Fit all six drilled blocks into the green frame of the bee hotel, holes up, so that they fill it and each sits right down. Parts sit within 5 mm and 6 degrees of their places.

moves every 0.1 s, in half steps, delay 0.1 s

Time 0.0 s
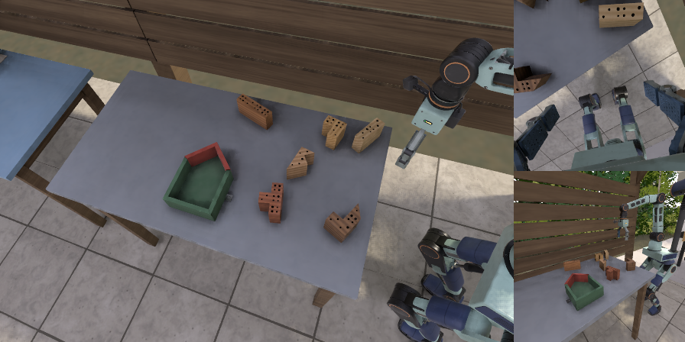C561 R585682365500600500561500579138e646595305

hold
R500496500
R500488500e500488500
R500476500e500476500
R500468500e500464500
R500458500e500460500
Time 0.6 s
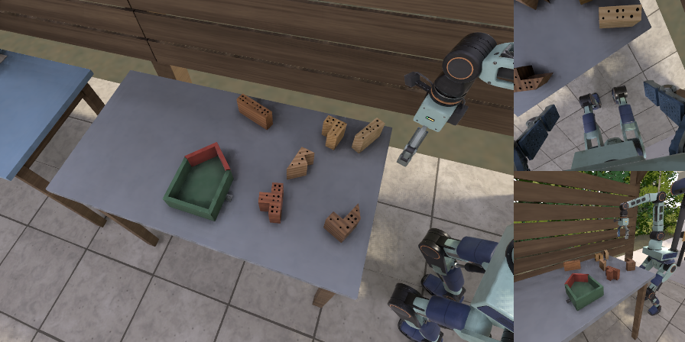C561 R585678365500600500561500579138e646592305

R500448500e502458499
R500448500e502458499
R500456500e500458500
R500460500e498458501
R500460500e500458500
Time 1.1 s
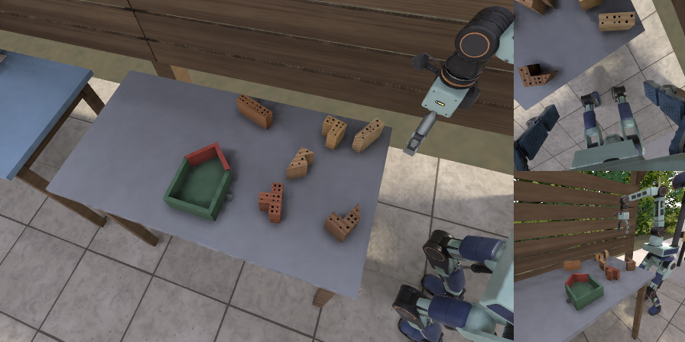C561 R585665365500600500561500579138e647581305

R500458500e500460500
R500460500e500460500
R500460500e500460500
R500464500e500460500
R500462500e500458500
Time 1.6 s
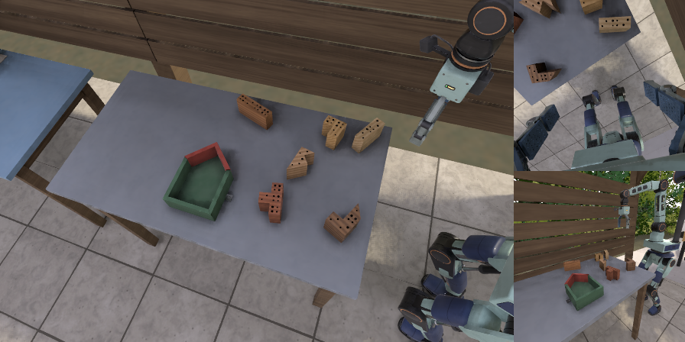C561 R585654365500600500561500579138e647570305

R500460500e500458500
R500456500e500458500
R500456500e500458500
R500460500e500458500
R500462500e500458500
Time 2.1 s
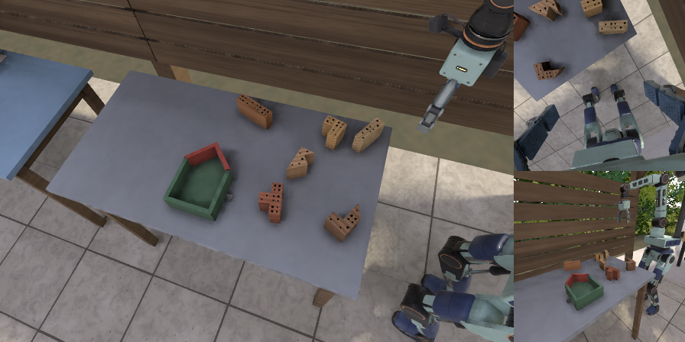C561 R585643365500600500561500579138e647558305

R500462500e500458500
R500466500e498460501
R500476500e498466501
R500488500e498482501
hold
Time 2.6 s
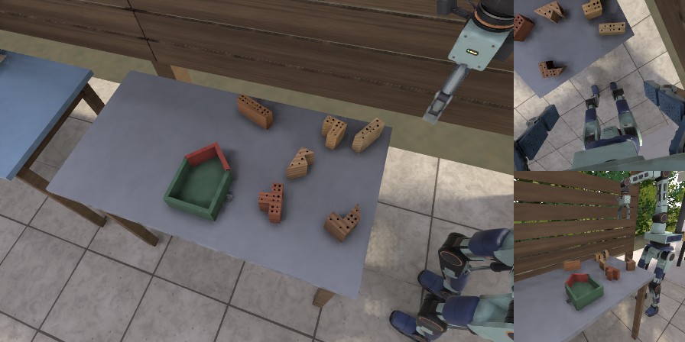C561 R585635365500600500561500579138e646548305

hold
hold
B500502500
R500500500 B501505500
B501508500
B502510500
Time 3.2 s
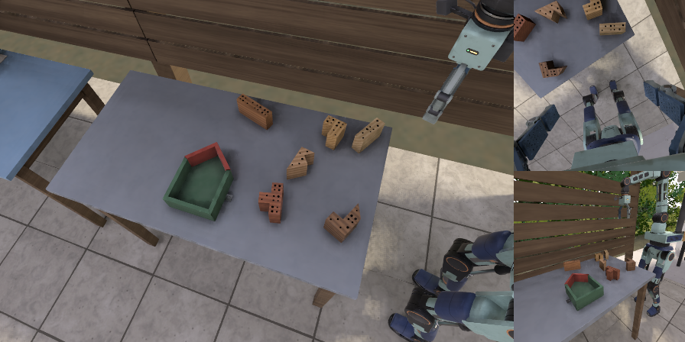C561 R584635364500600500561500579138e646547304

B502513500
B503516500
B503518500
B503521500
B504523500
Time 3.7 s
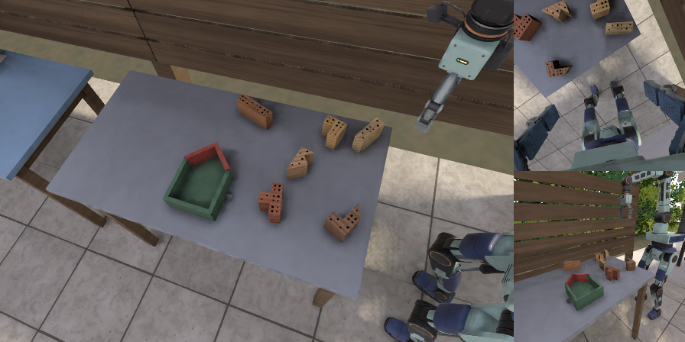C561 R578635359500600500561500579138e640547299

B504526500
B504528500
B505530500
B505531500
B506533500
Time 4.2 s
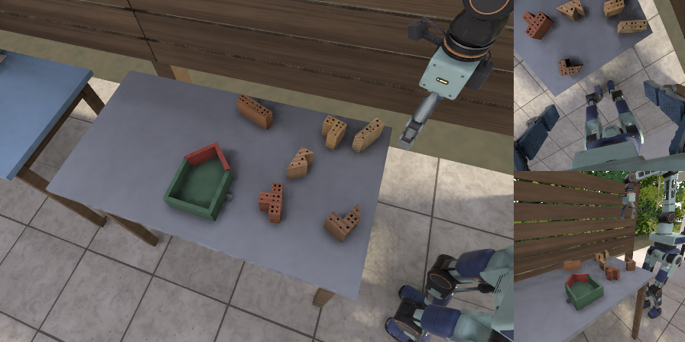C561 R568635349500600500561500579138e629547289

B506534500
B506536500
B506537500
B506538501
B506539501
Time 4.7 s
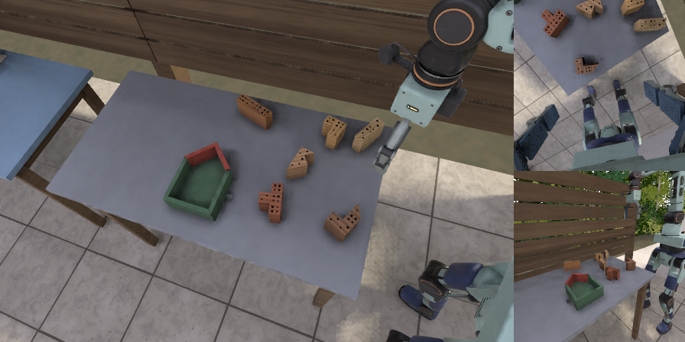C561 R554635336500600500561500579138e615547276

B506540500
B506540500
B507540500
B507540500
B507540500
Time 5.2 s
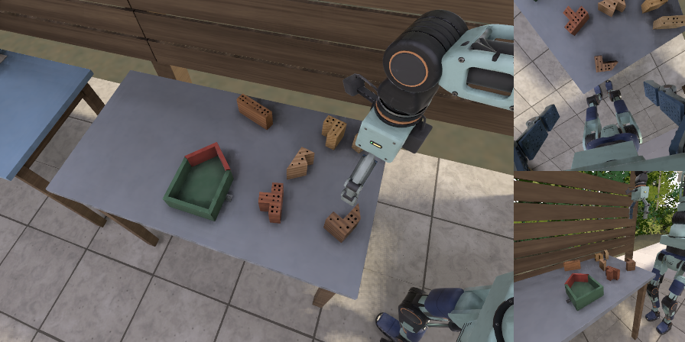C561 R538635321500600500561500579138e599547261

B506538500
B506538500
B506537500
B506536500
B506536500
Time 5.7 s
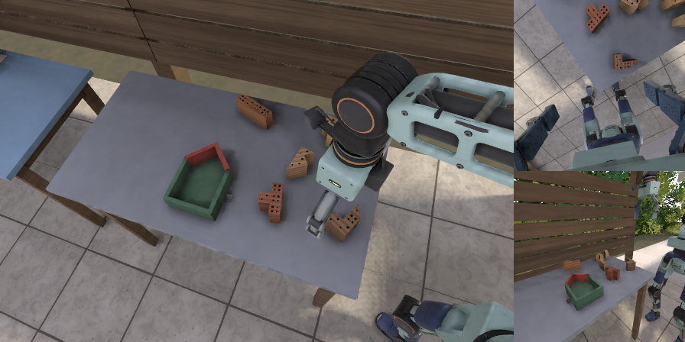C561 R522635306500600500561500579138e584547247

B505534500
B505532500
B505530500
B505529500
B504526500
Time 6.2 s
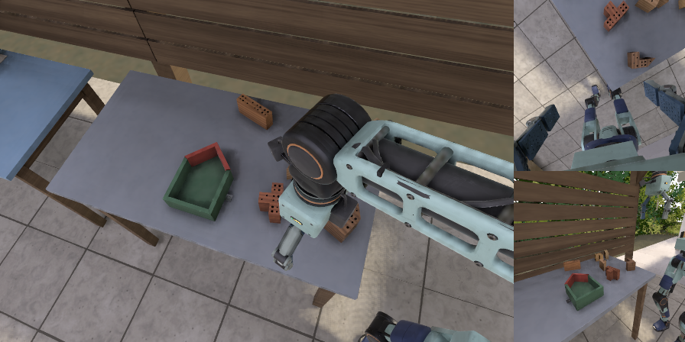C561 R508635294500600500561500579138e570547234

B504523500
B503521500
B503519500
B503516500
B502513500
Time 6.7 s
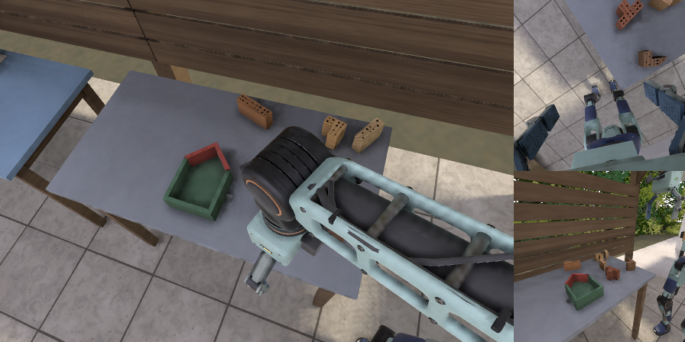C561 R499635285500600500561500579138e561547226

B501511500
B501509500
B501505500
hold
B501501499
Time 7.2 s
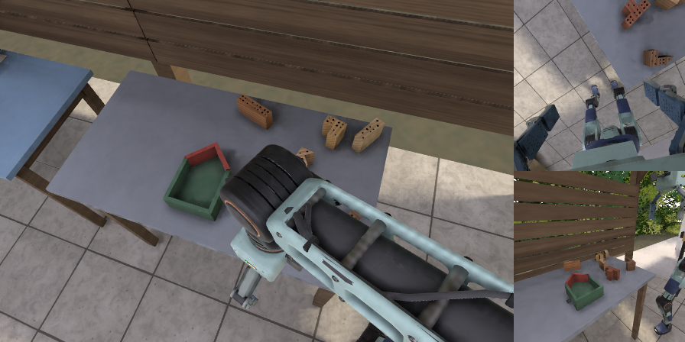C561 R495635281500600500561500579138e557547222

B503504495
B506507489
B509510483
B511513479
B513516475
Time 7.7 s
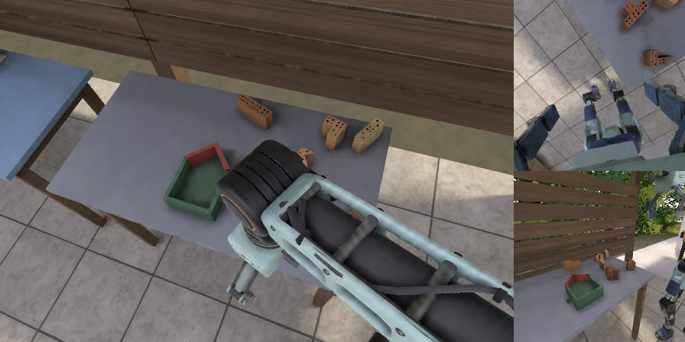C561 R494635283499600500564500577138e554547222

B515518470
B518521465
B521523461
B523525458
B525527454
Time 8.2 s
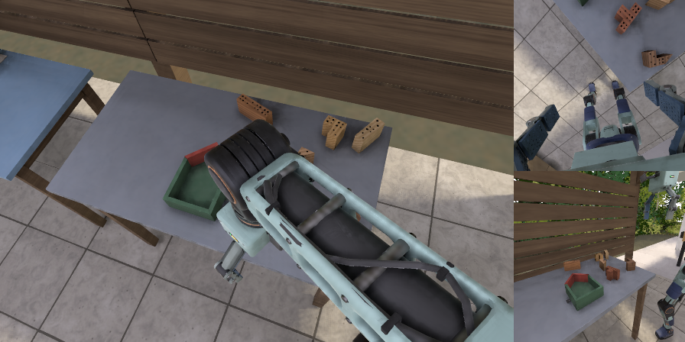C561 R490635290499600500572501569138e542547222

B526529451
B528531447
B530532445
B531534442
B532535440
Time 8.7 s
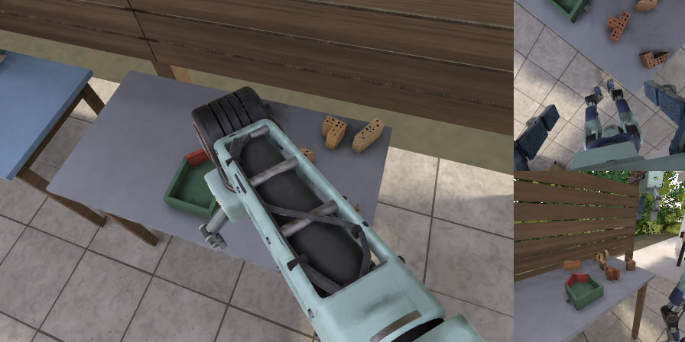C561 R486635302499600500584501554138e524547225

B533536439
B534536438
B535537437
B535537436
B535537436
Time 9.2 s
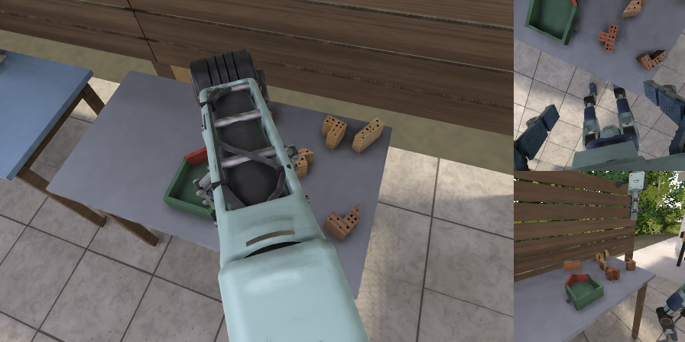C561 R483635317499600500594501533138e503547233

B535537435
B534537437
B533536438
B533535439
B532534441
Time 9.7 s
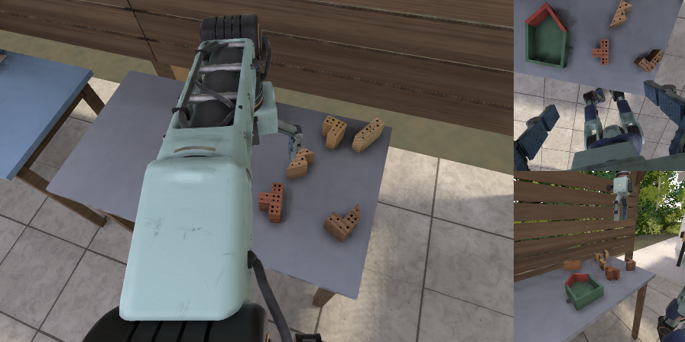C561 R485635333499600500600501509138e483547247

B531534442
B529533445
B528531448
B526528452
B524527455
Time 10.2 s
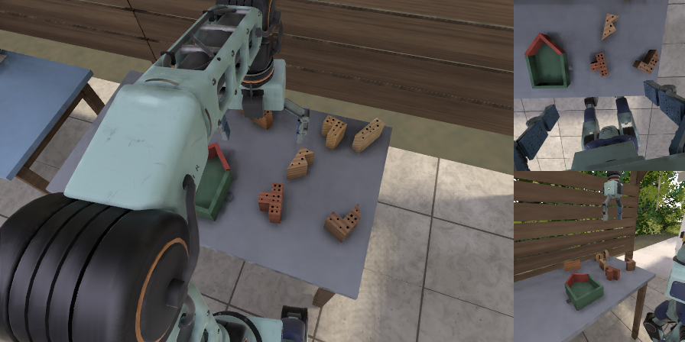C561 R489635346500600500599500488138e470547263

B522524459
B520522462
B517520467
B515518471
B513514476
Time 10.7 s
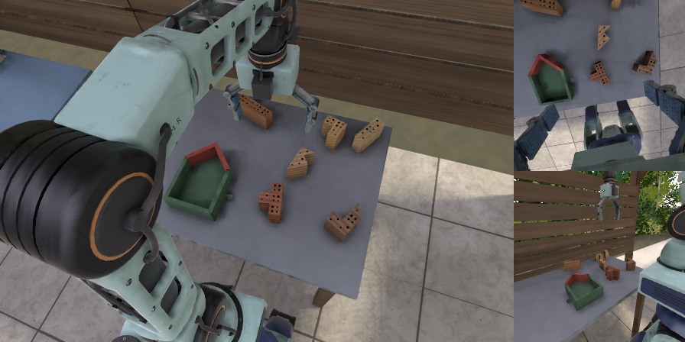C561 R494635355500600500596501472138e462547275

B510512480
B507509485
B505506490
B503503495
hold
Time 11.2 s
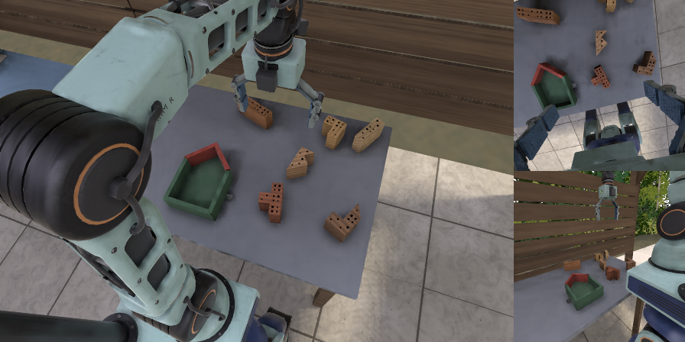C561 R497635359500600500594500466138e459547281

hold
R498502501500500500497
R496510512
R493522526500496500489
R488538548500486500500
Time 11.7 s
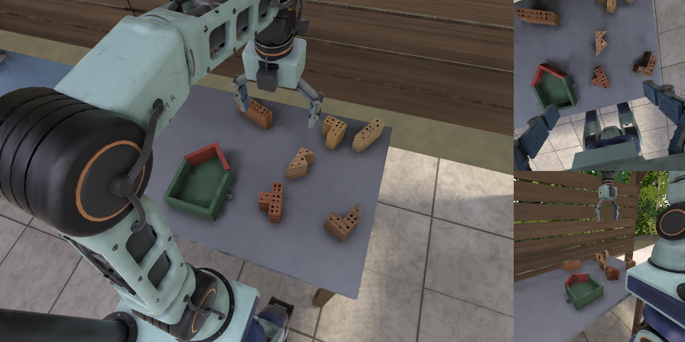C561 R497636360500600500594500466135e459547283

R483554566500476500489
R479562575500470500500
R479564578500466500489
R477562579502462499500
R478562576503462501489
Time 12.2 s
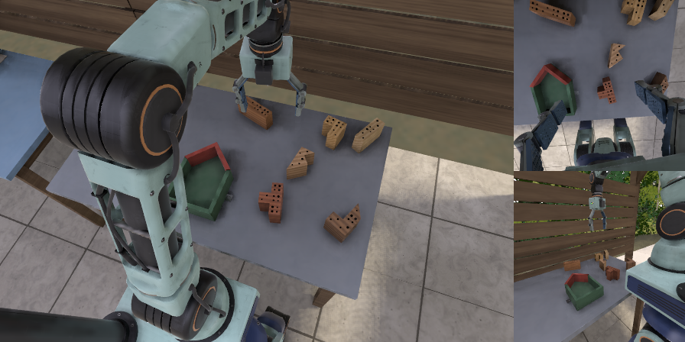C561 R492650377499600499599500488113e465552299

R478564576503464501500
R480562577502464499490
R479562578502464499500
R478562576503464501490
R478562576503464501500
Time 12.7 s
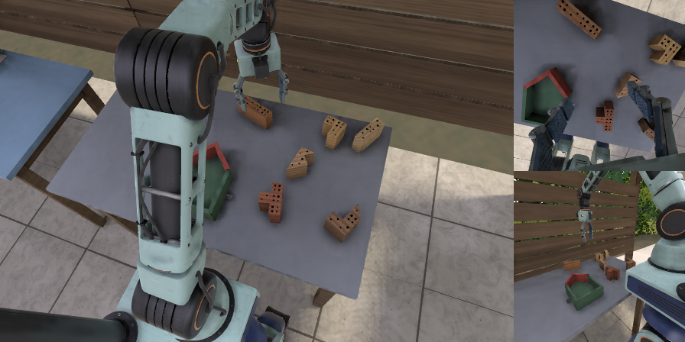C561 R486667398500600499598500522095e469564320

R479564578502464499489
R480564580502464499500
R480564577503464501489
R479566575503462501500
R481568574502464499490
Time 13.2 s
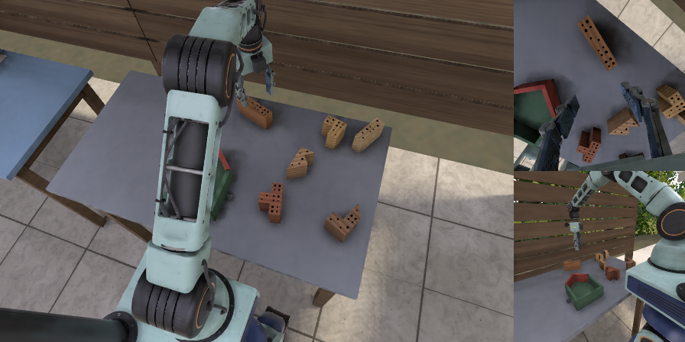C561 R481684419499600499585501553073e472582339

R480570570502468499500
R482570561504472500495
R489556543504482500500
R496540524502492499500
R501518509502498499500
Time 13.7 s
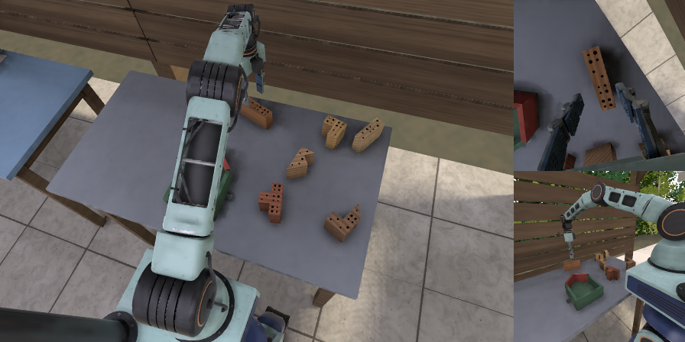C561 R476702435500600499567501574060e470607352

R501506502
hold
hold
hold
hold
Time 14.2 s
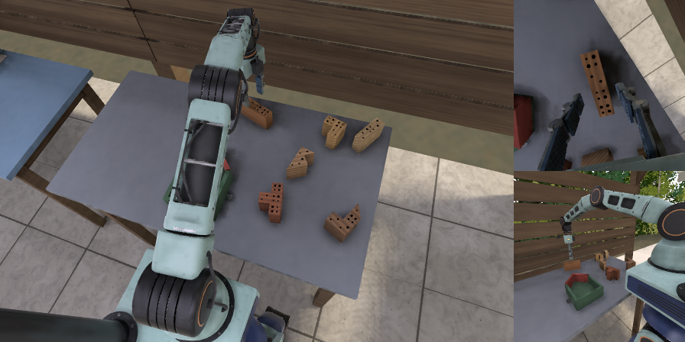C561 R476704437500600500566500575060e470609353

R498512501
R497528502500500500494
R497544502
R498552501501500502489
R498544501
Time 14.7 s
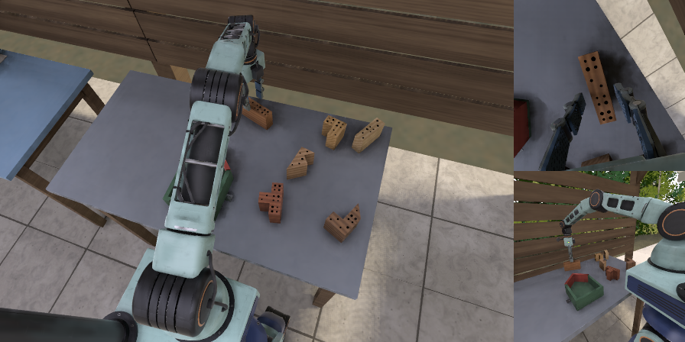C561 R475711437500600500566500575052e469612354

R500530500
R500514500
hold
hold
R500500500502500499460
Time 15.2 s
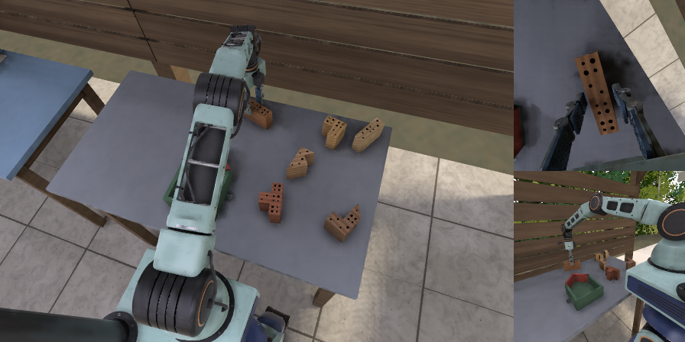C561 R475717437499600500566500575048e470616355

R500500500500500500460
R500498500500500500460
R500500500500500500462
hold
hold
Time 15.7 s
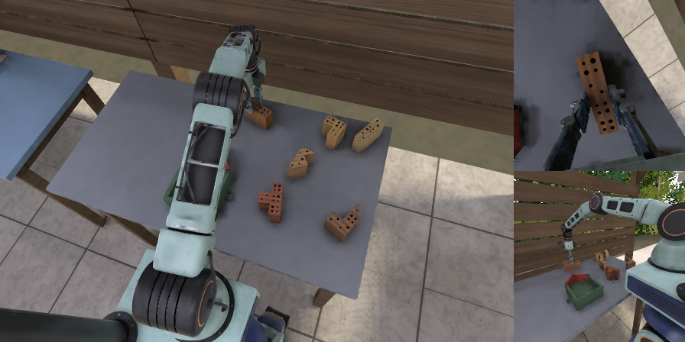C561 R475717437500600501566500575033e470615355

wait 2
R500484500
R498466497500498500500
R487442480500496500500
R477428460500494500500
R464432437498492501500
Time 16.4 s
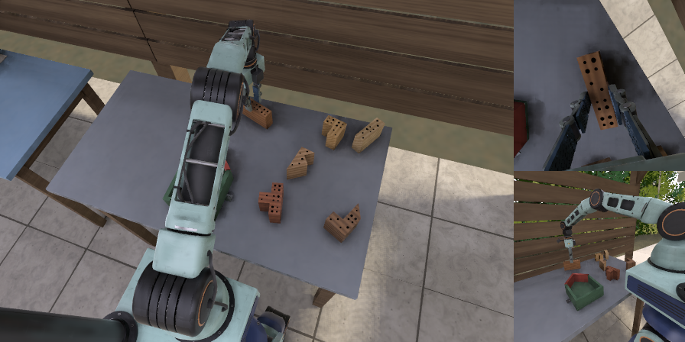C561 R474710435500600501565500576035e470609353

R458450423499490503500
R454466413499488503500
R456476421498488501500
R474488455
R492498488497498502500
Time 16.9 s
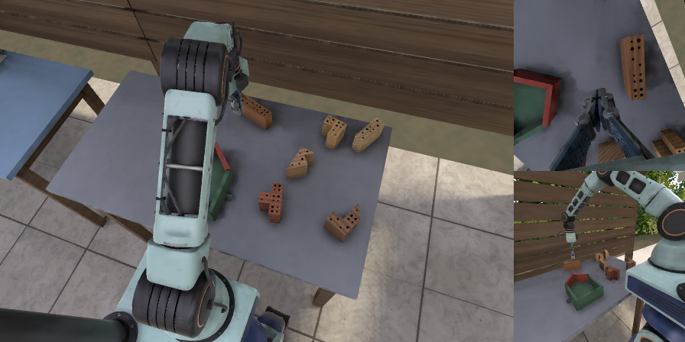C561 R463697416499600502558499582000e468582339

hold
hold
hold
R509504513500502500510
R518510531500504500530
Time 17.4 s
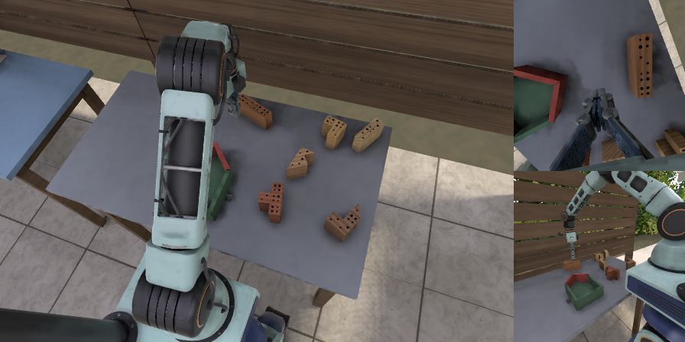C561 R462697414498600501557500582000e468581339

R530516550499508498500
R537520564499512498540
R538522571499512498500
R537522569501512497522
R531516556501510497500
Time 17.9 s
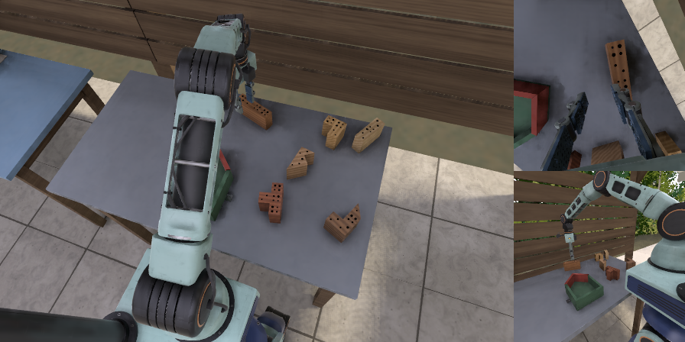C561 R470701428499600500563501577050e469596348

R522512538
R513506520502502499500
hold
hold
hold
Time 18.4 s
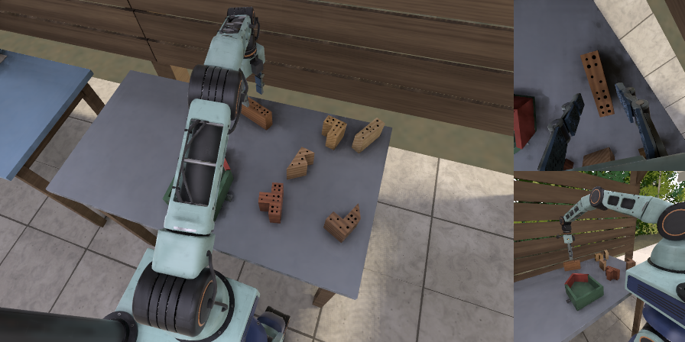C561 R476704437500600499567501574059e469609353

R498512501
R497528502502500499494
R497546502
R497552499500500500489
R500544500
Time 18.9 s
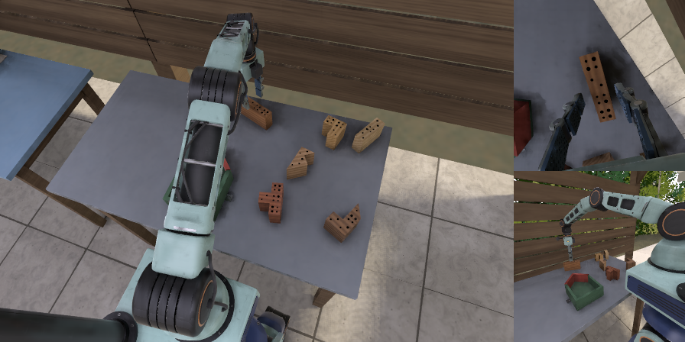C561 R475709437500600500567500574054e469611354

R500530500
R500514500
hold
hold
R500500500503500501460
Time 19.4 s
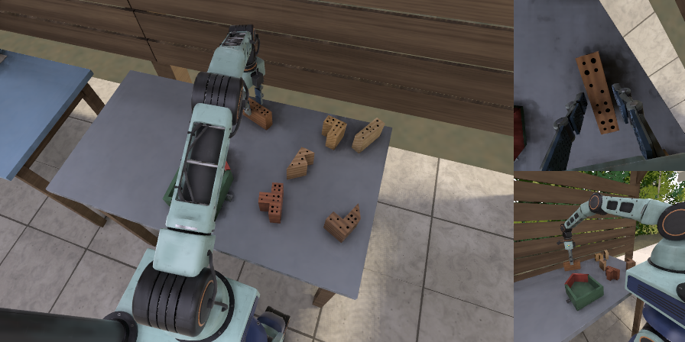C561 R475717437500600500567500574048e469615355

R500500500501500502460
R500500500500500500460
R500500500500500500460
R500502500500500500490
R500502500500500500490
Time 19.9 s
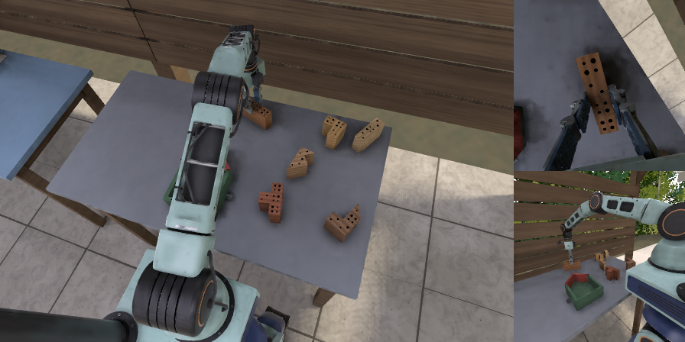C561 R475716437500600501567499574034e470615355

R500502500500500500490
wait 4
R500496500
R500490500
R500480500
R500472500
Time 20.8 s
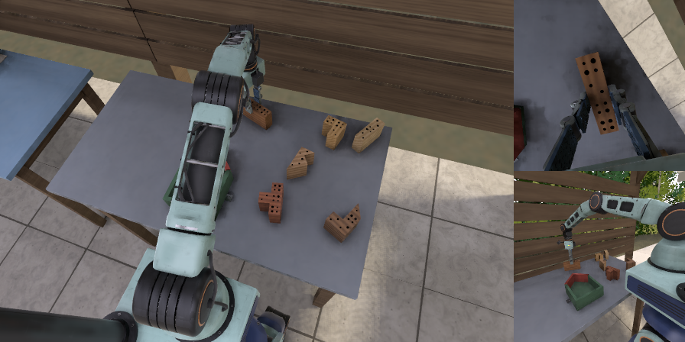C561 R475715437500600501567500574033e470614355

R500468500
R500466500
R500476500
hold
R500498500
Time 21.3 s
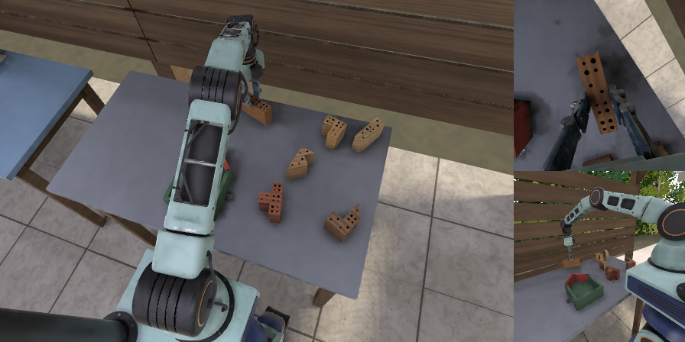C561 R475709437500600501567499574033e469610353

hold
R500496500
R500484500
R497470495
R485458474500498500500
R472454449500494500500
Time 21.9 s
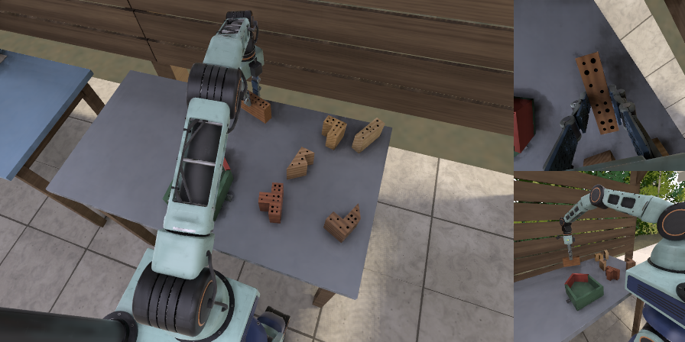C561 R474705436500600501567499574033e469608353

R461460428498490501500
R454472418499488503500
R451480413499488503500
R449484409498488501500
R449490409497488502500
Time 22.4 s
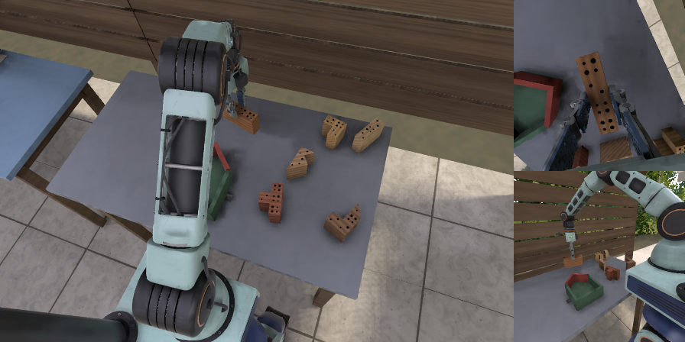C561 R463697415499600502560499580033e468583340

R450494411498488504500
R453494412499488503500
R452494410498486501500
R450496411498488501500
R450498411499488503500
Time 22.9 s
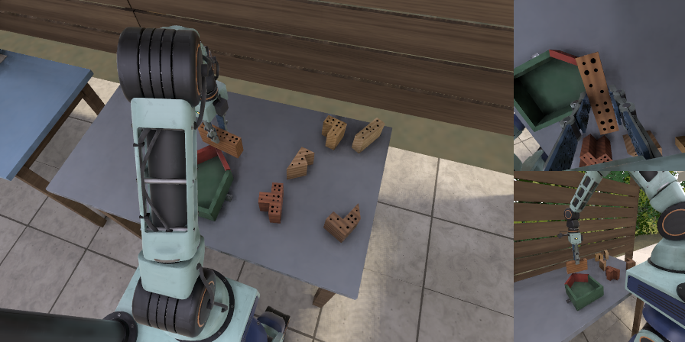C561 R449695391497600502549499587033e463568327

R450498411499488503500
R451498413499488503500
R451498413498488501500
R453498412498488501500
R452500414499488503500
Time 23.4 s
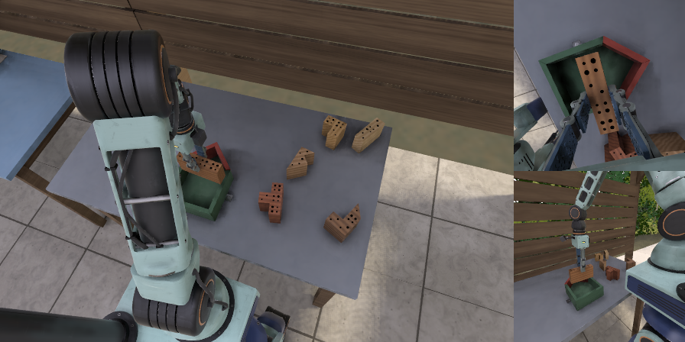C561 R436695367496600503540499592033e458558314

R456502421499490503500
R468506442
R480508465
R493506485
R498502497
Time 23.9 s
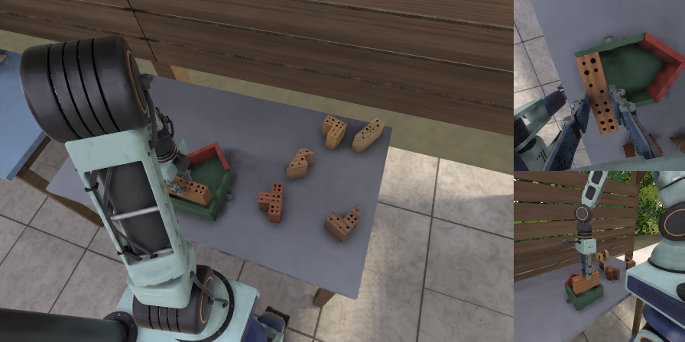C561 R427697351494600503534499594033e453554306

hold
hold
R502504499
R502510499
R502514499
R500514500
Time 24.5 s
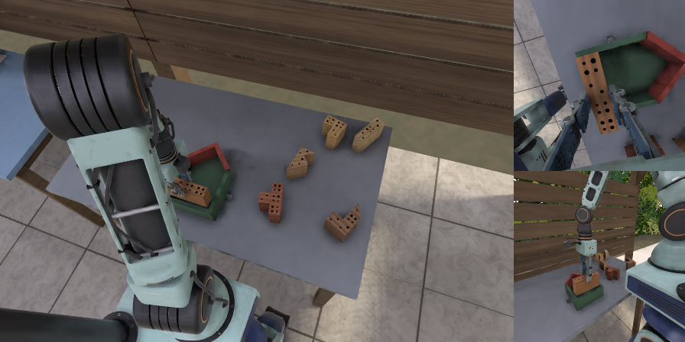C561 R427698351494600502534500594033e453555307

R501510497
hold
R503500498
R503502498
R498510501498500494500
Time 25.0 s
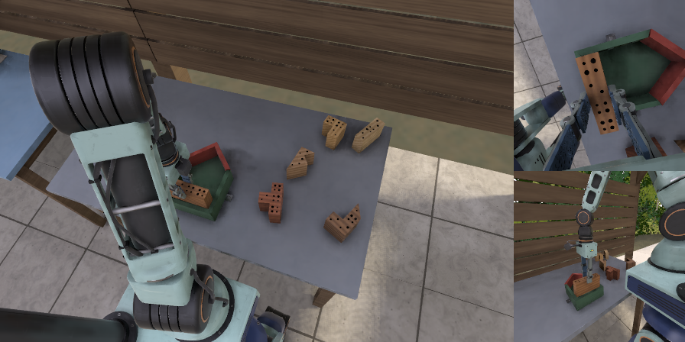C561 R427701350494600502534500594033e453556309

R492518503496500491500
R493530500497500492500
R497538499
R500542496
R498540497
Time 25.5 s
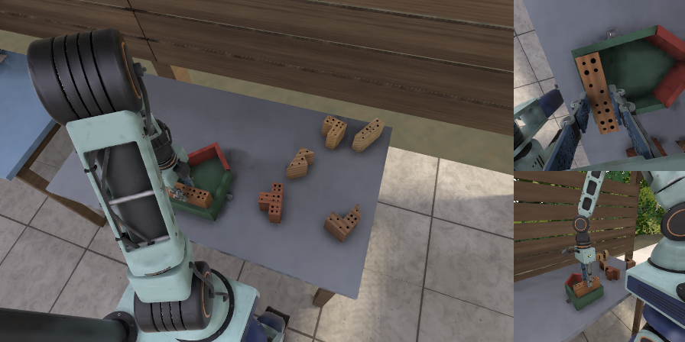C561 R426707350499600501534500594033e448559316

R498530497
R498518497
R499508498
hold
hold
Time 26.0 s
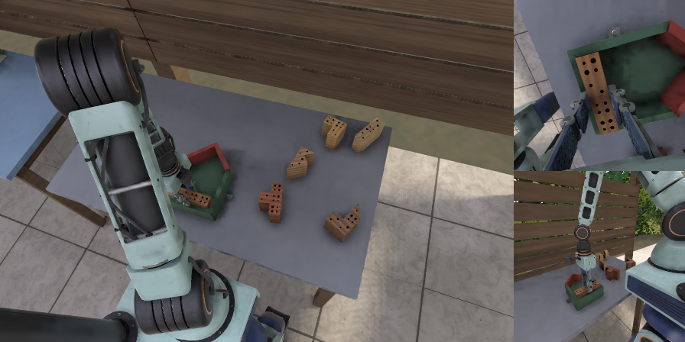C561 R426714350499600501534499594033e444563321

R501504497499500498511
hold
hold
hold
hold
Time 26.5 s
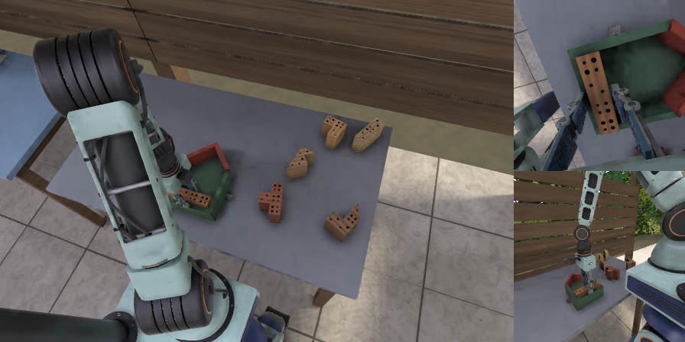C561 R426715350500600501534499594045e444564322

hold
R498490501
R500474500
R511458502501500502503
R529452508
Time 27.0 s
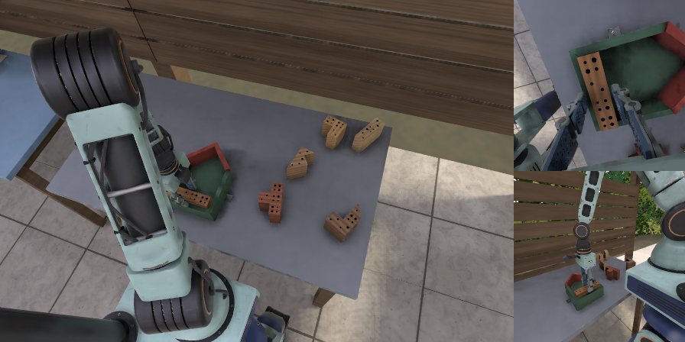C561 R426711350500600501534499594045e445562319

R555458515498504501508
R583476523497508499500
R602490530500510500508
R609500530500510500500
R607502529500512500509
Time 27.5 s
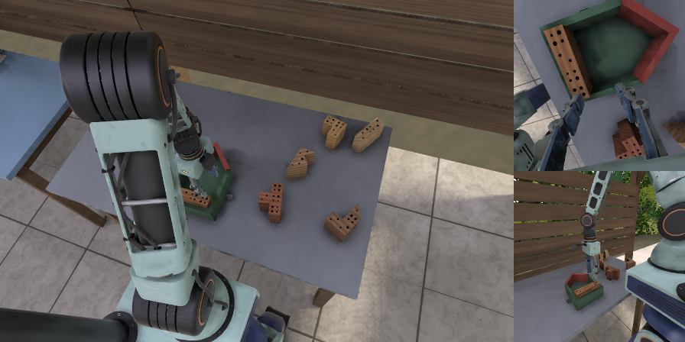C561 R446703355499600501540500592061e458558313

R607504529499512498500
R607504529499512498508
R608504531502512499500
R609502530502512499508
R605502527501512497500
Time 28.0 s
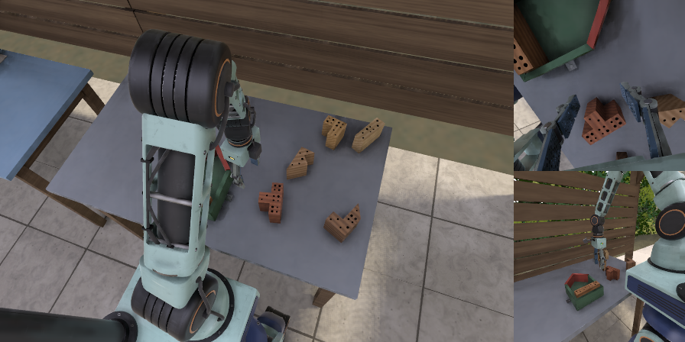C561 R476704363499600501550500587076e473561314

R607502529499512498509
R607504529499512498500
R607504529502512499509
R605504530502512499500
R607502529501512497508
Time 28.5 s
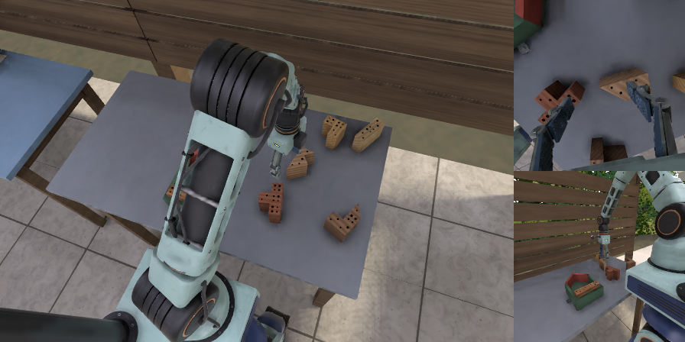C561 R505705371499600500559501581096e488568316

R607504529501512497500
R607504529502512499508
R608504528502512499500
R607504529501512497509
R608502531501512497500
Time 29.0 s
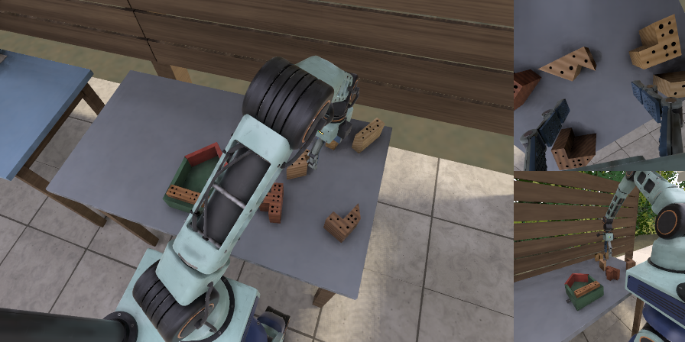C561 R534706379499600500568501573111e501579319

R608502531502512499509
R608504528502512499500
R607504529501512497508
R605504530501510497500
R590504525501506497500
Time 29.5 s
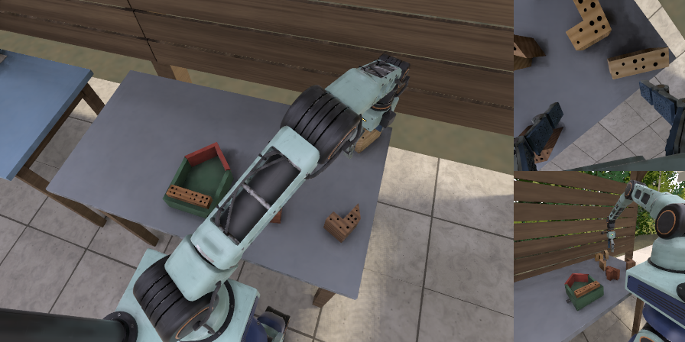C561 R563706387499600500576501565129e513598324

R564502518
R536500512502502499500
hold
R502500503501500497500
hold
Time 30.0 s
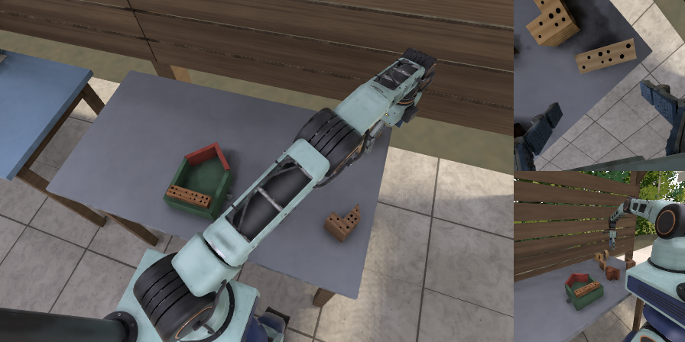C561 R575707390499600500577501564130e518616327

hold
B503502500
B513509500
B523516500
B529520500
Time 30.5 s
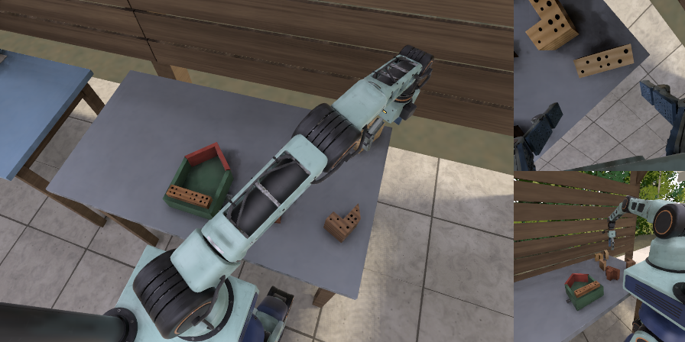C561 R575706393500600500577500564130e517615330

B525518500
B514510500
hold
hold
hold
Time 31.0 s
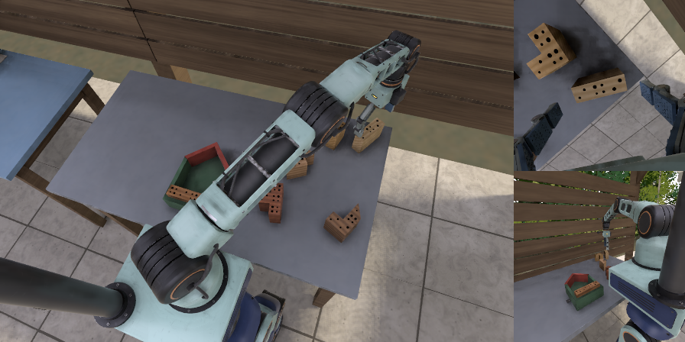C561 R572707404500600500577500564130e514615342

hold
R500500500
hold
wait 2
R499512503
R499528506500500500497
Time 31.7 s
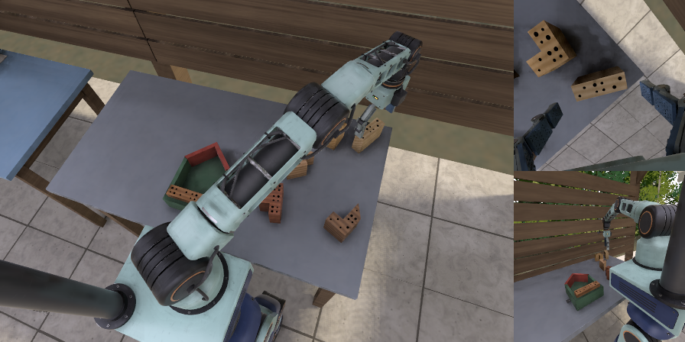C561 R572707404500600500577500564130e514615341

R497544507
R499548506502500499489
R498542501
R500530500
R500514500
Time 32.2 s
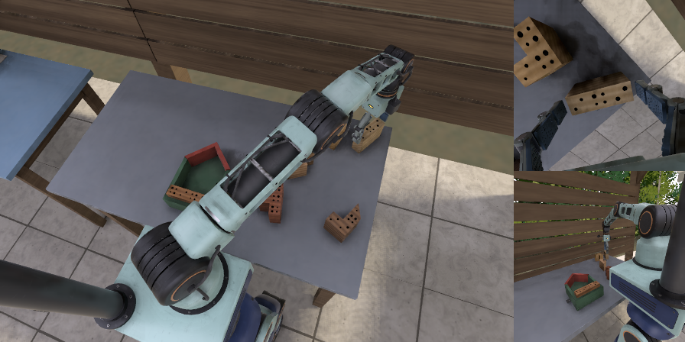C561 R571718405500600500577500564118e515621343

R500504500
hold
R500500500500500500460
R500500500500500500460
R500500500500500500460
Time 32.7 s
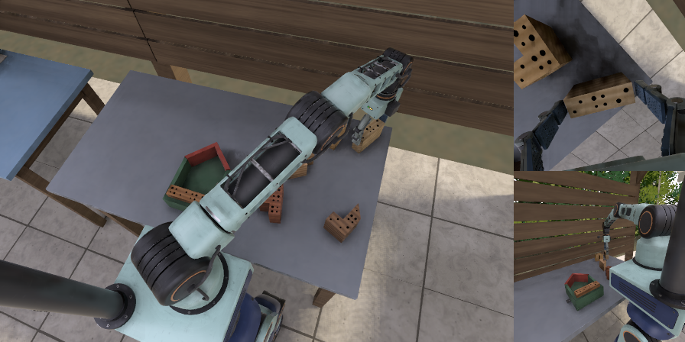C561 R571719405500600500577500564112e515622343

R500498500500500500460
R500500500500500500490
R500500500500500500490
R500500500500500500490
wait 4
R500482500
R498462501
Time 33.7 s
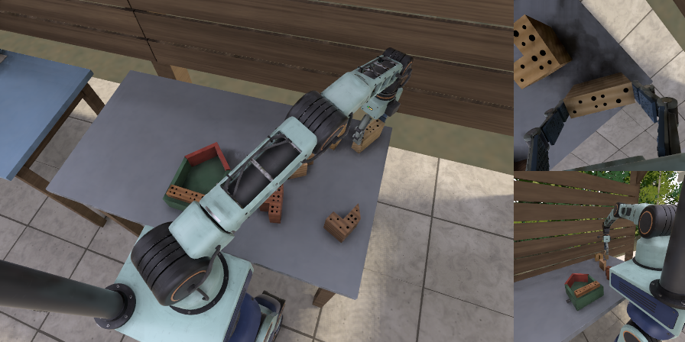C561 R571719405500600500577500564103e515622343

R489432498500504500500
R473414491498510501500
R450410482500516500500
R429426474501520502500
R411448469499522503500
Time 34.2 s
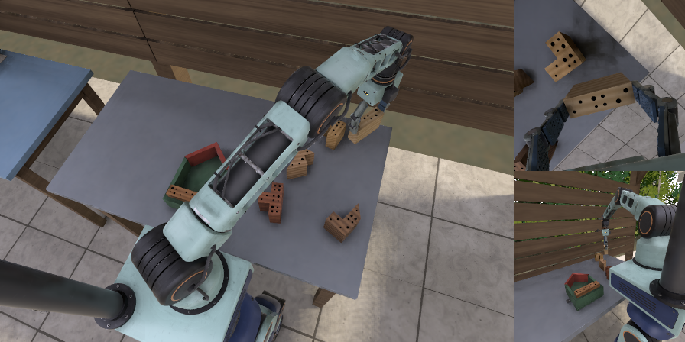C561 R563700402501600501582499557103e511603339

R402466466497522502500
R399484465498522501500
R395492465499524503500
R396496464499524503500
R399498465498522501500
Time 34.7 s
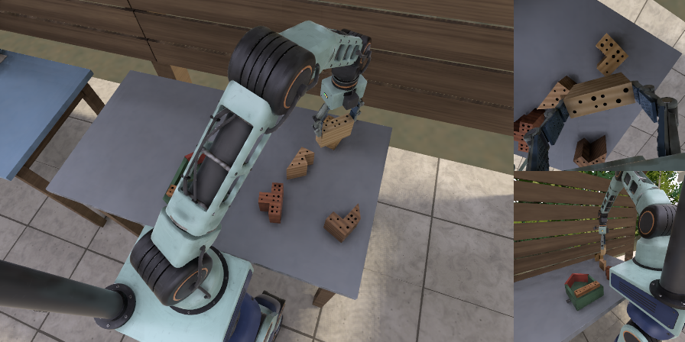C561 R536694393500600501593499537103e497578332

R396498464498522501500
R396498464498522501500
R399498465498522501500
R399498465498522501500
R396498464499522503500
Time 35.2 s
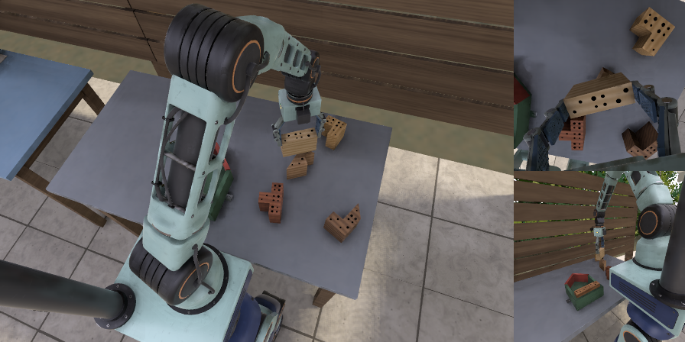C561 R508694384501600501599499516103e481564327

R397498466499522503500
R399500465498522501500
R396500464498522501500
R396498464499522503500
R398498463499522503500
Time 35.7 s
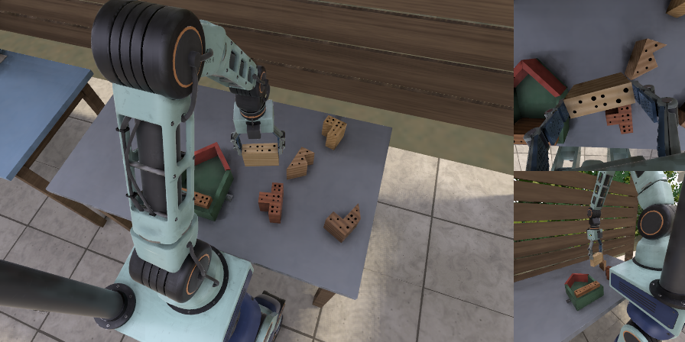C561 R480694374501600501600499495103e465556321

R399498465498522501500
R396500464498522501500
R397500466498522501500
R396500464499522503500
R397500466499518503500
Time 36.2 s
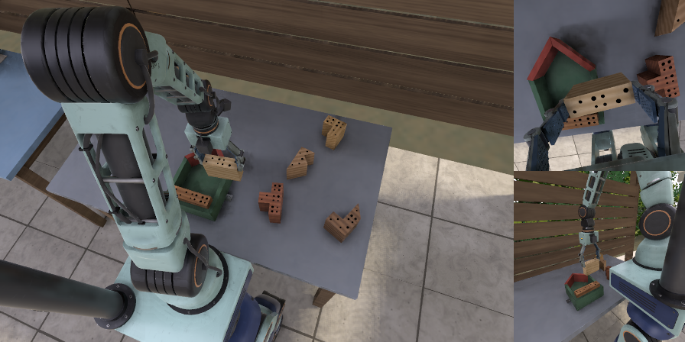C561 R452694365501600500597499474103e453552315

R405504466499514503500
R430510476
R461512487500502500500
R485508495
R494502499
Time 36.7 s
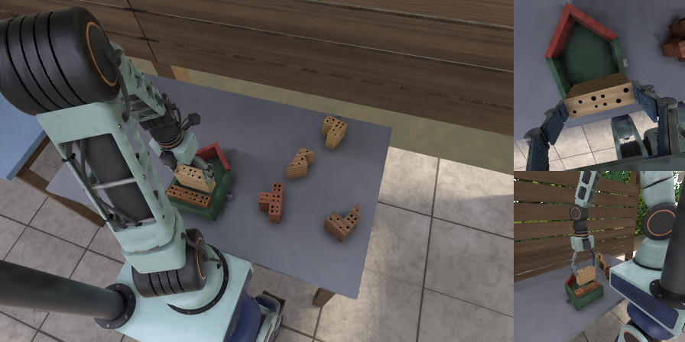C561 R433696358501600500594499466103e445551313

R500500500
hold
hold
hold
R500502500498500501500
R499506498
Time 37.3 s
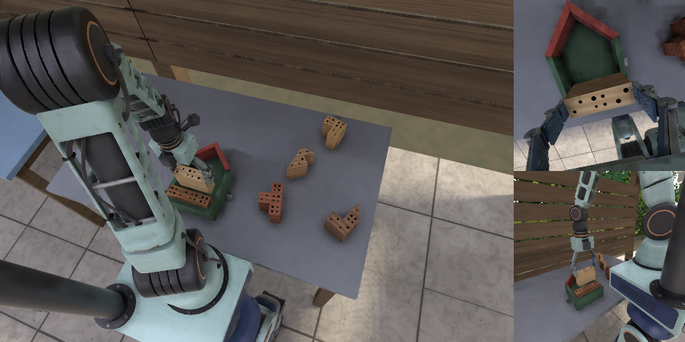C561 R433696358500600500594500466103e444552313

R499518498
R499530498
R500534500
R500536500
R501538497
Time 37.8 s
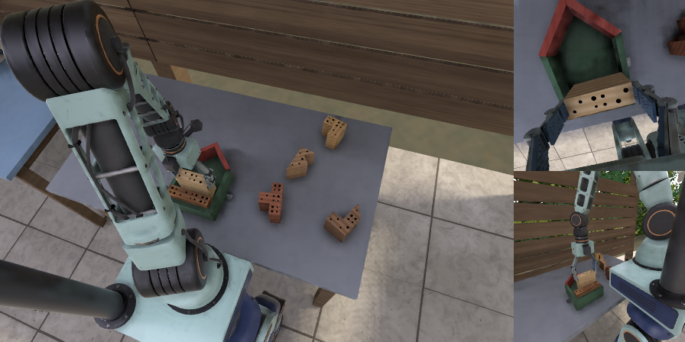C561 R433703358500600499594500466103e444554320

R502544496
R504546495
R504546495
R502532496
R502518496
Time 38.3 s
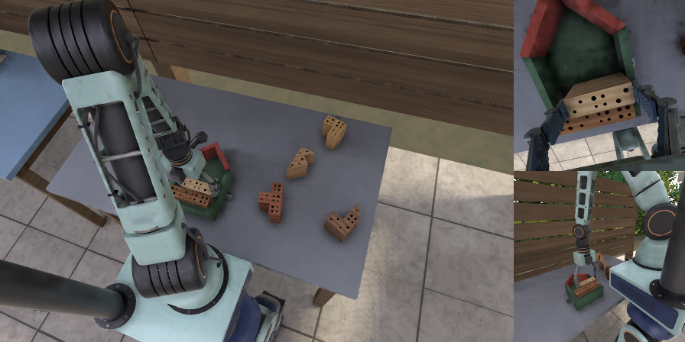C561 R433715357500600499594500466103e441561332

R502508496500500500500
hold
hold
R502502496500500500511
hold
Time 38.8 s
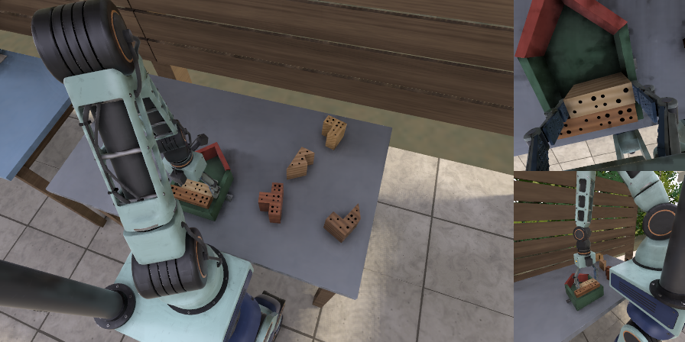C561 R433717357500600500594500466104e440563334

R502502499
hold
R498492501
R500478500
R504462500
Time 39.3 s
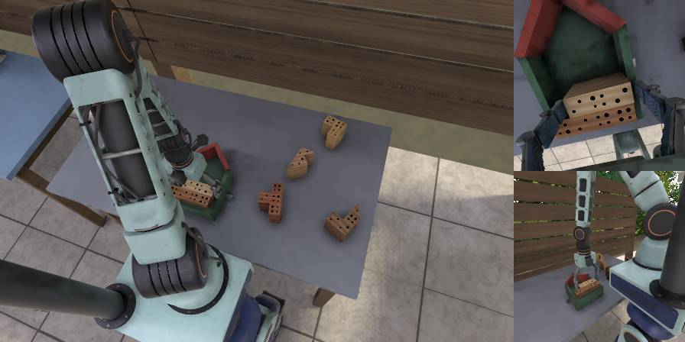C561 R434716357500600500594500466115e440562334

R511448502
R531448504498496501496
R561464506498492501500
R583482506500490500493
R594494502500490500500
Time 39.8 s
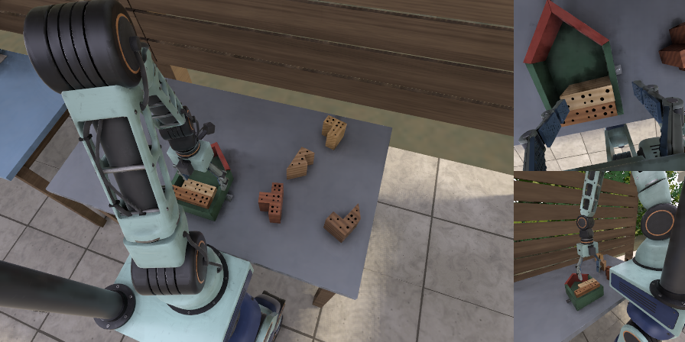C561 R443705358499600500595501469109e448555323

R597500495499490498495
R600502488499488498500
R595502482502488499496
R595502474502488499500
R592502469501490497496
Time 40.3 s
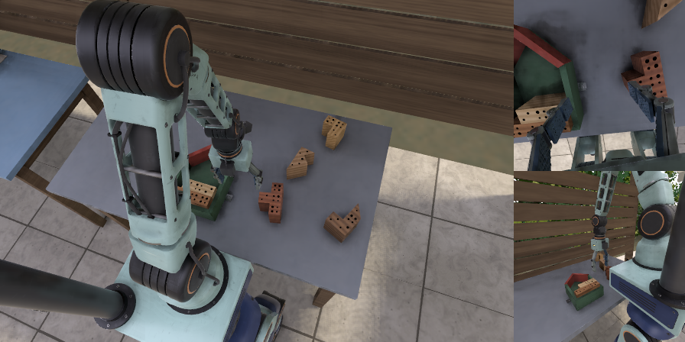C561 R469705354499600500598501480099e463555319

R587504465499490498500
R570504469499492498500
R548502479
R526500488
R509500496
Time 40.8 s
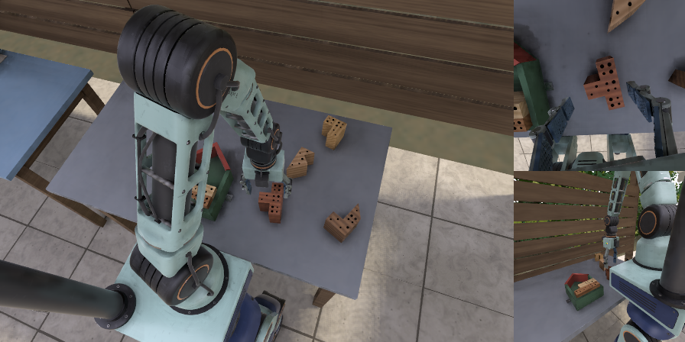C561 R488706347499600500599501486095e474556315

hold
R500500500
hold
R500506500
R501518502
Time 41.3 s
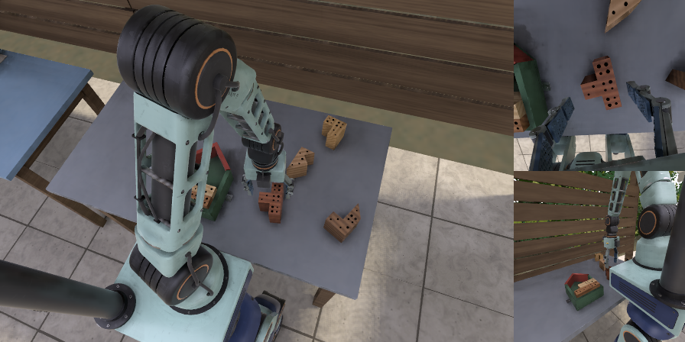C561 R488706347500600500599500486095e474556314

R501534502502500499495
R501546502
R500546500499500498489
R498536501
R498522501
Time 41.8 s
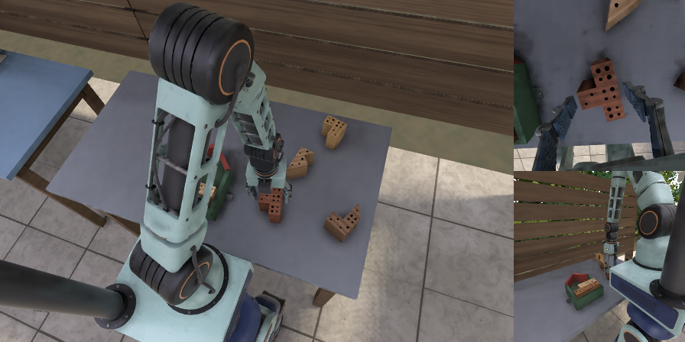C561 R489716347500600500599499486083e478561324

R500508500
hold
hold
R500500500500500500460
R500500500500500500460
R500500500500500500460
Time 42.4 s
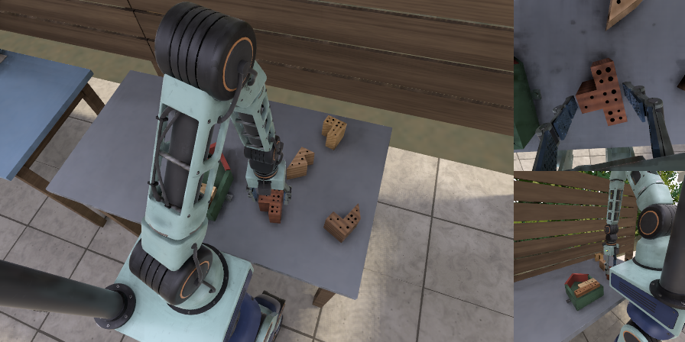C561 R489718347501600500599499486083e478563327

R500500500500500500460
R500500500500500500490
R500500500500500500490
R500500500500500500490
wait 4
R500482500500498500500
R498464501500494500500
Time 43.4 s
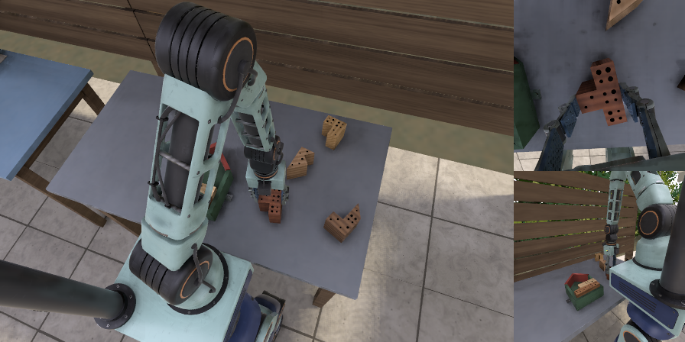C561 R489718347501600500599499486068e478563327

R494454502500482500500
R488454503500468500500
R487462506500464500500
R485468507500462500500
R481474507500462500500
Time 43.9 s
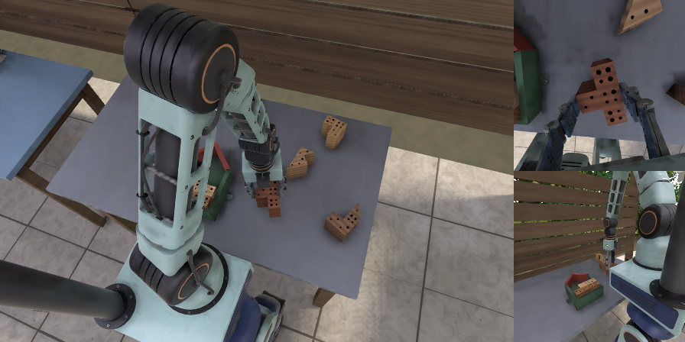C561 R486707348501600500600499507068e474556316

R478476507500462500500
R477478508501462502500
R478478510501462502500
R476482511500464500500
R473484510500464500500
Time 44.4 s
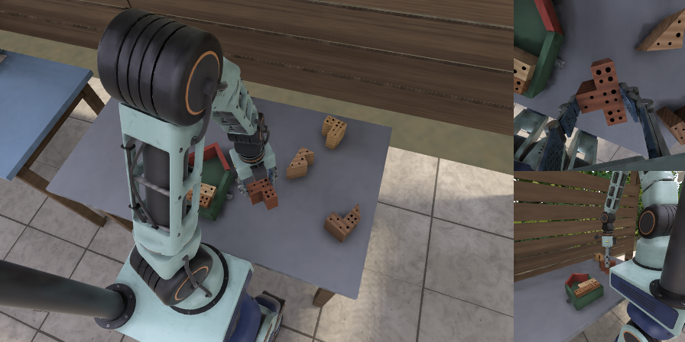C561 R481701350500600501591499542068e471553310

R473484510500462500500
R474486507500462500500
R473488510500462500500
R470488512500462500500
R470490512500464500500
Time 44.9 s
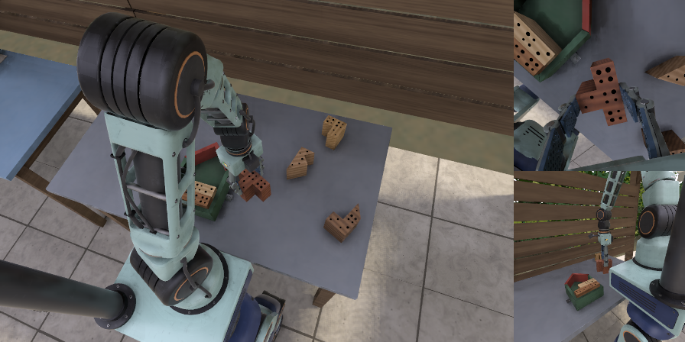C561 R473697353501600501570499571068e468552308

R470490509500464500500
R470490509501462502500
R472492511501462502500
R472494511500462500500
R469494511500462500500
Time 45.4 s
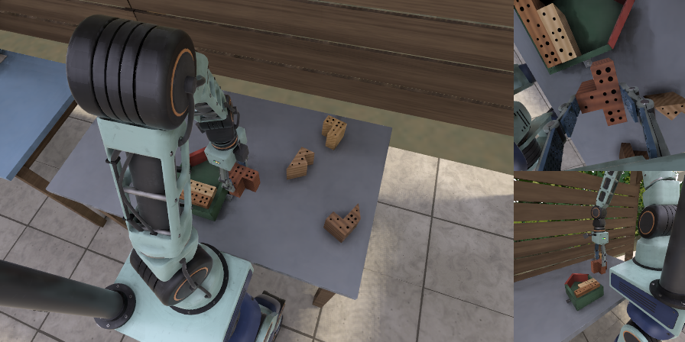C561 R466695355500600501541499591068e466551307

R469494511500464500500
R470494509500464500500
R469494511501462502500
R469494511501462502500
R470496512500462500500
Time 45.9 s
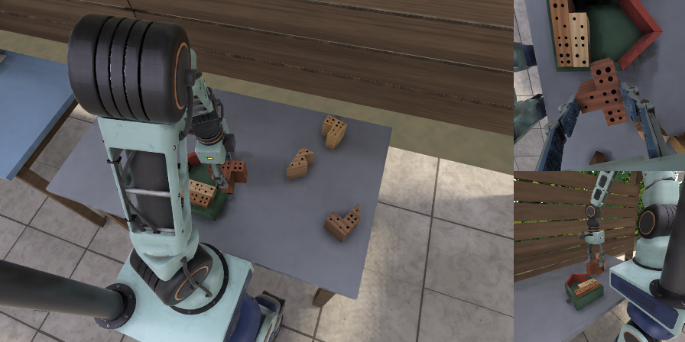C561 R457693358500600501506499600068e465551308

R470496512500462500500
R470496509500464500500
R470496509500462500500
R470498512500462500500
R470498512501462502500
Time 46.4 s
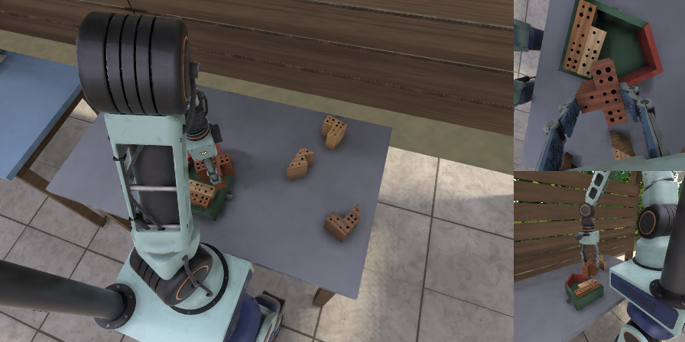C561 R449692361500600501471500596068e466552311

R469498511501464502500e512508516
R470498509500464500500e512510519
R469498511500462500500
R467498512500462500500
R470498509500464500500
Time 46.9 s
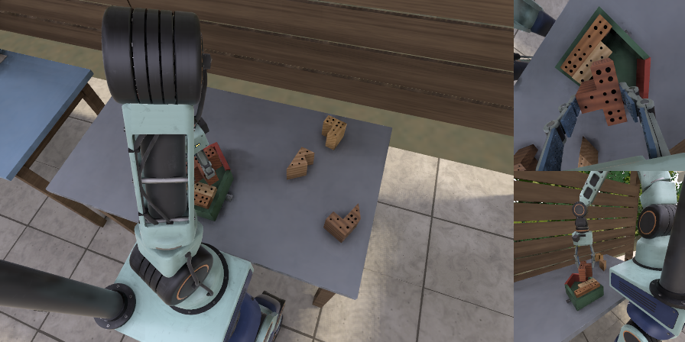C561 R441692365500600500439500579068e468554316

R470500512501464502500
R470500512501462502500
R469500511500462500500
R464500511500462500500
R461502513500464500500
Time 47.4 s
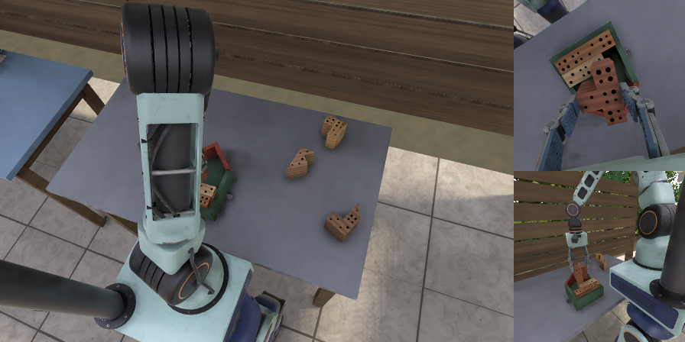C561 R432692368500600500415500553068e469557321

R463510512500476500500
R469514511501488502500
R483508506501494502500
hold
hold
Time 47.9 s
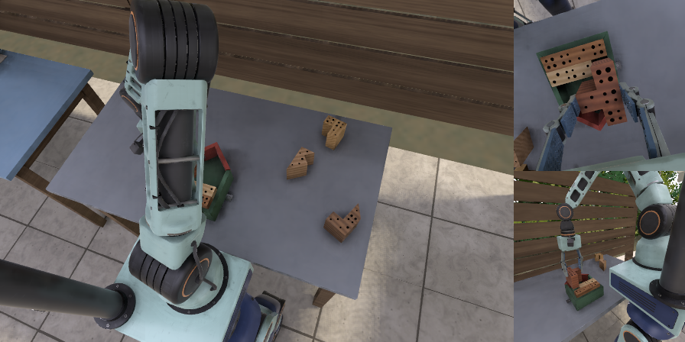C561 R424695371500600500406500535068e468561329

hold
R502502499
R501506497
R501510497
R502514499
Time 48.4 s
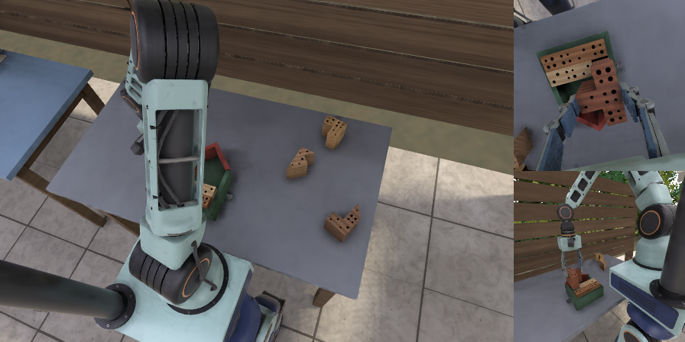C561 R424695370500600500406500535068e468561329

R502516496
R503518493
R502524496
R502530499
R499538498
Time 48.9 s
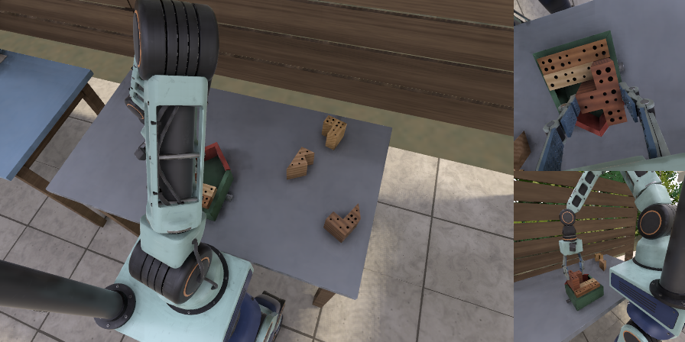C561 R425700369500600501406499535068e468563333

R496544498
R496546498500500500500
R496544500
R497534499
R497520499
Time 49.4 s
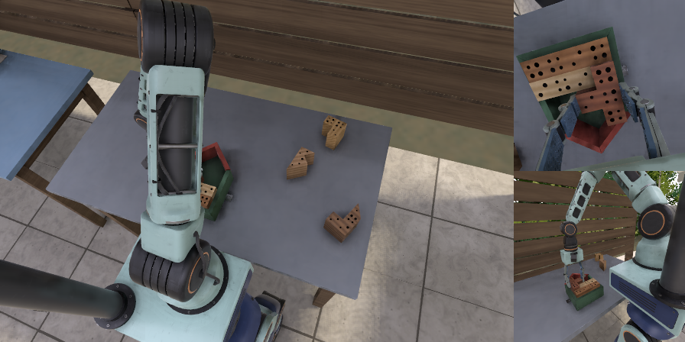C561 R424713369500600500406499535068e464570342

hold
hold
R499500498498500501511
hold
R500500500
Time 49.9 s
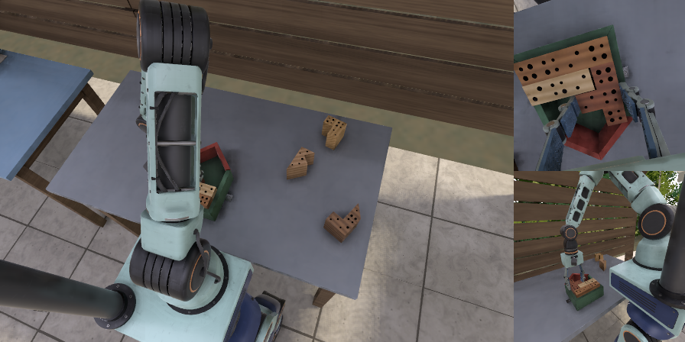C561 R424715369500600500406500534070e463571344

hold
R500498500
R500484500
R503468501502502499500
R516456502500506500500
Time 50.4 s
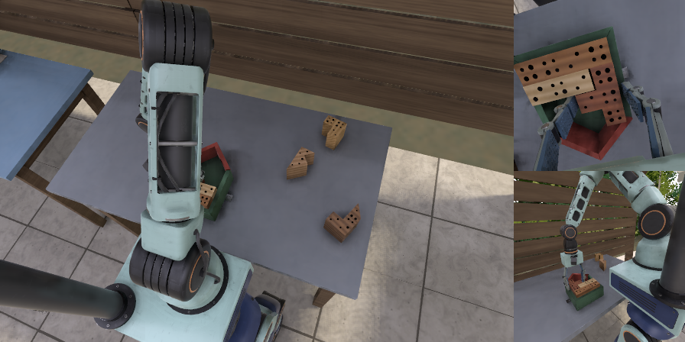C561 R423714369499600500406499534080e464571343

R532452506500510500500
R549464509500522500500
R558480508500532500500
R553492509498536501500
R549496506498538501497
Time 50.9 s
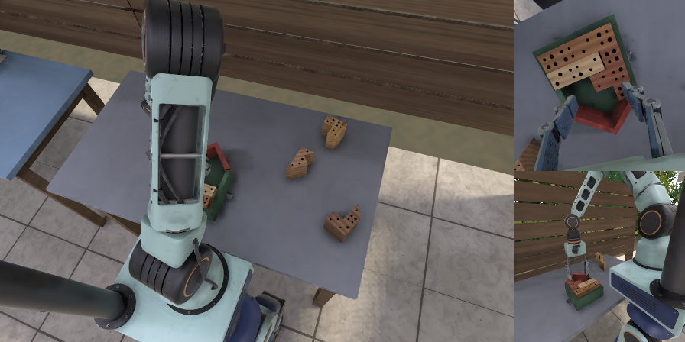C561 R433704371500600501413499549080e470564332

R545498507500538500500
R545500507501536497497
R545500507499536498500
R545500507500538500500
R544500505500538500500
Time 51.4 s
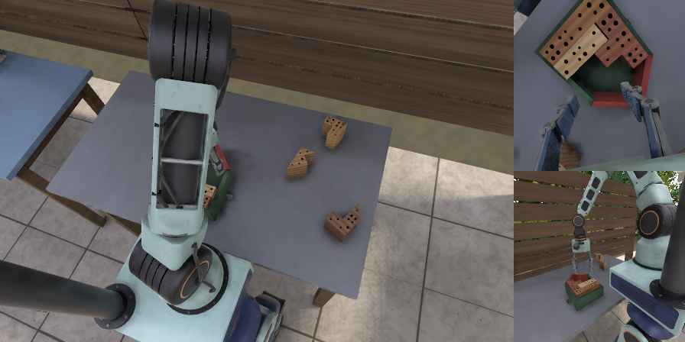C561 R446703372499600500435500576076e474563329

R544500502500536500500
R544500502500536500497
R546500501500536500500
R545500500499538498500
R544500498499538498500
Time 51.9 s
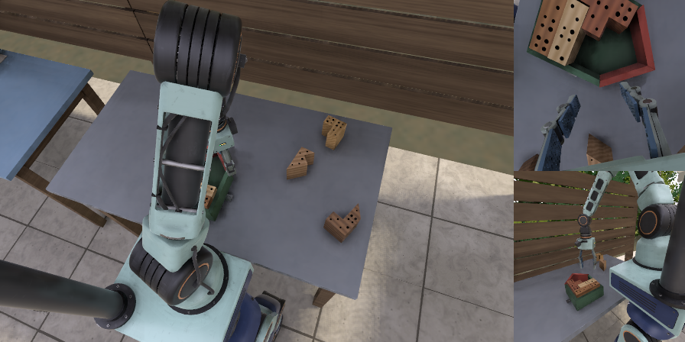C561 R458703373499600501466499594073e477562326

R544500498502538499500
R546500497502536499500
R546500494500536500500
R544500495500536500497
R543500494499536498500
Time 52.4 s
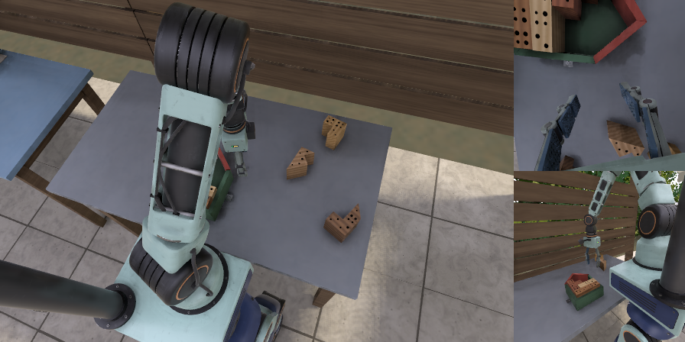C561 R470704372499600501501499600073e479561323

R544500491499538498500
R543500489500538500500
R543500489500536500500
R544500486500536500500
R542500485500538500500
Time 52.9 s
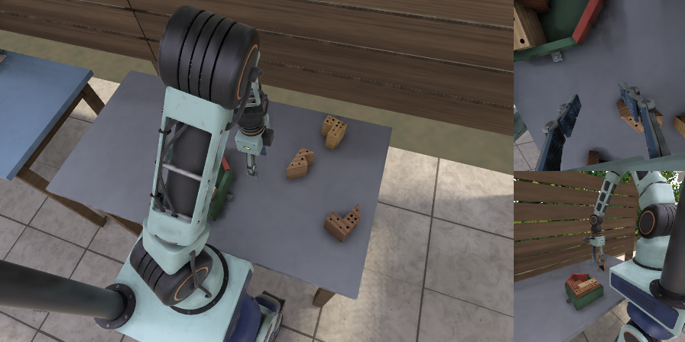C561 R482704370500600501535499594070e481561321

R542500485500538500500
R542500485500536500497
R543502482499536498500
R540502481499536498500
R539500480500538500500
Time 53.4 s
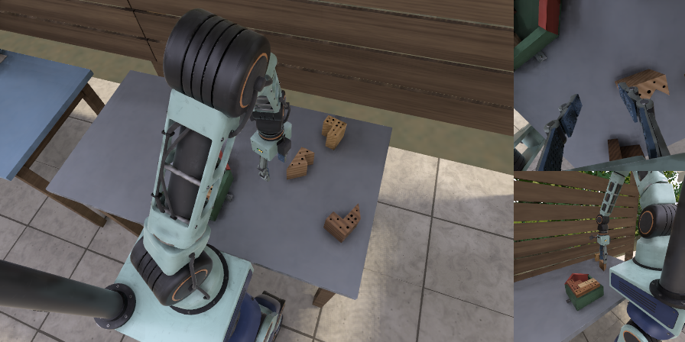C561 R494704365500600501565499576067e483560318

R539500480500538500500
R540500477500536500500
R539500475499536498500
R537500476499536498500
R537500476500538500500
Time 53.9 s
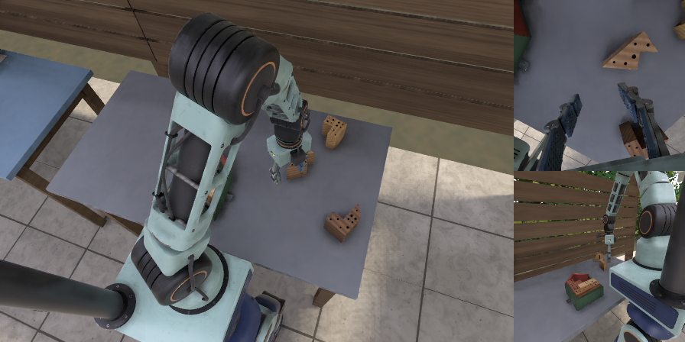C561 R504704359500600501587500549067e485560316

R536500475500538500500
R537500472500538500497
R535500473500536500500
R537500472500536500500
R535500473498536501500
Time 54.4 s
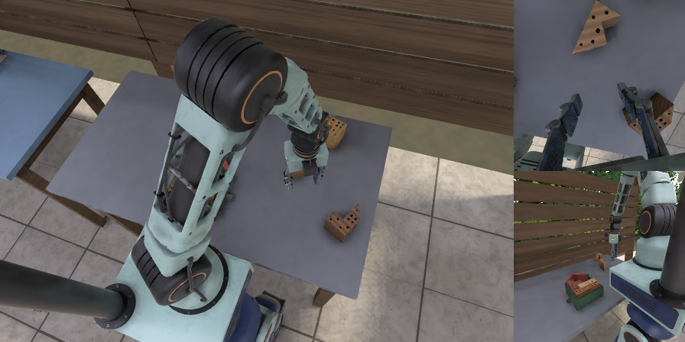C561 R514704352500600501599500515064e487560313

R535502473497536499500
R537502472499538498500
R535500473500536500500
R535500473500536500500
R535500473500536500497
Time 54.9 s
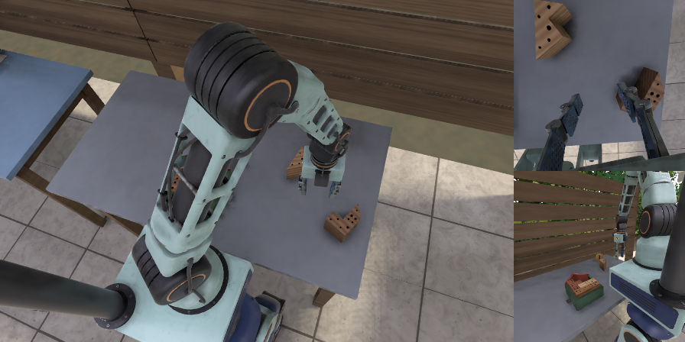C561 R524704345500600500598500480064e489561311

R535500473499536498500
R535500473499536498500
R536502475500538500500
R538502471500538500500
R546500464500536500500
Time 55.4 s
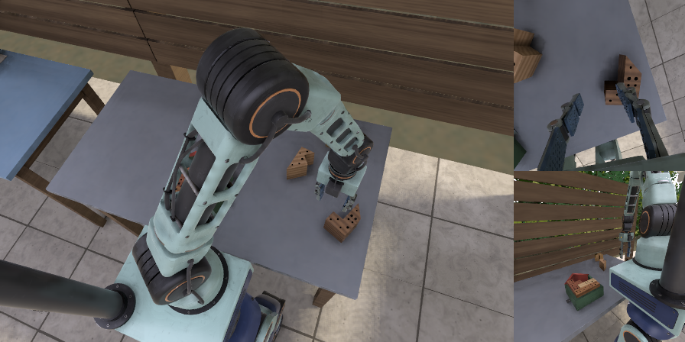C561 R533704337500600500585500447061e492562310

R551500460500532500500
R545500466500522500500
R533500474499510498500
R517500486
R507500496
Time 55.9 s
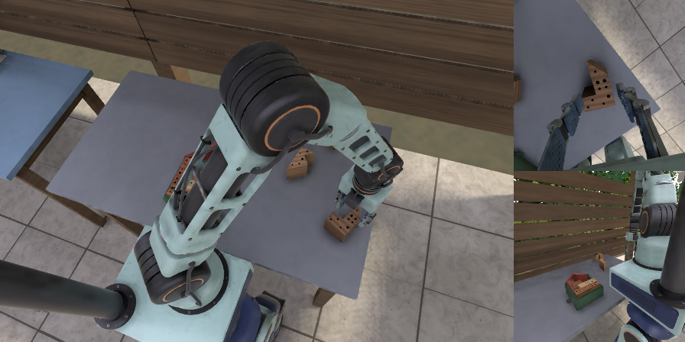C561 R545704328500600500570500428061e497564308

R500500500500500500500
hold
R500502500
R501514502
R502528503500500500493
R500544504
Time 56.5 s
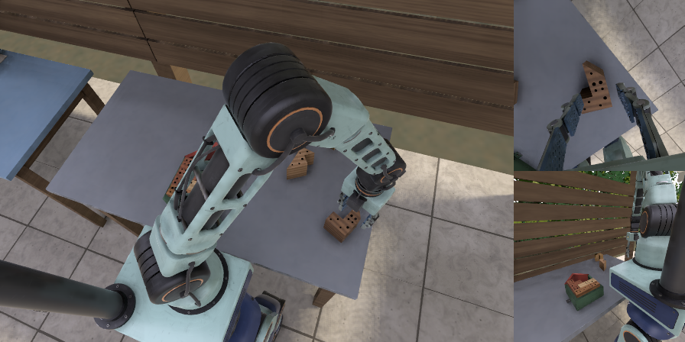C561 R546705328500600500570500428061e498565308

R500552504500502500487
R501546502
R500530500
R499514498
R500504500
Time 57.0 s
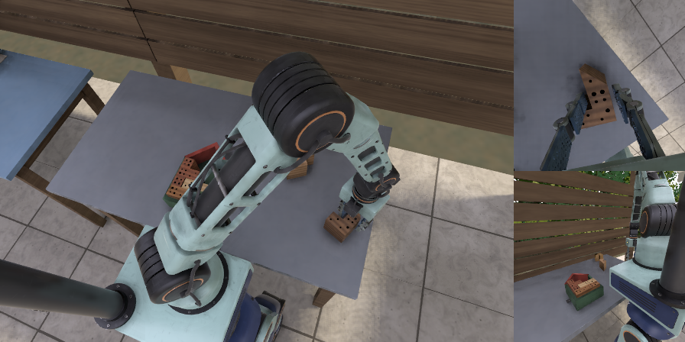C561 R546717329500600500569500427048e505571311

hold
R500500500500500500460
R500500500500500500460
R500500500500500500460
R500500500500500500464
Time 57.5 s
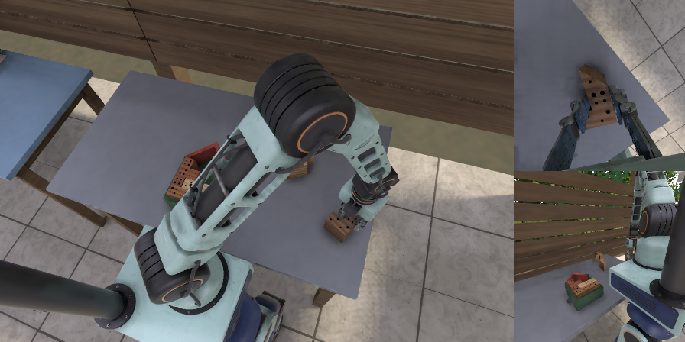C561 R546717328500600500569500427034e505572311

hold
hold
R500484500
R497464502500498500500
R487438509500496500500
R473418517500494500500
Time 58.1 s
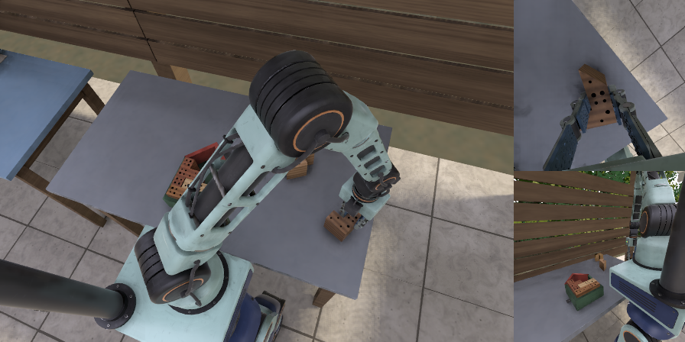C561 R546714329500600500569500428033e503569310

R451418531500490500500
R433436540498488501500
R423454550498488501500
R416466554500488500500
R414478555501486502500
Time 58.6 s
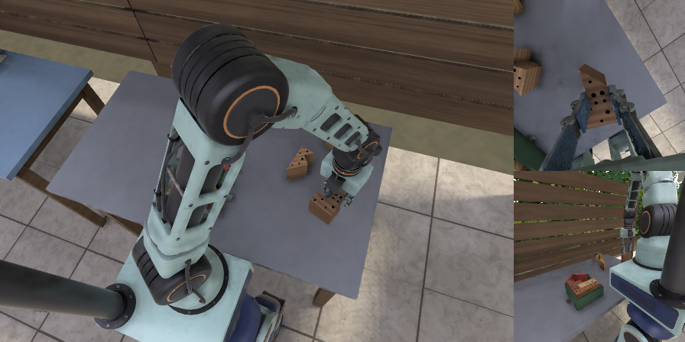C561 R531695338501600500576499434033e485557308

R411484557499486503500
R411492557499488503500
R410498556501488502500
R408498552501486502500
R405498549500486500500
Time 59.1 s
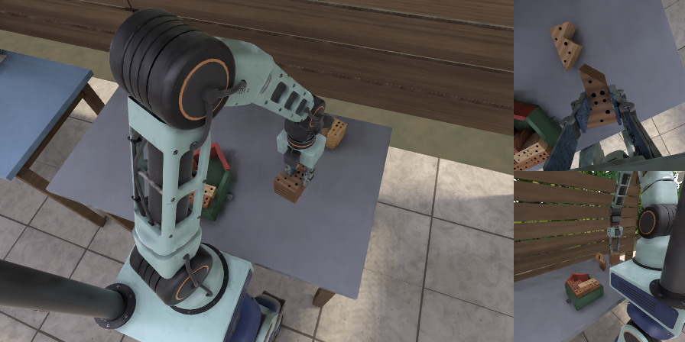C561 R507692353500600500583500444033e473554311

R403498545500488500500
R402500539501488502500
R398500534501486502500
R400498529501486502500
R396498524499488503500
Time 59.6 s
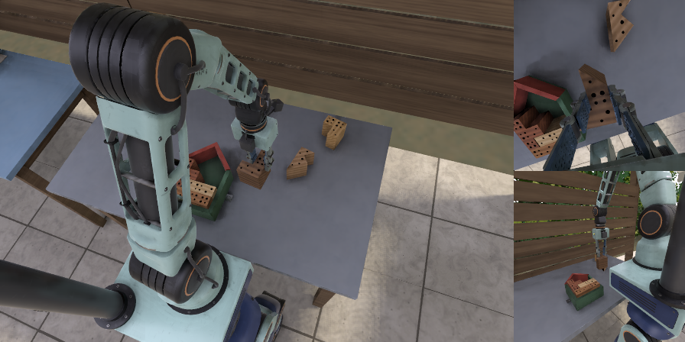C561 R481692365501600500589499455033e463553314

R398500518499488503500
R397502514501488502500
R406502508501492502500
R429508505
R459514503499498503500
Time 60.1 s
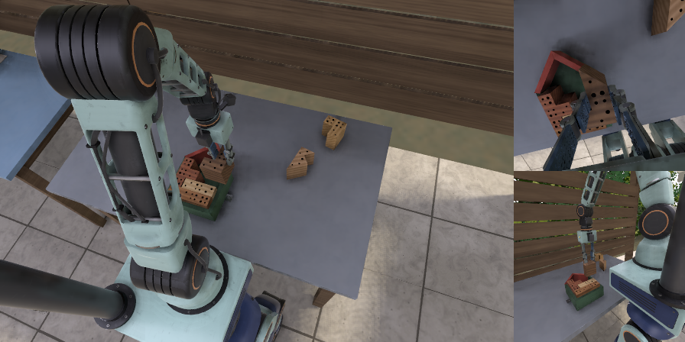C561 R453692370501600500593499464033e454553316

R483512504
hold
R500498500500500500500
hold
hold
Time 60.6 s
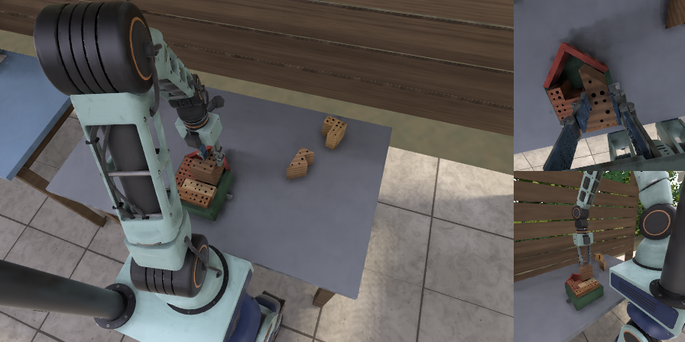C561 R448695370500600500594500465033e453554319

R500500500
R498502501497500499500
R498508501
R500516500
R497518499
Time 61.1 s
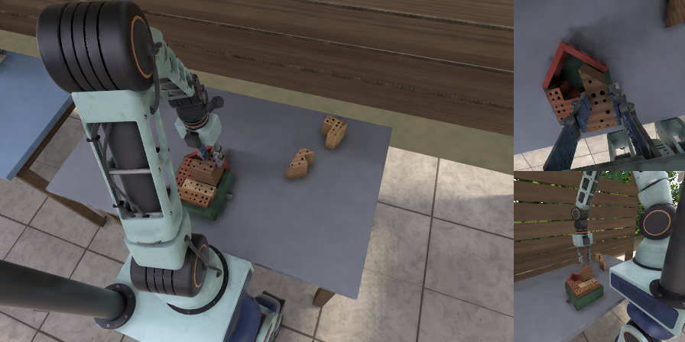C561 R448696370500600499594499465033e453554320

R494518499
R496524500
R498530501
R502538499
R503544498
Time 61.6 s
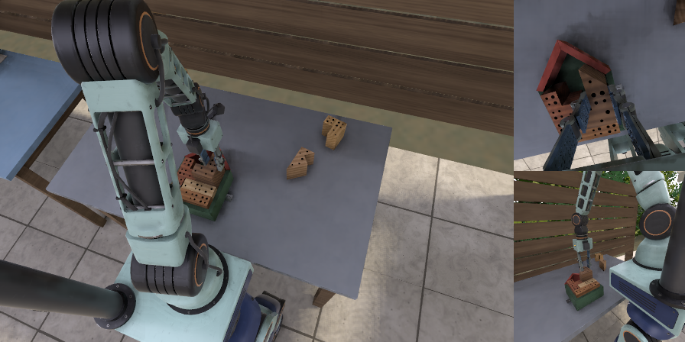C561 R447703370500600499594499465033e452557326

R502548496
R503544498
R502532496
R502520496
R502508499
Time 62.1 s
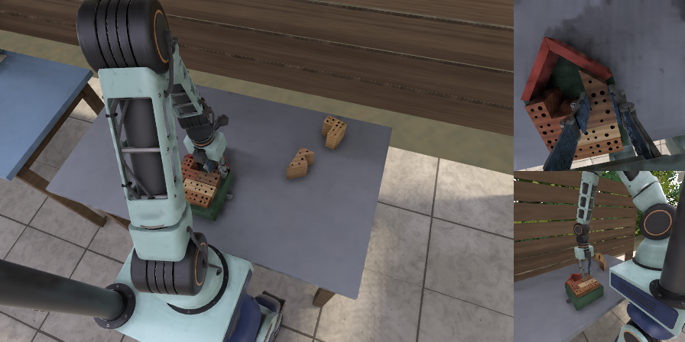C561 R447714370500600499594500465033e452563336

R502502499500500500500
hold
hold
R502502499500500500511
hold
hold
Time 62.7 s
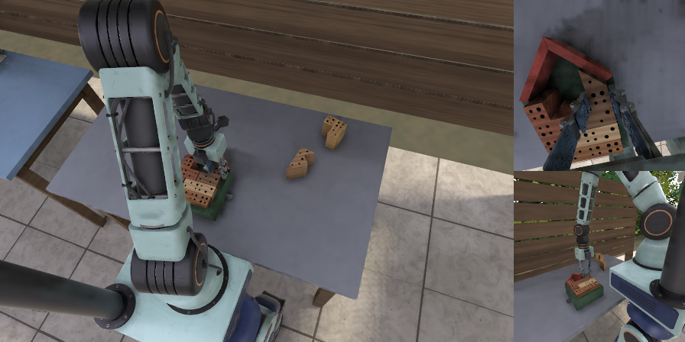C561 R448715370500600499594500465038e452564337

hold
R500490500
R500474500
R507460500e516478466
R523452502
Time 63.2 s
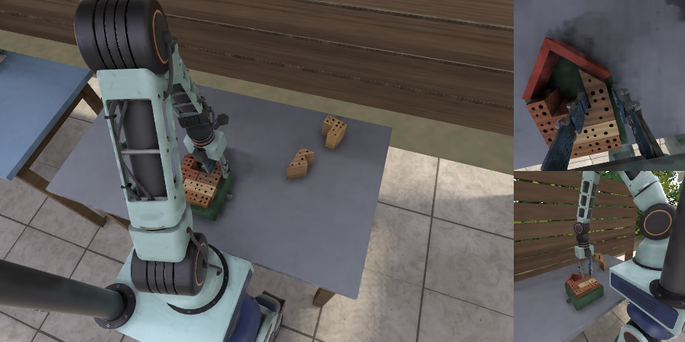C561 R448711370500600500594500466045e452563335

R551456505500504500507
R580470510500508500500
R599488513500512500513
R607498515500512500500
R607502515500512500519
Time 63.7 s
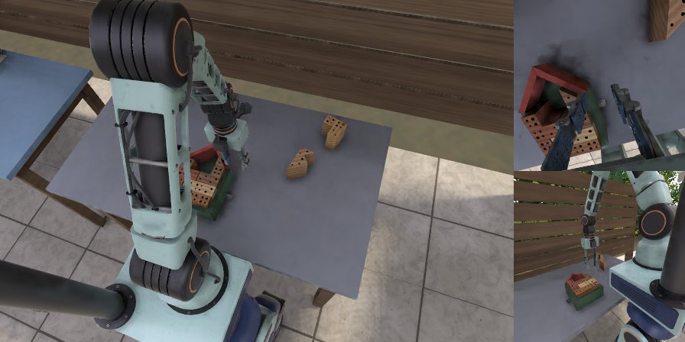C561 R467703372500600500591500459045e462558326

R606504513500512500500
R610504512499512498520
R609504514501510497500
R604502514502510499506
R603502512502512499500
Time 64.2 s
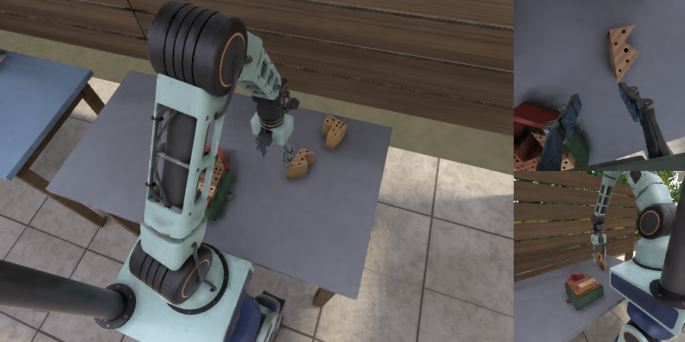C561 R496704376500600500587500450070e476563328

R586502509
R563502505501504497500
R535502503
hold
R503500501
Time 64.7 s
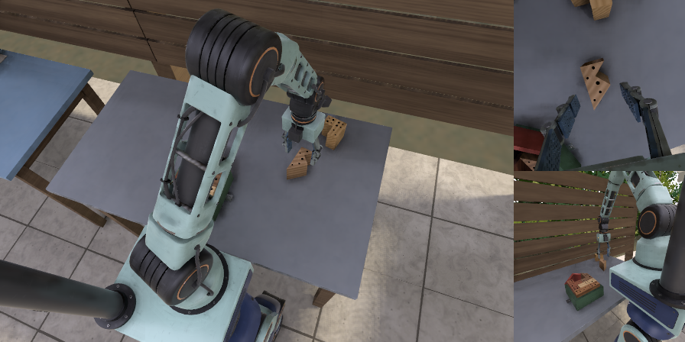C561 R513705377500600500584500446074e486567328

R500500500500500500500
hold
hold
R499512503
R499526503500500500496
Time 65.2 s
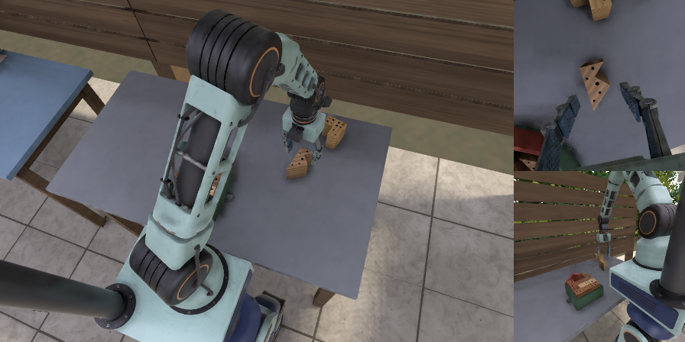C561 R513705377500600500584500446074e486568328

R499540503
R499544503500500500489
R498540501
R498528501
R499514498
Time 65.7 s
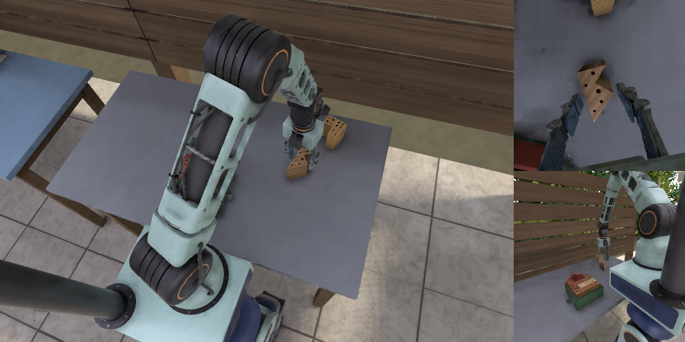C561 R513715378500600500584500446063e489573333

hold
hold
R501500502500502500460
R500500500500500500460
R500500500500500500460
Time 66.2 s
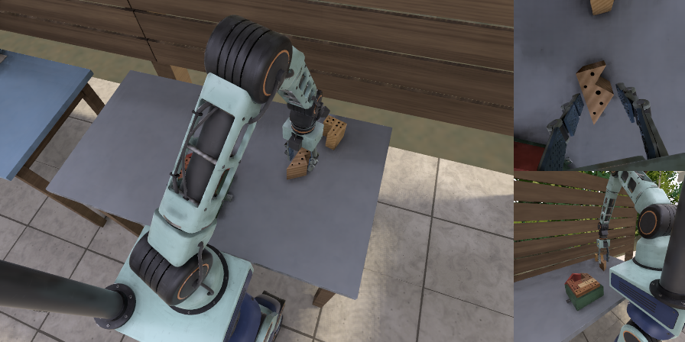C561 R513716378500600500584500445058e489574334

R500498500500500500460
R500500500500500500490
R500500500500500500490
R500500500500500500490
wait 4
R500482500
R496460500500502500500
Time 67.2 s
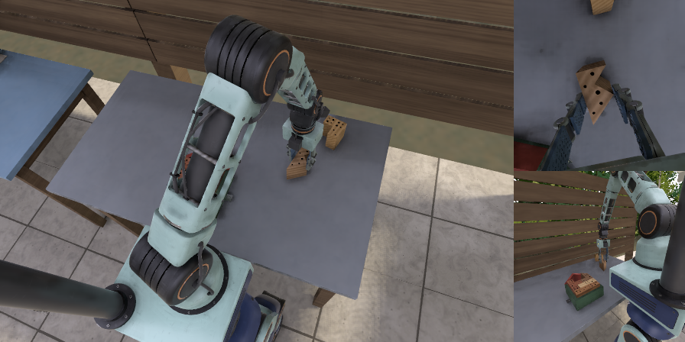C561 R513716378500600500584500445048e489574334

R478434502500508500500
R457418504500514500500
R433420507500518500500
R413438508500522500500
R401456509500522500500
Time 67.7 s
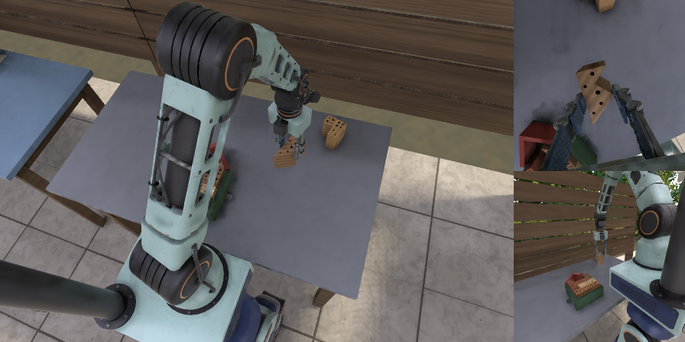C561 R502698379500600501577500436048e479563327

R394466509498522501500
R392476510498522501500
R392486510500522500500
R388492510501522502500
R389492512501522502500
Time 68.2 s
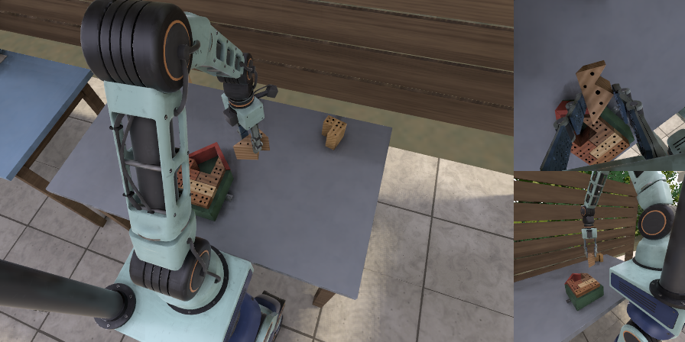C561 R473691381501600500562499421048e461557324

R391496511499522503500
R388500510498522501500
R392502510500520500500
R398504508501516502500
R425510505501510502500
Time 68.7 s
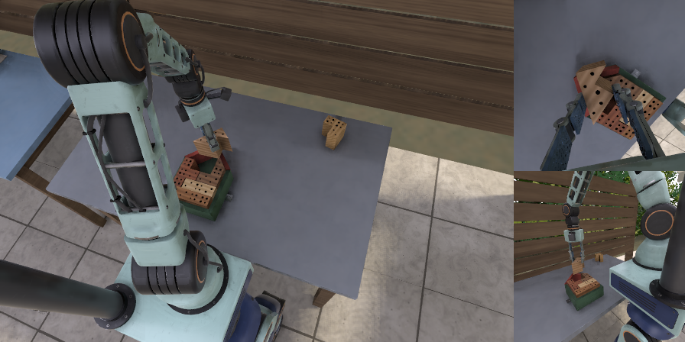C561 R443691385501600500545499411048e449556325

R457514504
R481510503
hold
hold
hold
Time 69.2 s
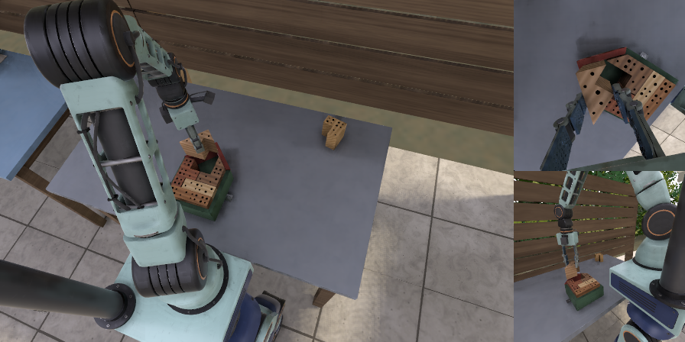C561 R434693385500600500542500409048e444558327

R499502498
R499506498499500503500e510502505
R499512498e509506511
R502516499e503506512
R498518497e498506511
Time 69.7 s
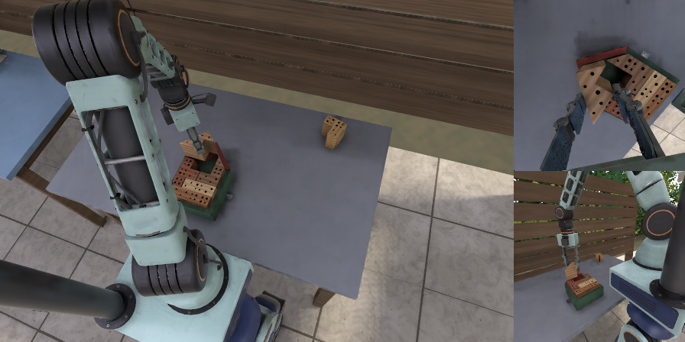C561 R434695385499600499542500409048e445559329

R497520495e497508509
R498524494e497510514
R499530498e497512518
R498538501e497520528
R499546503e496526534
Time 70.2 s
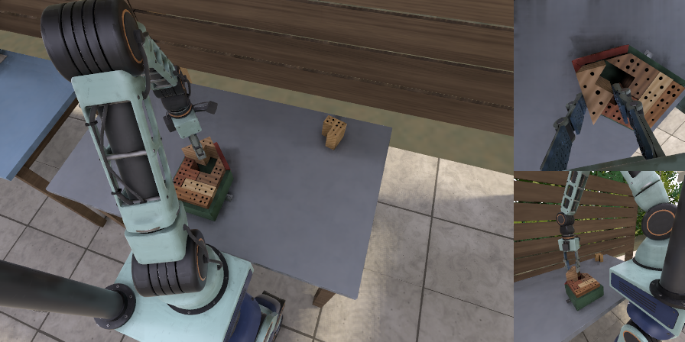C561 R434702384499600500542500409048e444561332

R500548504e495528537
R502546506e496526534
R500532504e496520524
R499518503e499512513
R498506501e499504506
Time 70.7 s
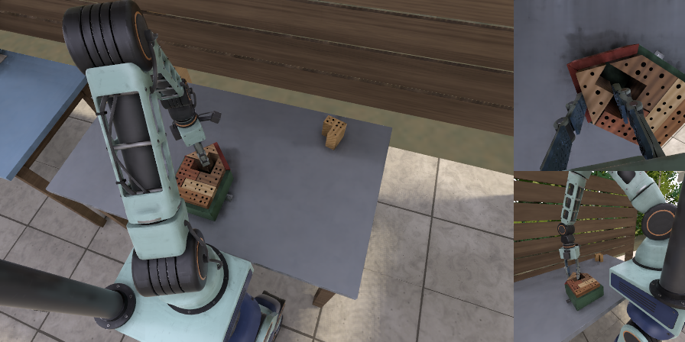C561 R434713385499600499542500409048e443568341

Re499502503
hold
hold
R499502503500500500511
hold
hold
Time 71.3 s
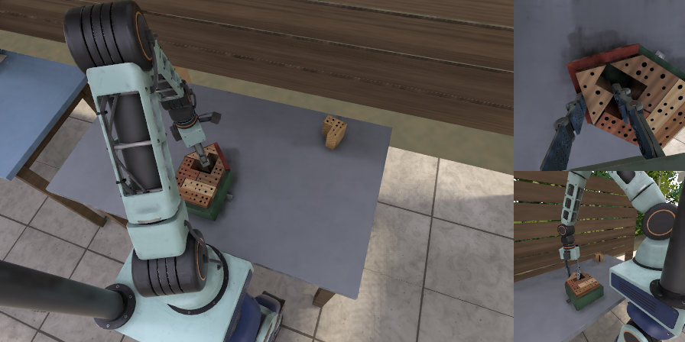C561 R434714385499600500542500409050e443569342

hold
R501490497
R500476500
R511462502
R529456505
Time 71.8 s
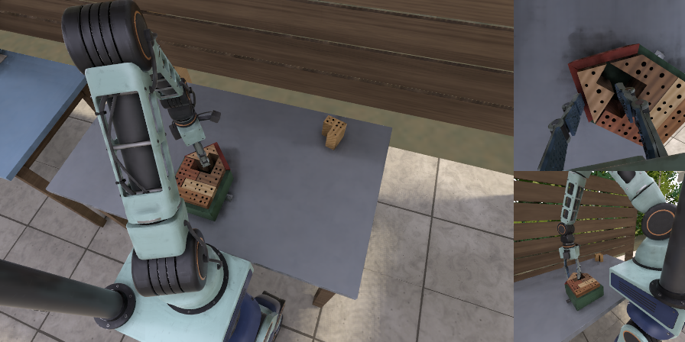C561 R434712386499600500542500409059e443567341

R555462512500496500505
R582476521500490500500
R597490526500486500509
R603498527500484500500
R603502524499484498504
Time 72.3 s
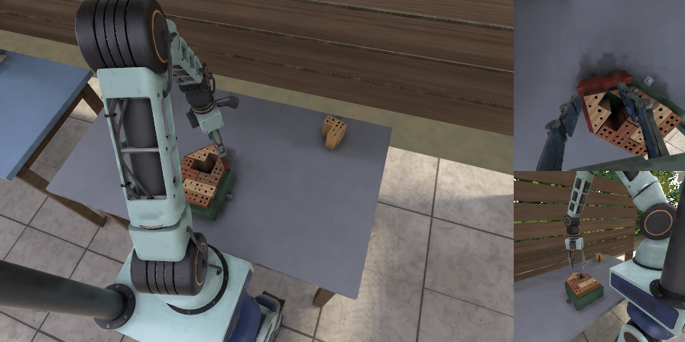C561 R451703390499600500548501412068e453564337

R603504524499486498500
R604504526502486499504
R602502525502484499500
R602502525502484499504
R602502525502486499500
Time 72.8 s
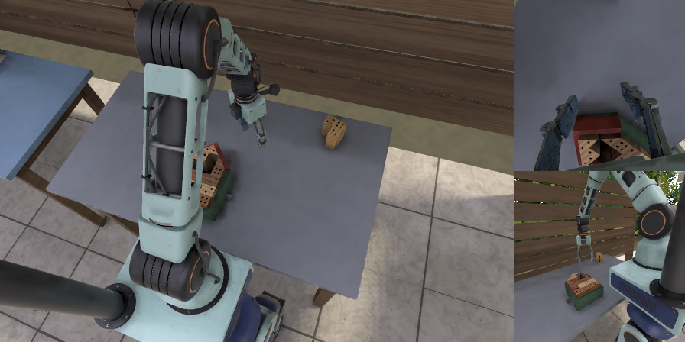C561 R479704396499600500561500420076e469569339

R603504524499486498504
R604502526501484497500
R603502527502484499504
R601502523502486499500e559540503
R602504525502486499504
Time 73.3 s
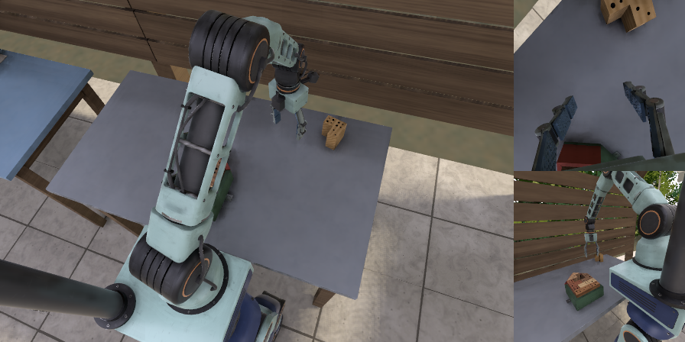C561 R507705403499600500572500430087e484577341

R604504526502484499500
R602502525502486499504
R599504524501488497500
R582504521501492497500
R559502514502496499500
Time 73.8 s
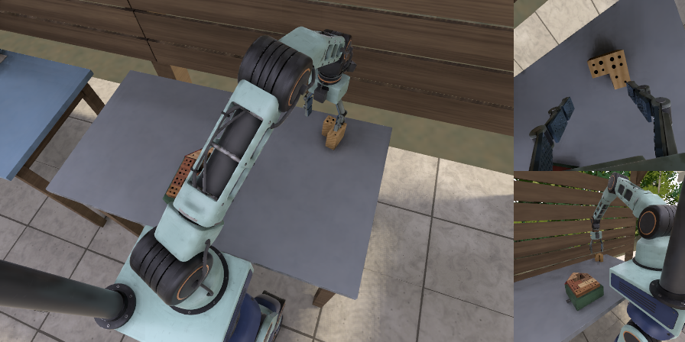C561 R535705409499600500580500441094e499592343

R531500508502498499500
R511500502
R501500502
hold
hold
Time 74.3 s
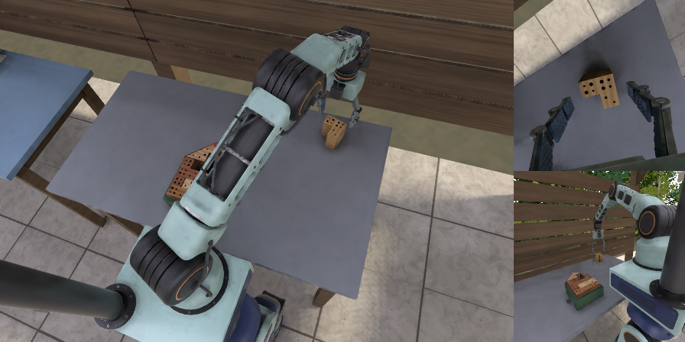C561 R543706411500600500582500442094e502597344

R498510501
R498522504
R498532504
R499534503500502500488
R500530500
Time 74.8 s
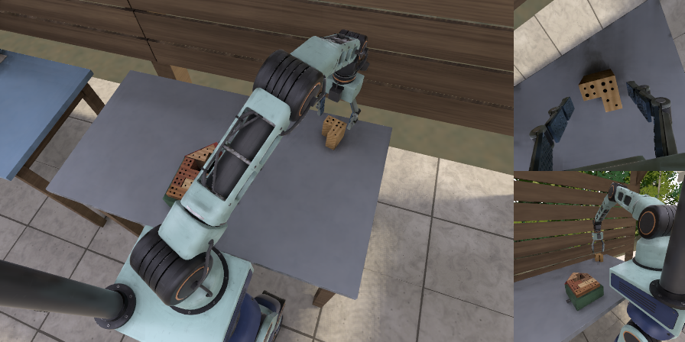C561 R543710412500600500582500442094e502600345

R500522500
R500512500
hold
hold
R500498500500500500460
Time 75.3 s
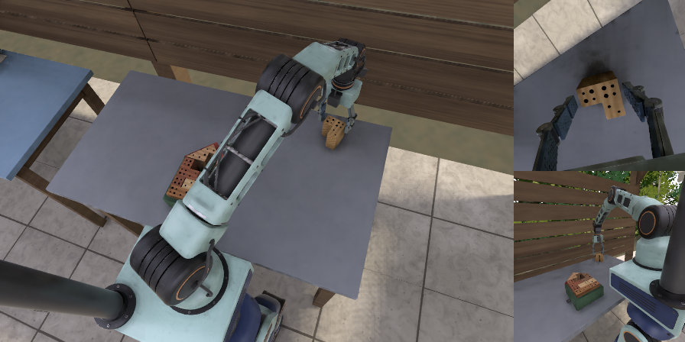C561 R543715412500600500581500442082e503603346

R500498500500500500460
R500500500500500500460
R500500500500500500460
R500500500500500500490
R500500500500500500490
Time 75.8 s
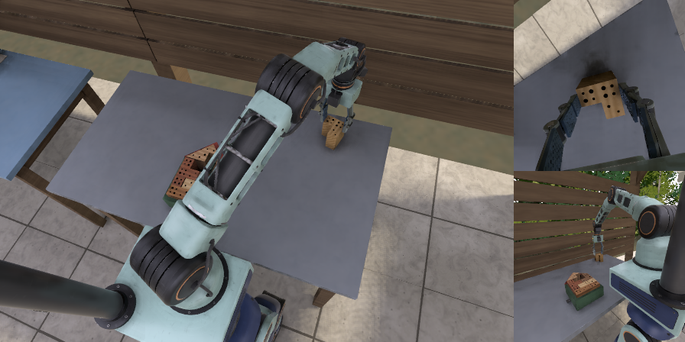C561 R543714412500600500581500442068e503602346

R500500500500500500490
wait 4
R500484500
R496466498500502500500
R482438495500510500500
R464418488500518500500
R440420481499528498500
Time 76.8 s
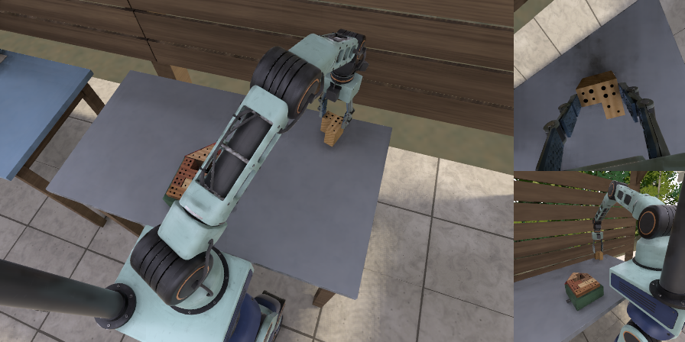C561 R541705411500600501578500438068e501597345

R422436474500534500500
R410454470498536501500
R406464468498536501500
R403476467498536501500
R401482468498536501500
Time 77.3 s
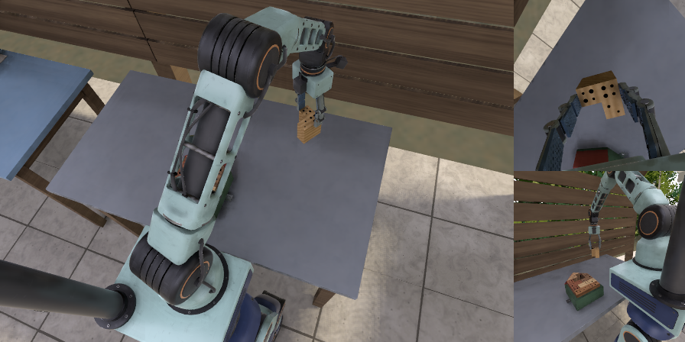C561 R518691404501600501554500416068e486576338

R401488468498536501500
R400492467498538501500
R400494467498538501500
R400496467498536501500
R397498466498536501500e454472477
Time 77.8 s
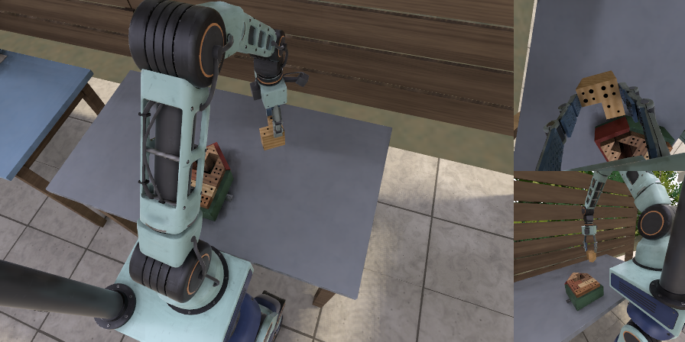C561 R491689395501600500522500402068e469564332

R400498467500536500500
R400498467501536502500
R400500467499536503500
R398500468498536501500
R401500468498536501500
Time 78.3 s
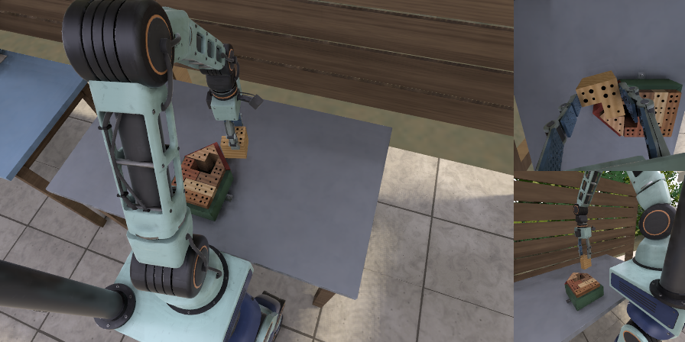C561 R463689386501600500488500401068e456557325

R403500467498532501500
R408502468499526503500
R433508477501516502500
R461512487
R484508494498500501500
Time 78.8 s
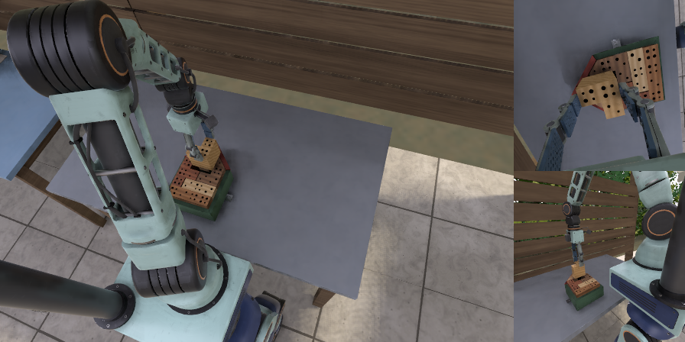C561 R441691379501600501465501406068e445554321

R494504499
hold
hold
R500502500
R500506500501500502500
R500516500
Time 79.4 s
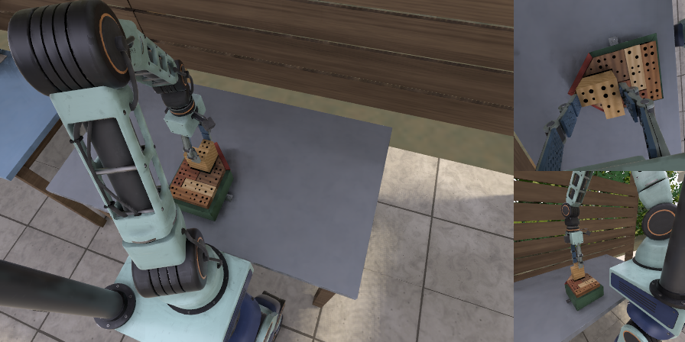C561 R439692378500600500465500406068e444555322

R500526500
R500530500
R500526500
R500514500
hold
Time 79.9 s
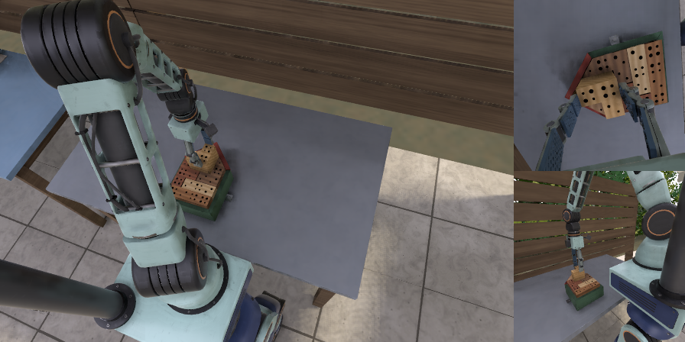C561 R439698378499600500465500406068e444558327

hold
R500518500
R500540500
R500548500
R500544500
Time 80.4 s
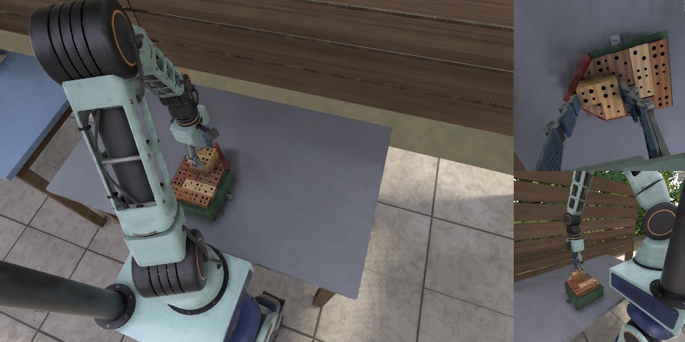C561 R439703378499600500465500406068e444560330

R500532500
R500520500
hold
hold
R499500498500500500511
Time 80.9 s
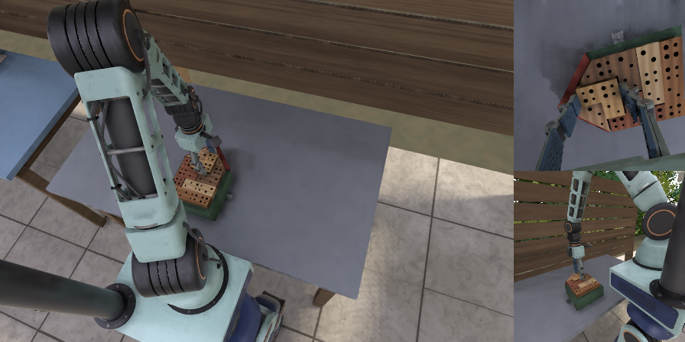C561 R439711378499600500465500406068e443564336

hold
hold
hold
R500498500
R500486500
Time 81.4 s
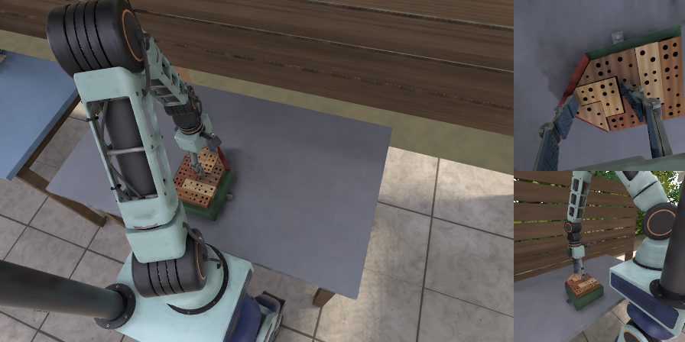C561 R439711378499600500465500406080e443564336

R500468500498500501520
R501442502
R501420502500500500537
R500410500
R500414500500500500523
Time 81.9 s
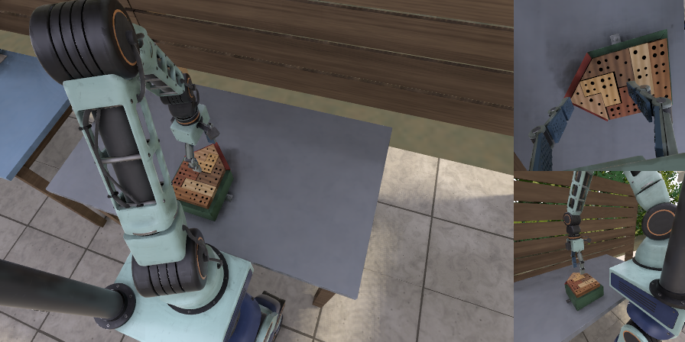C561 R439699378499600500465500406102e444558327

R503434501
R502460499
R500480500
hold
hold
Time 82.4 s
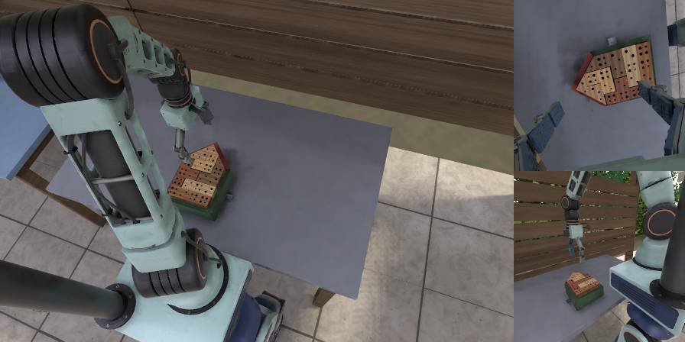C561 R439684378499600500465500406125e445552316

hold
hold
hold
hold
hold
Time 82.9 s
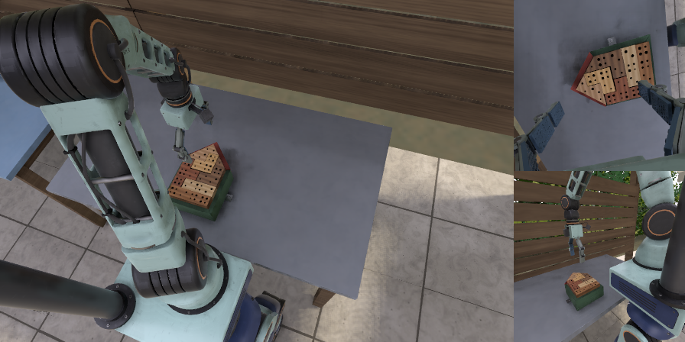C561 R439684378499600500465500406125e445552316

hold
hold
hold
hold
hold
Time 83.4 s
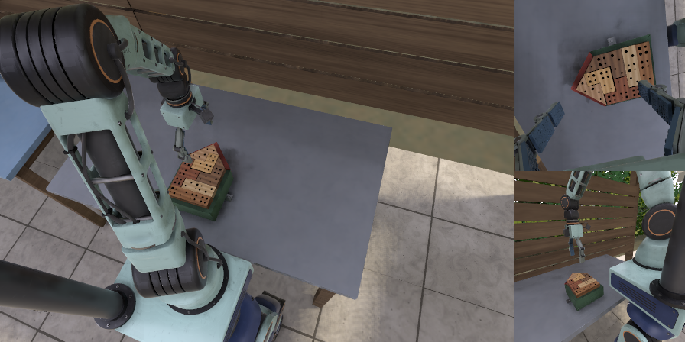C561 R439684378499600500465500406125e445552316

done
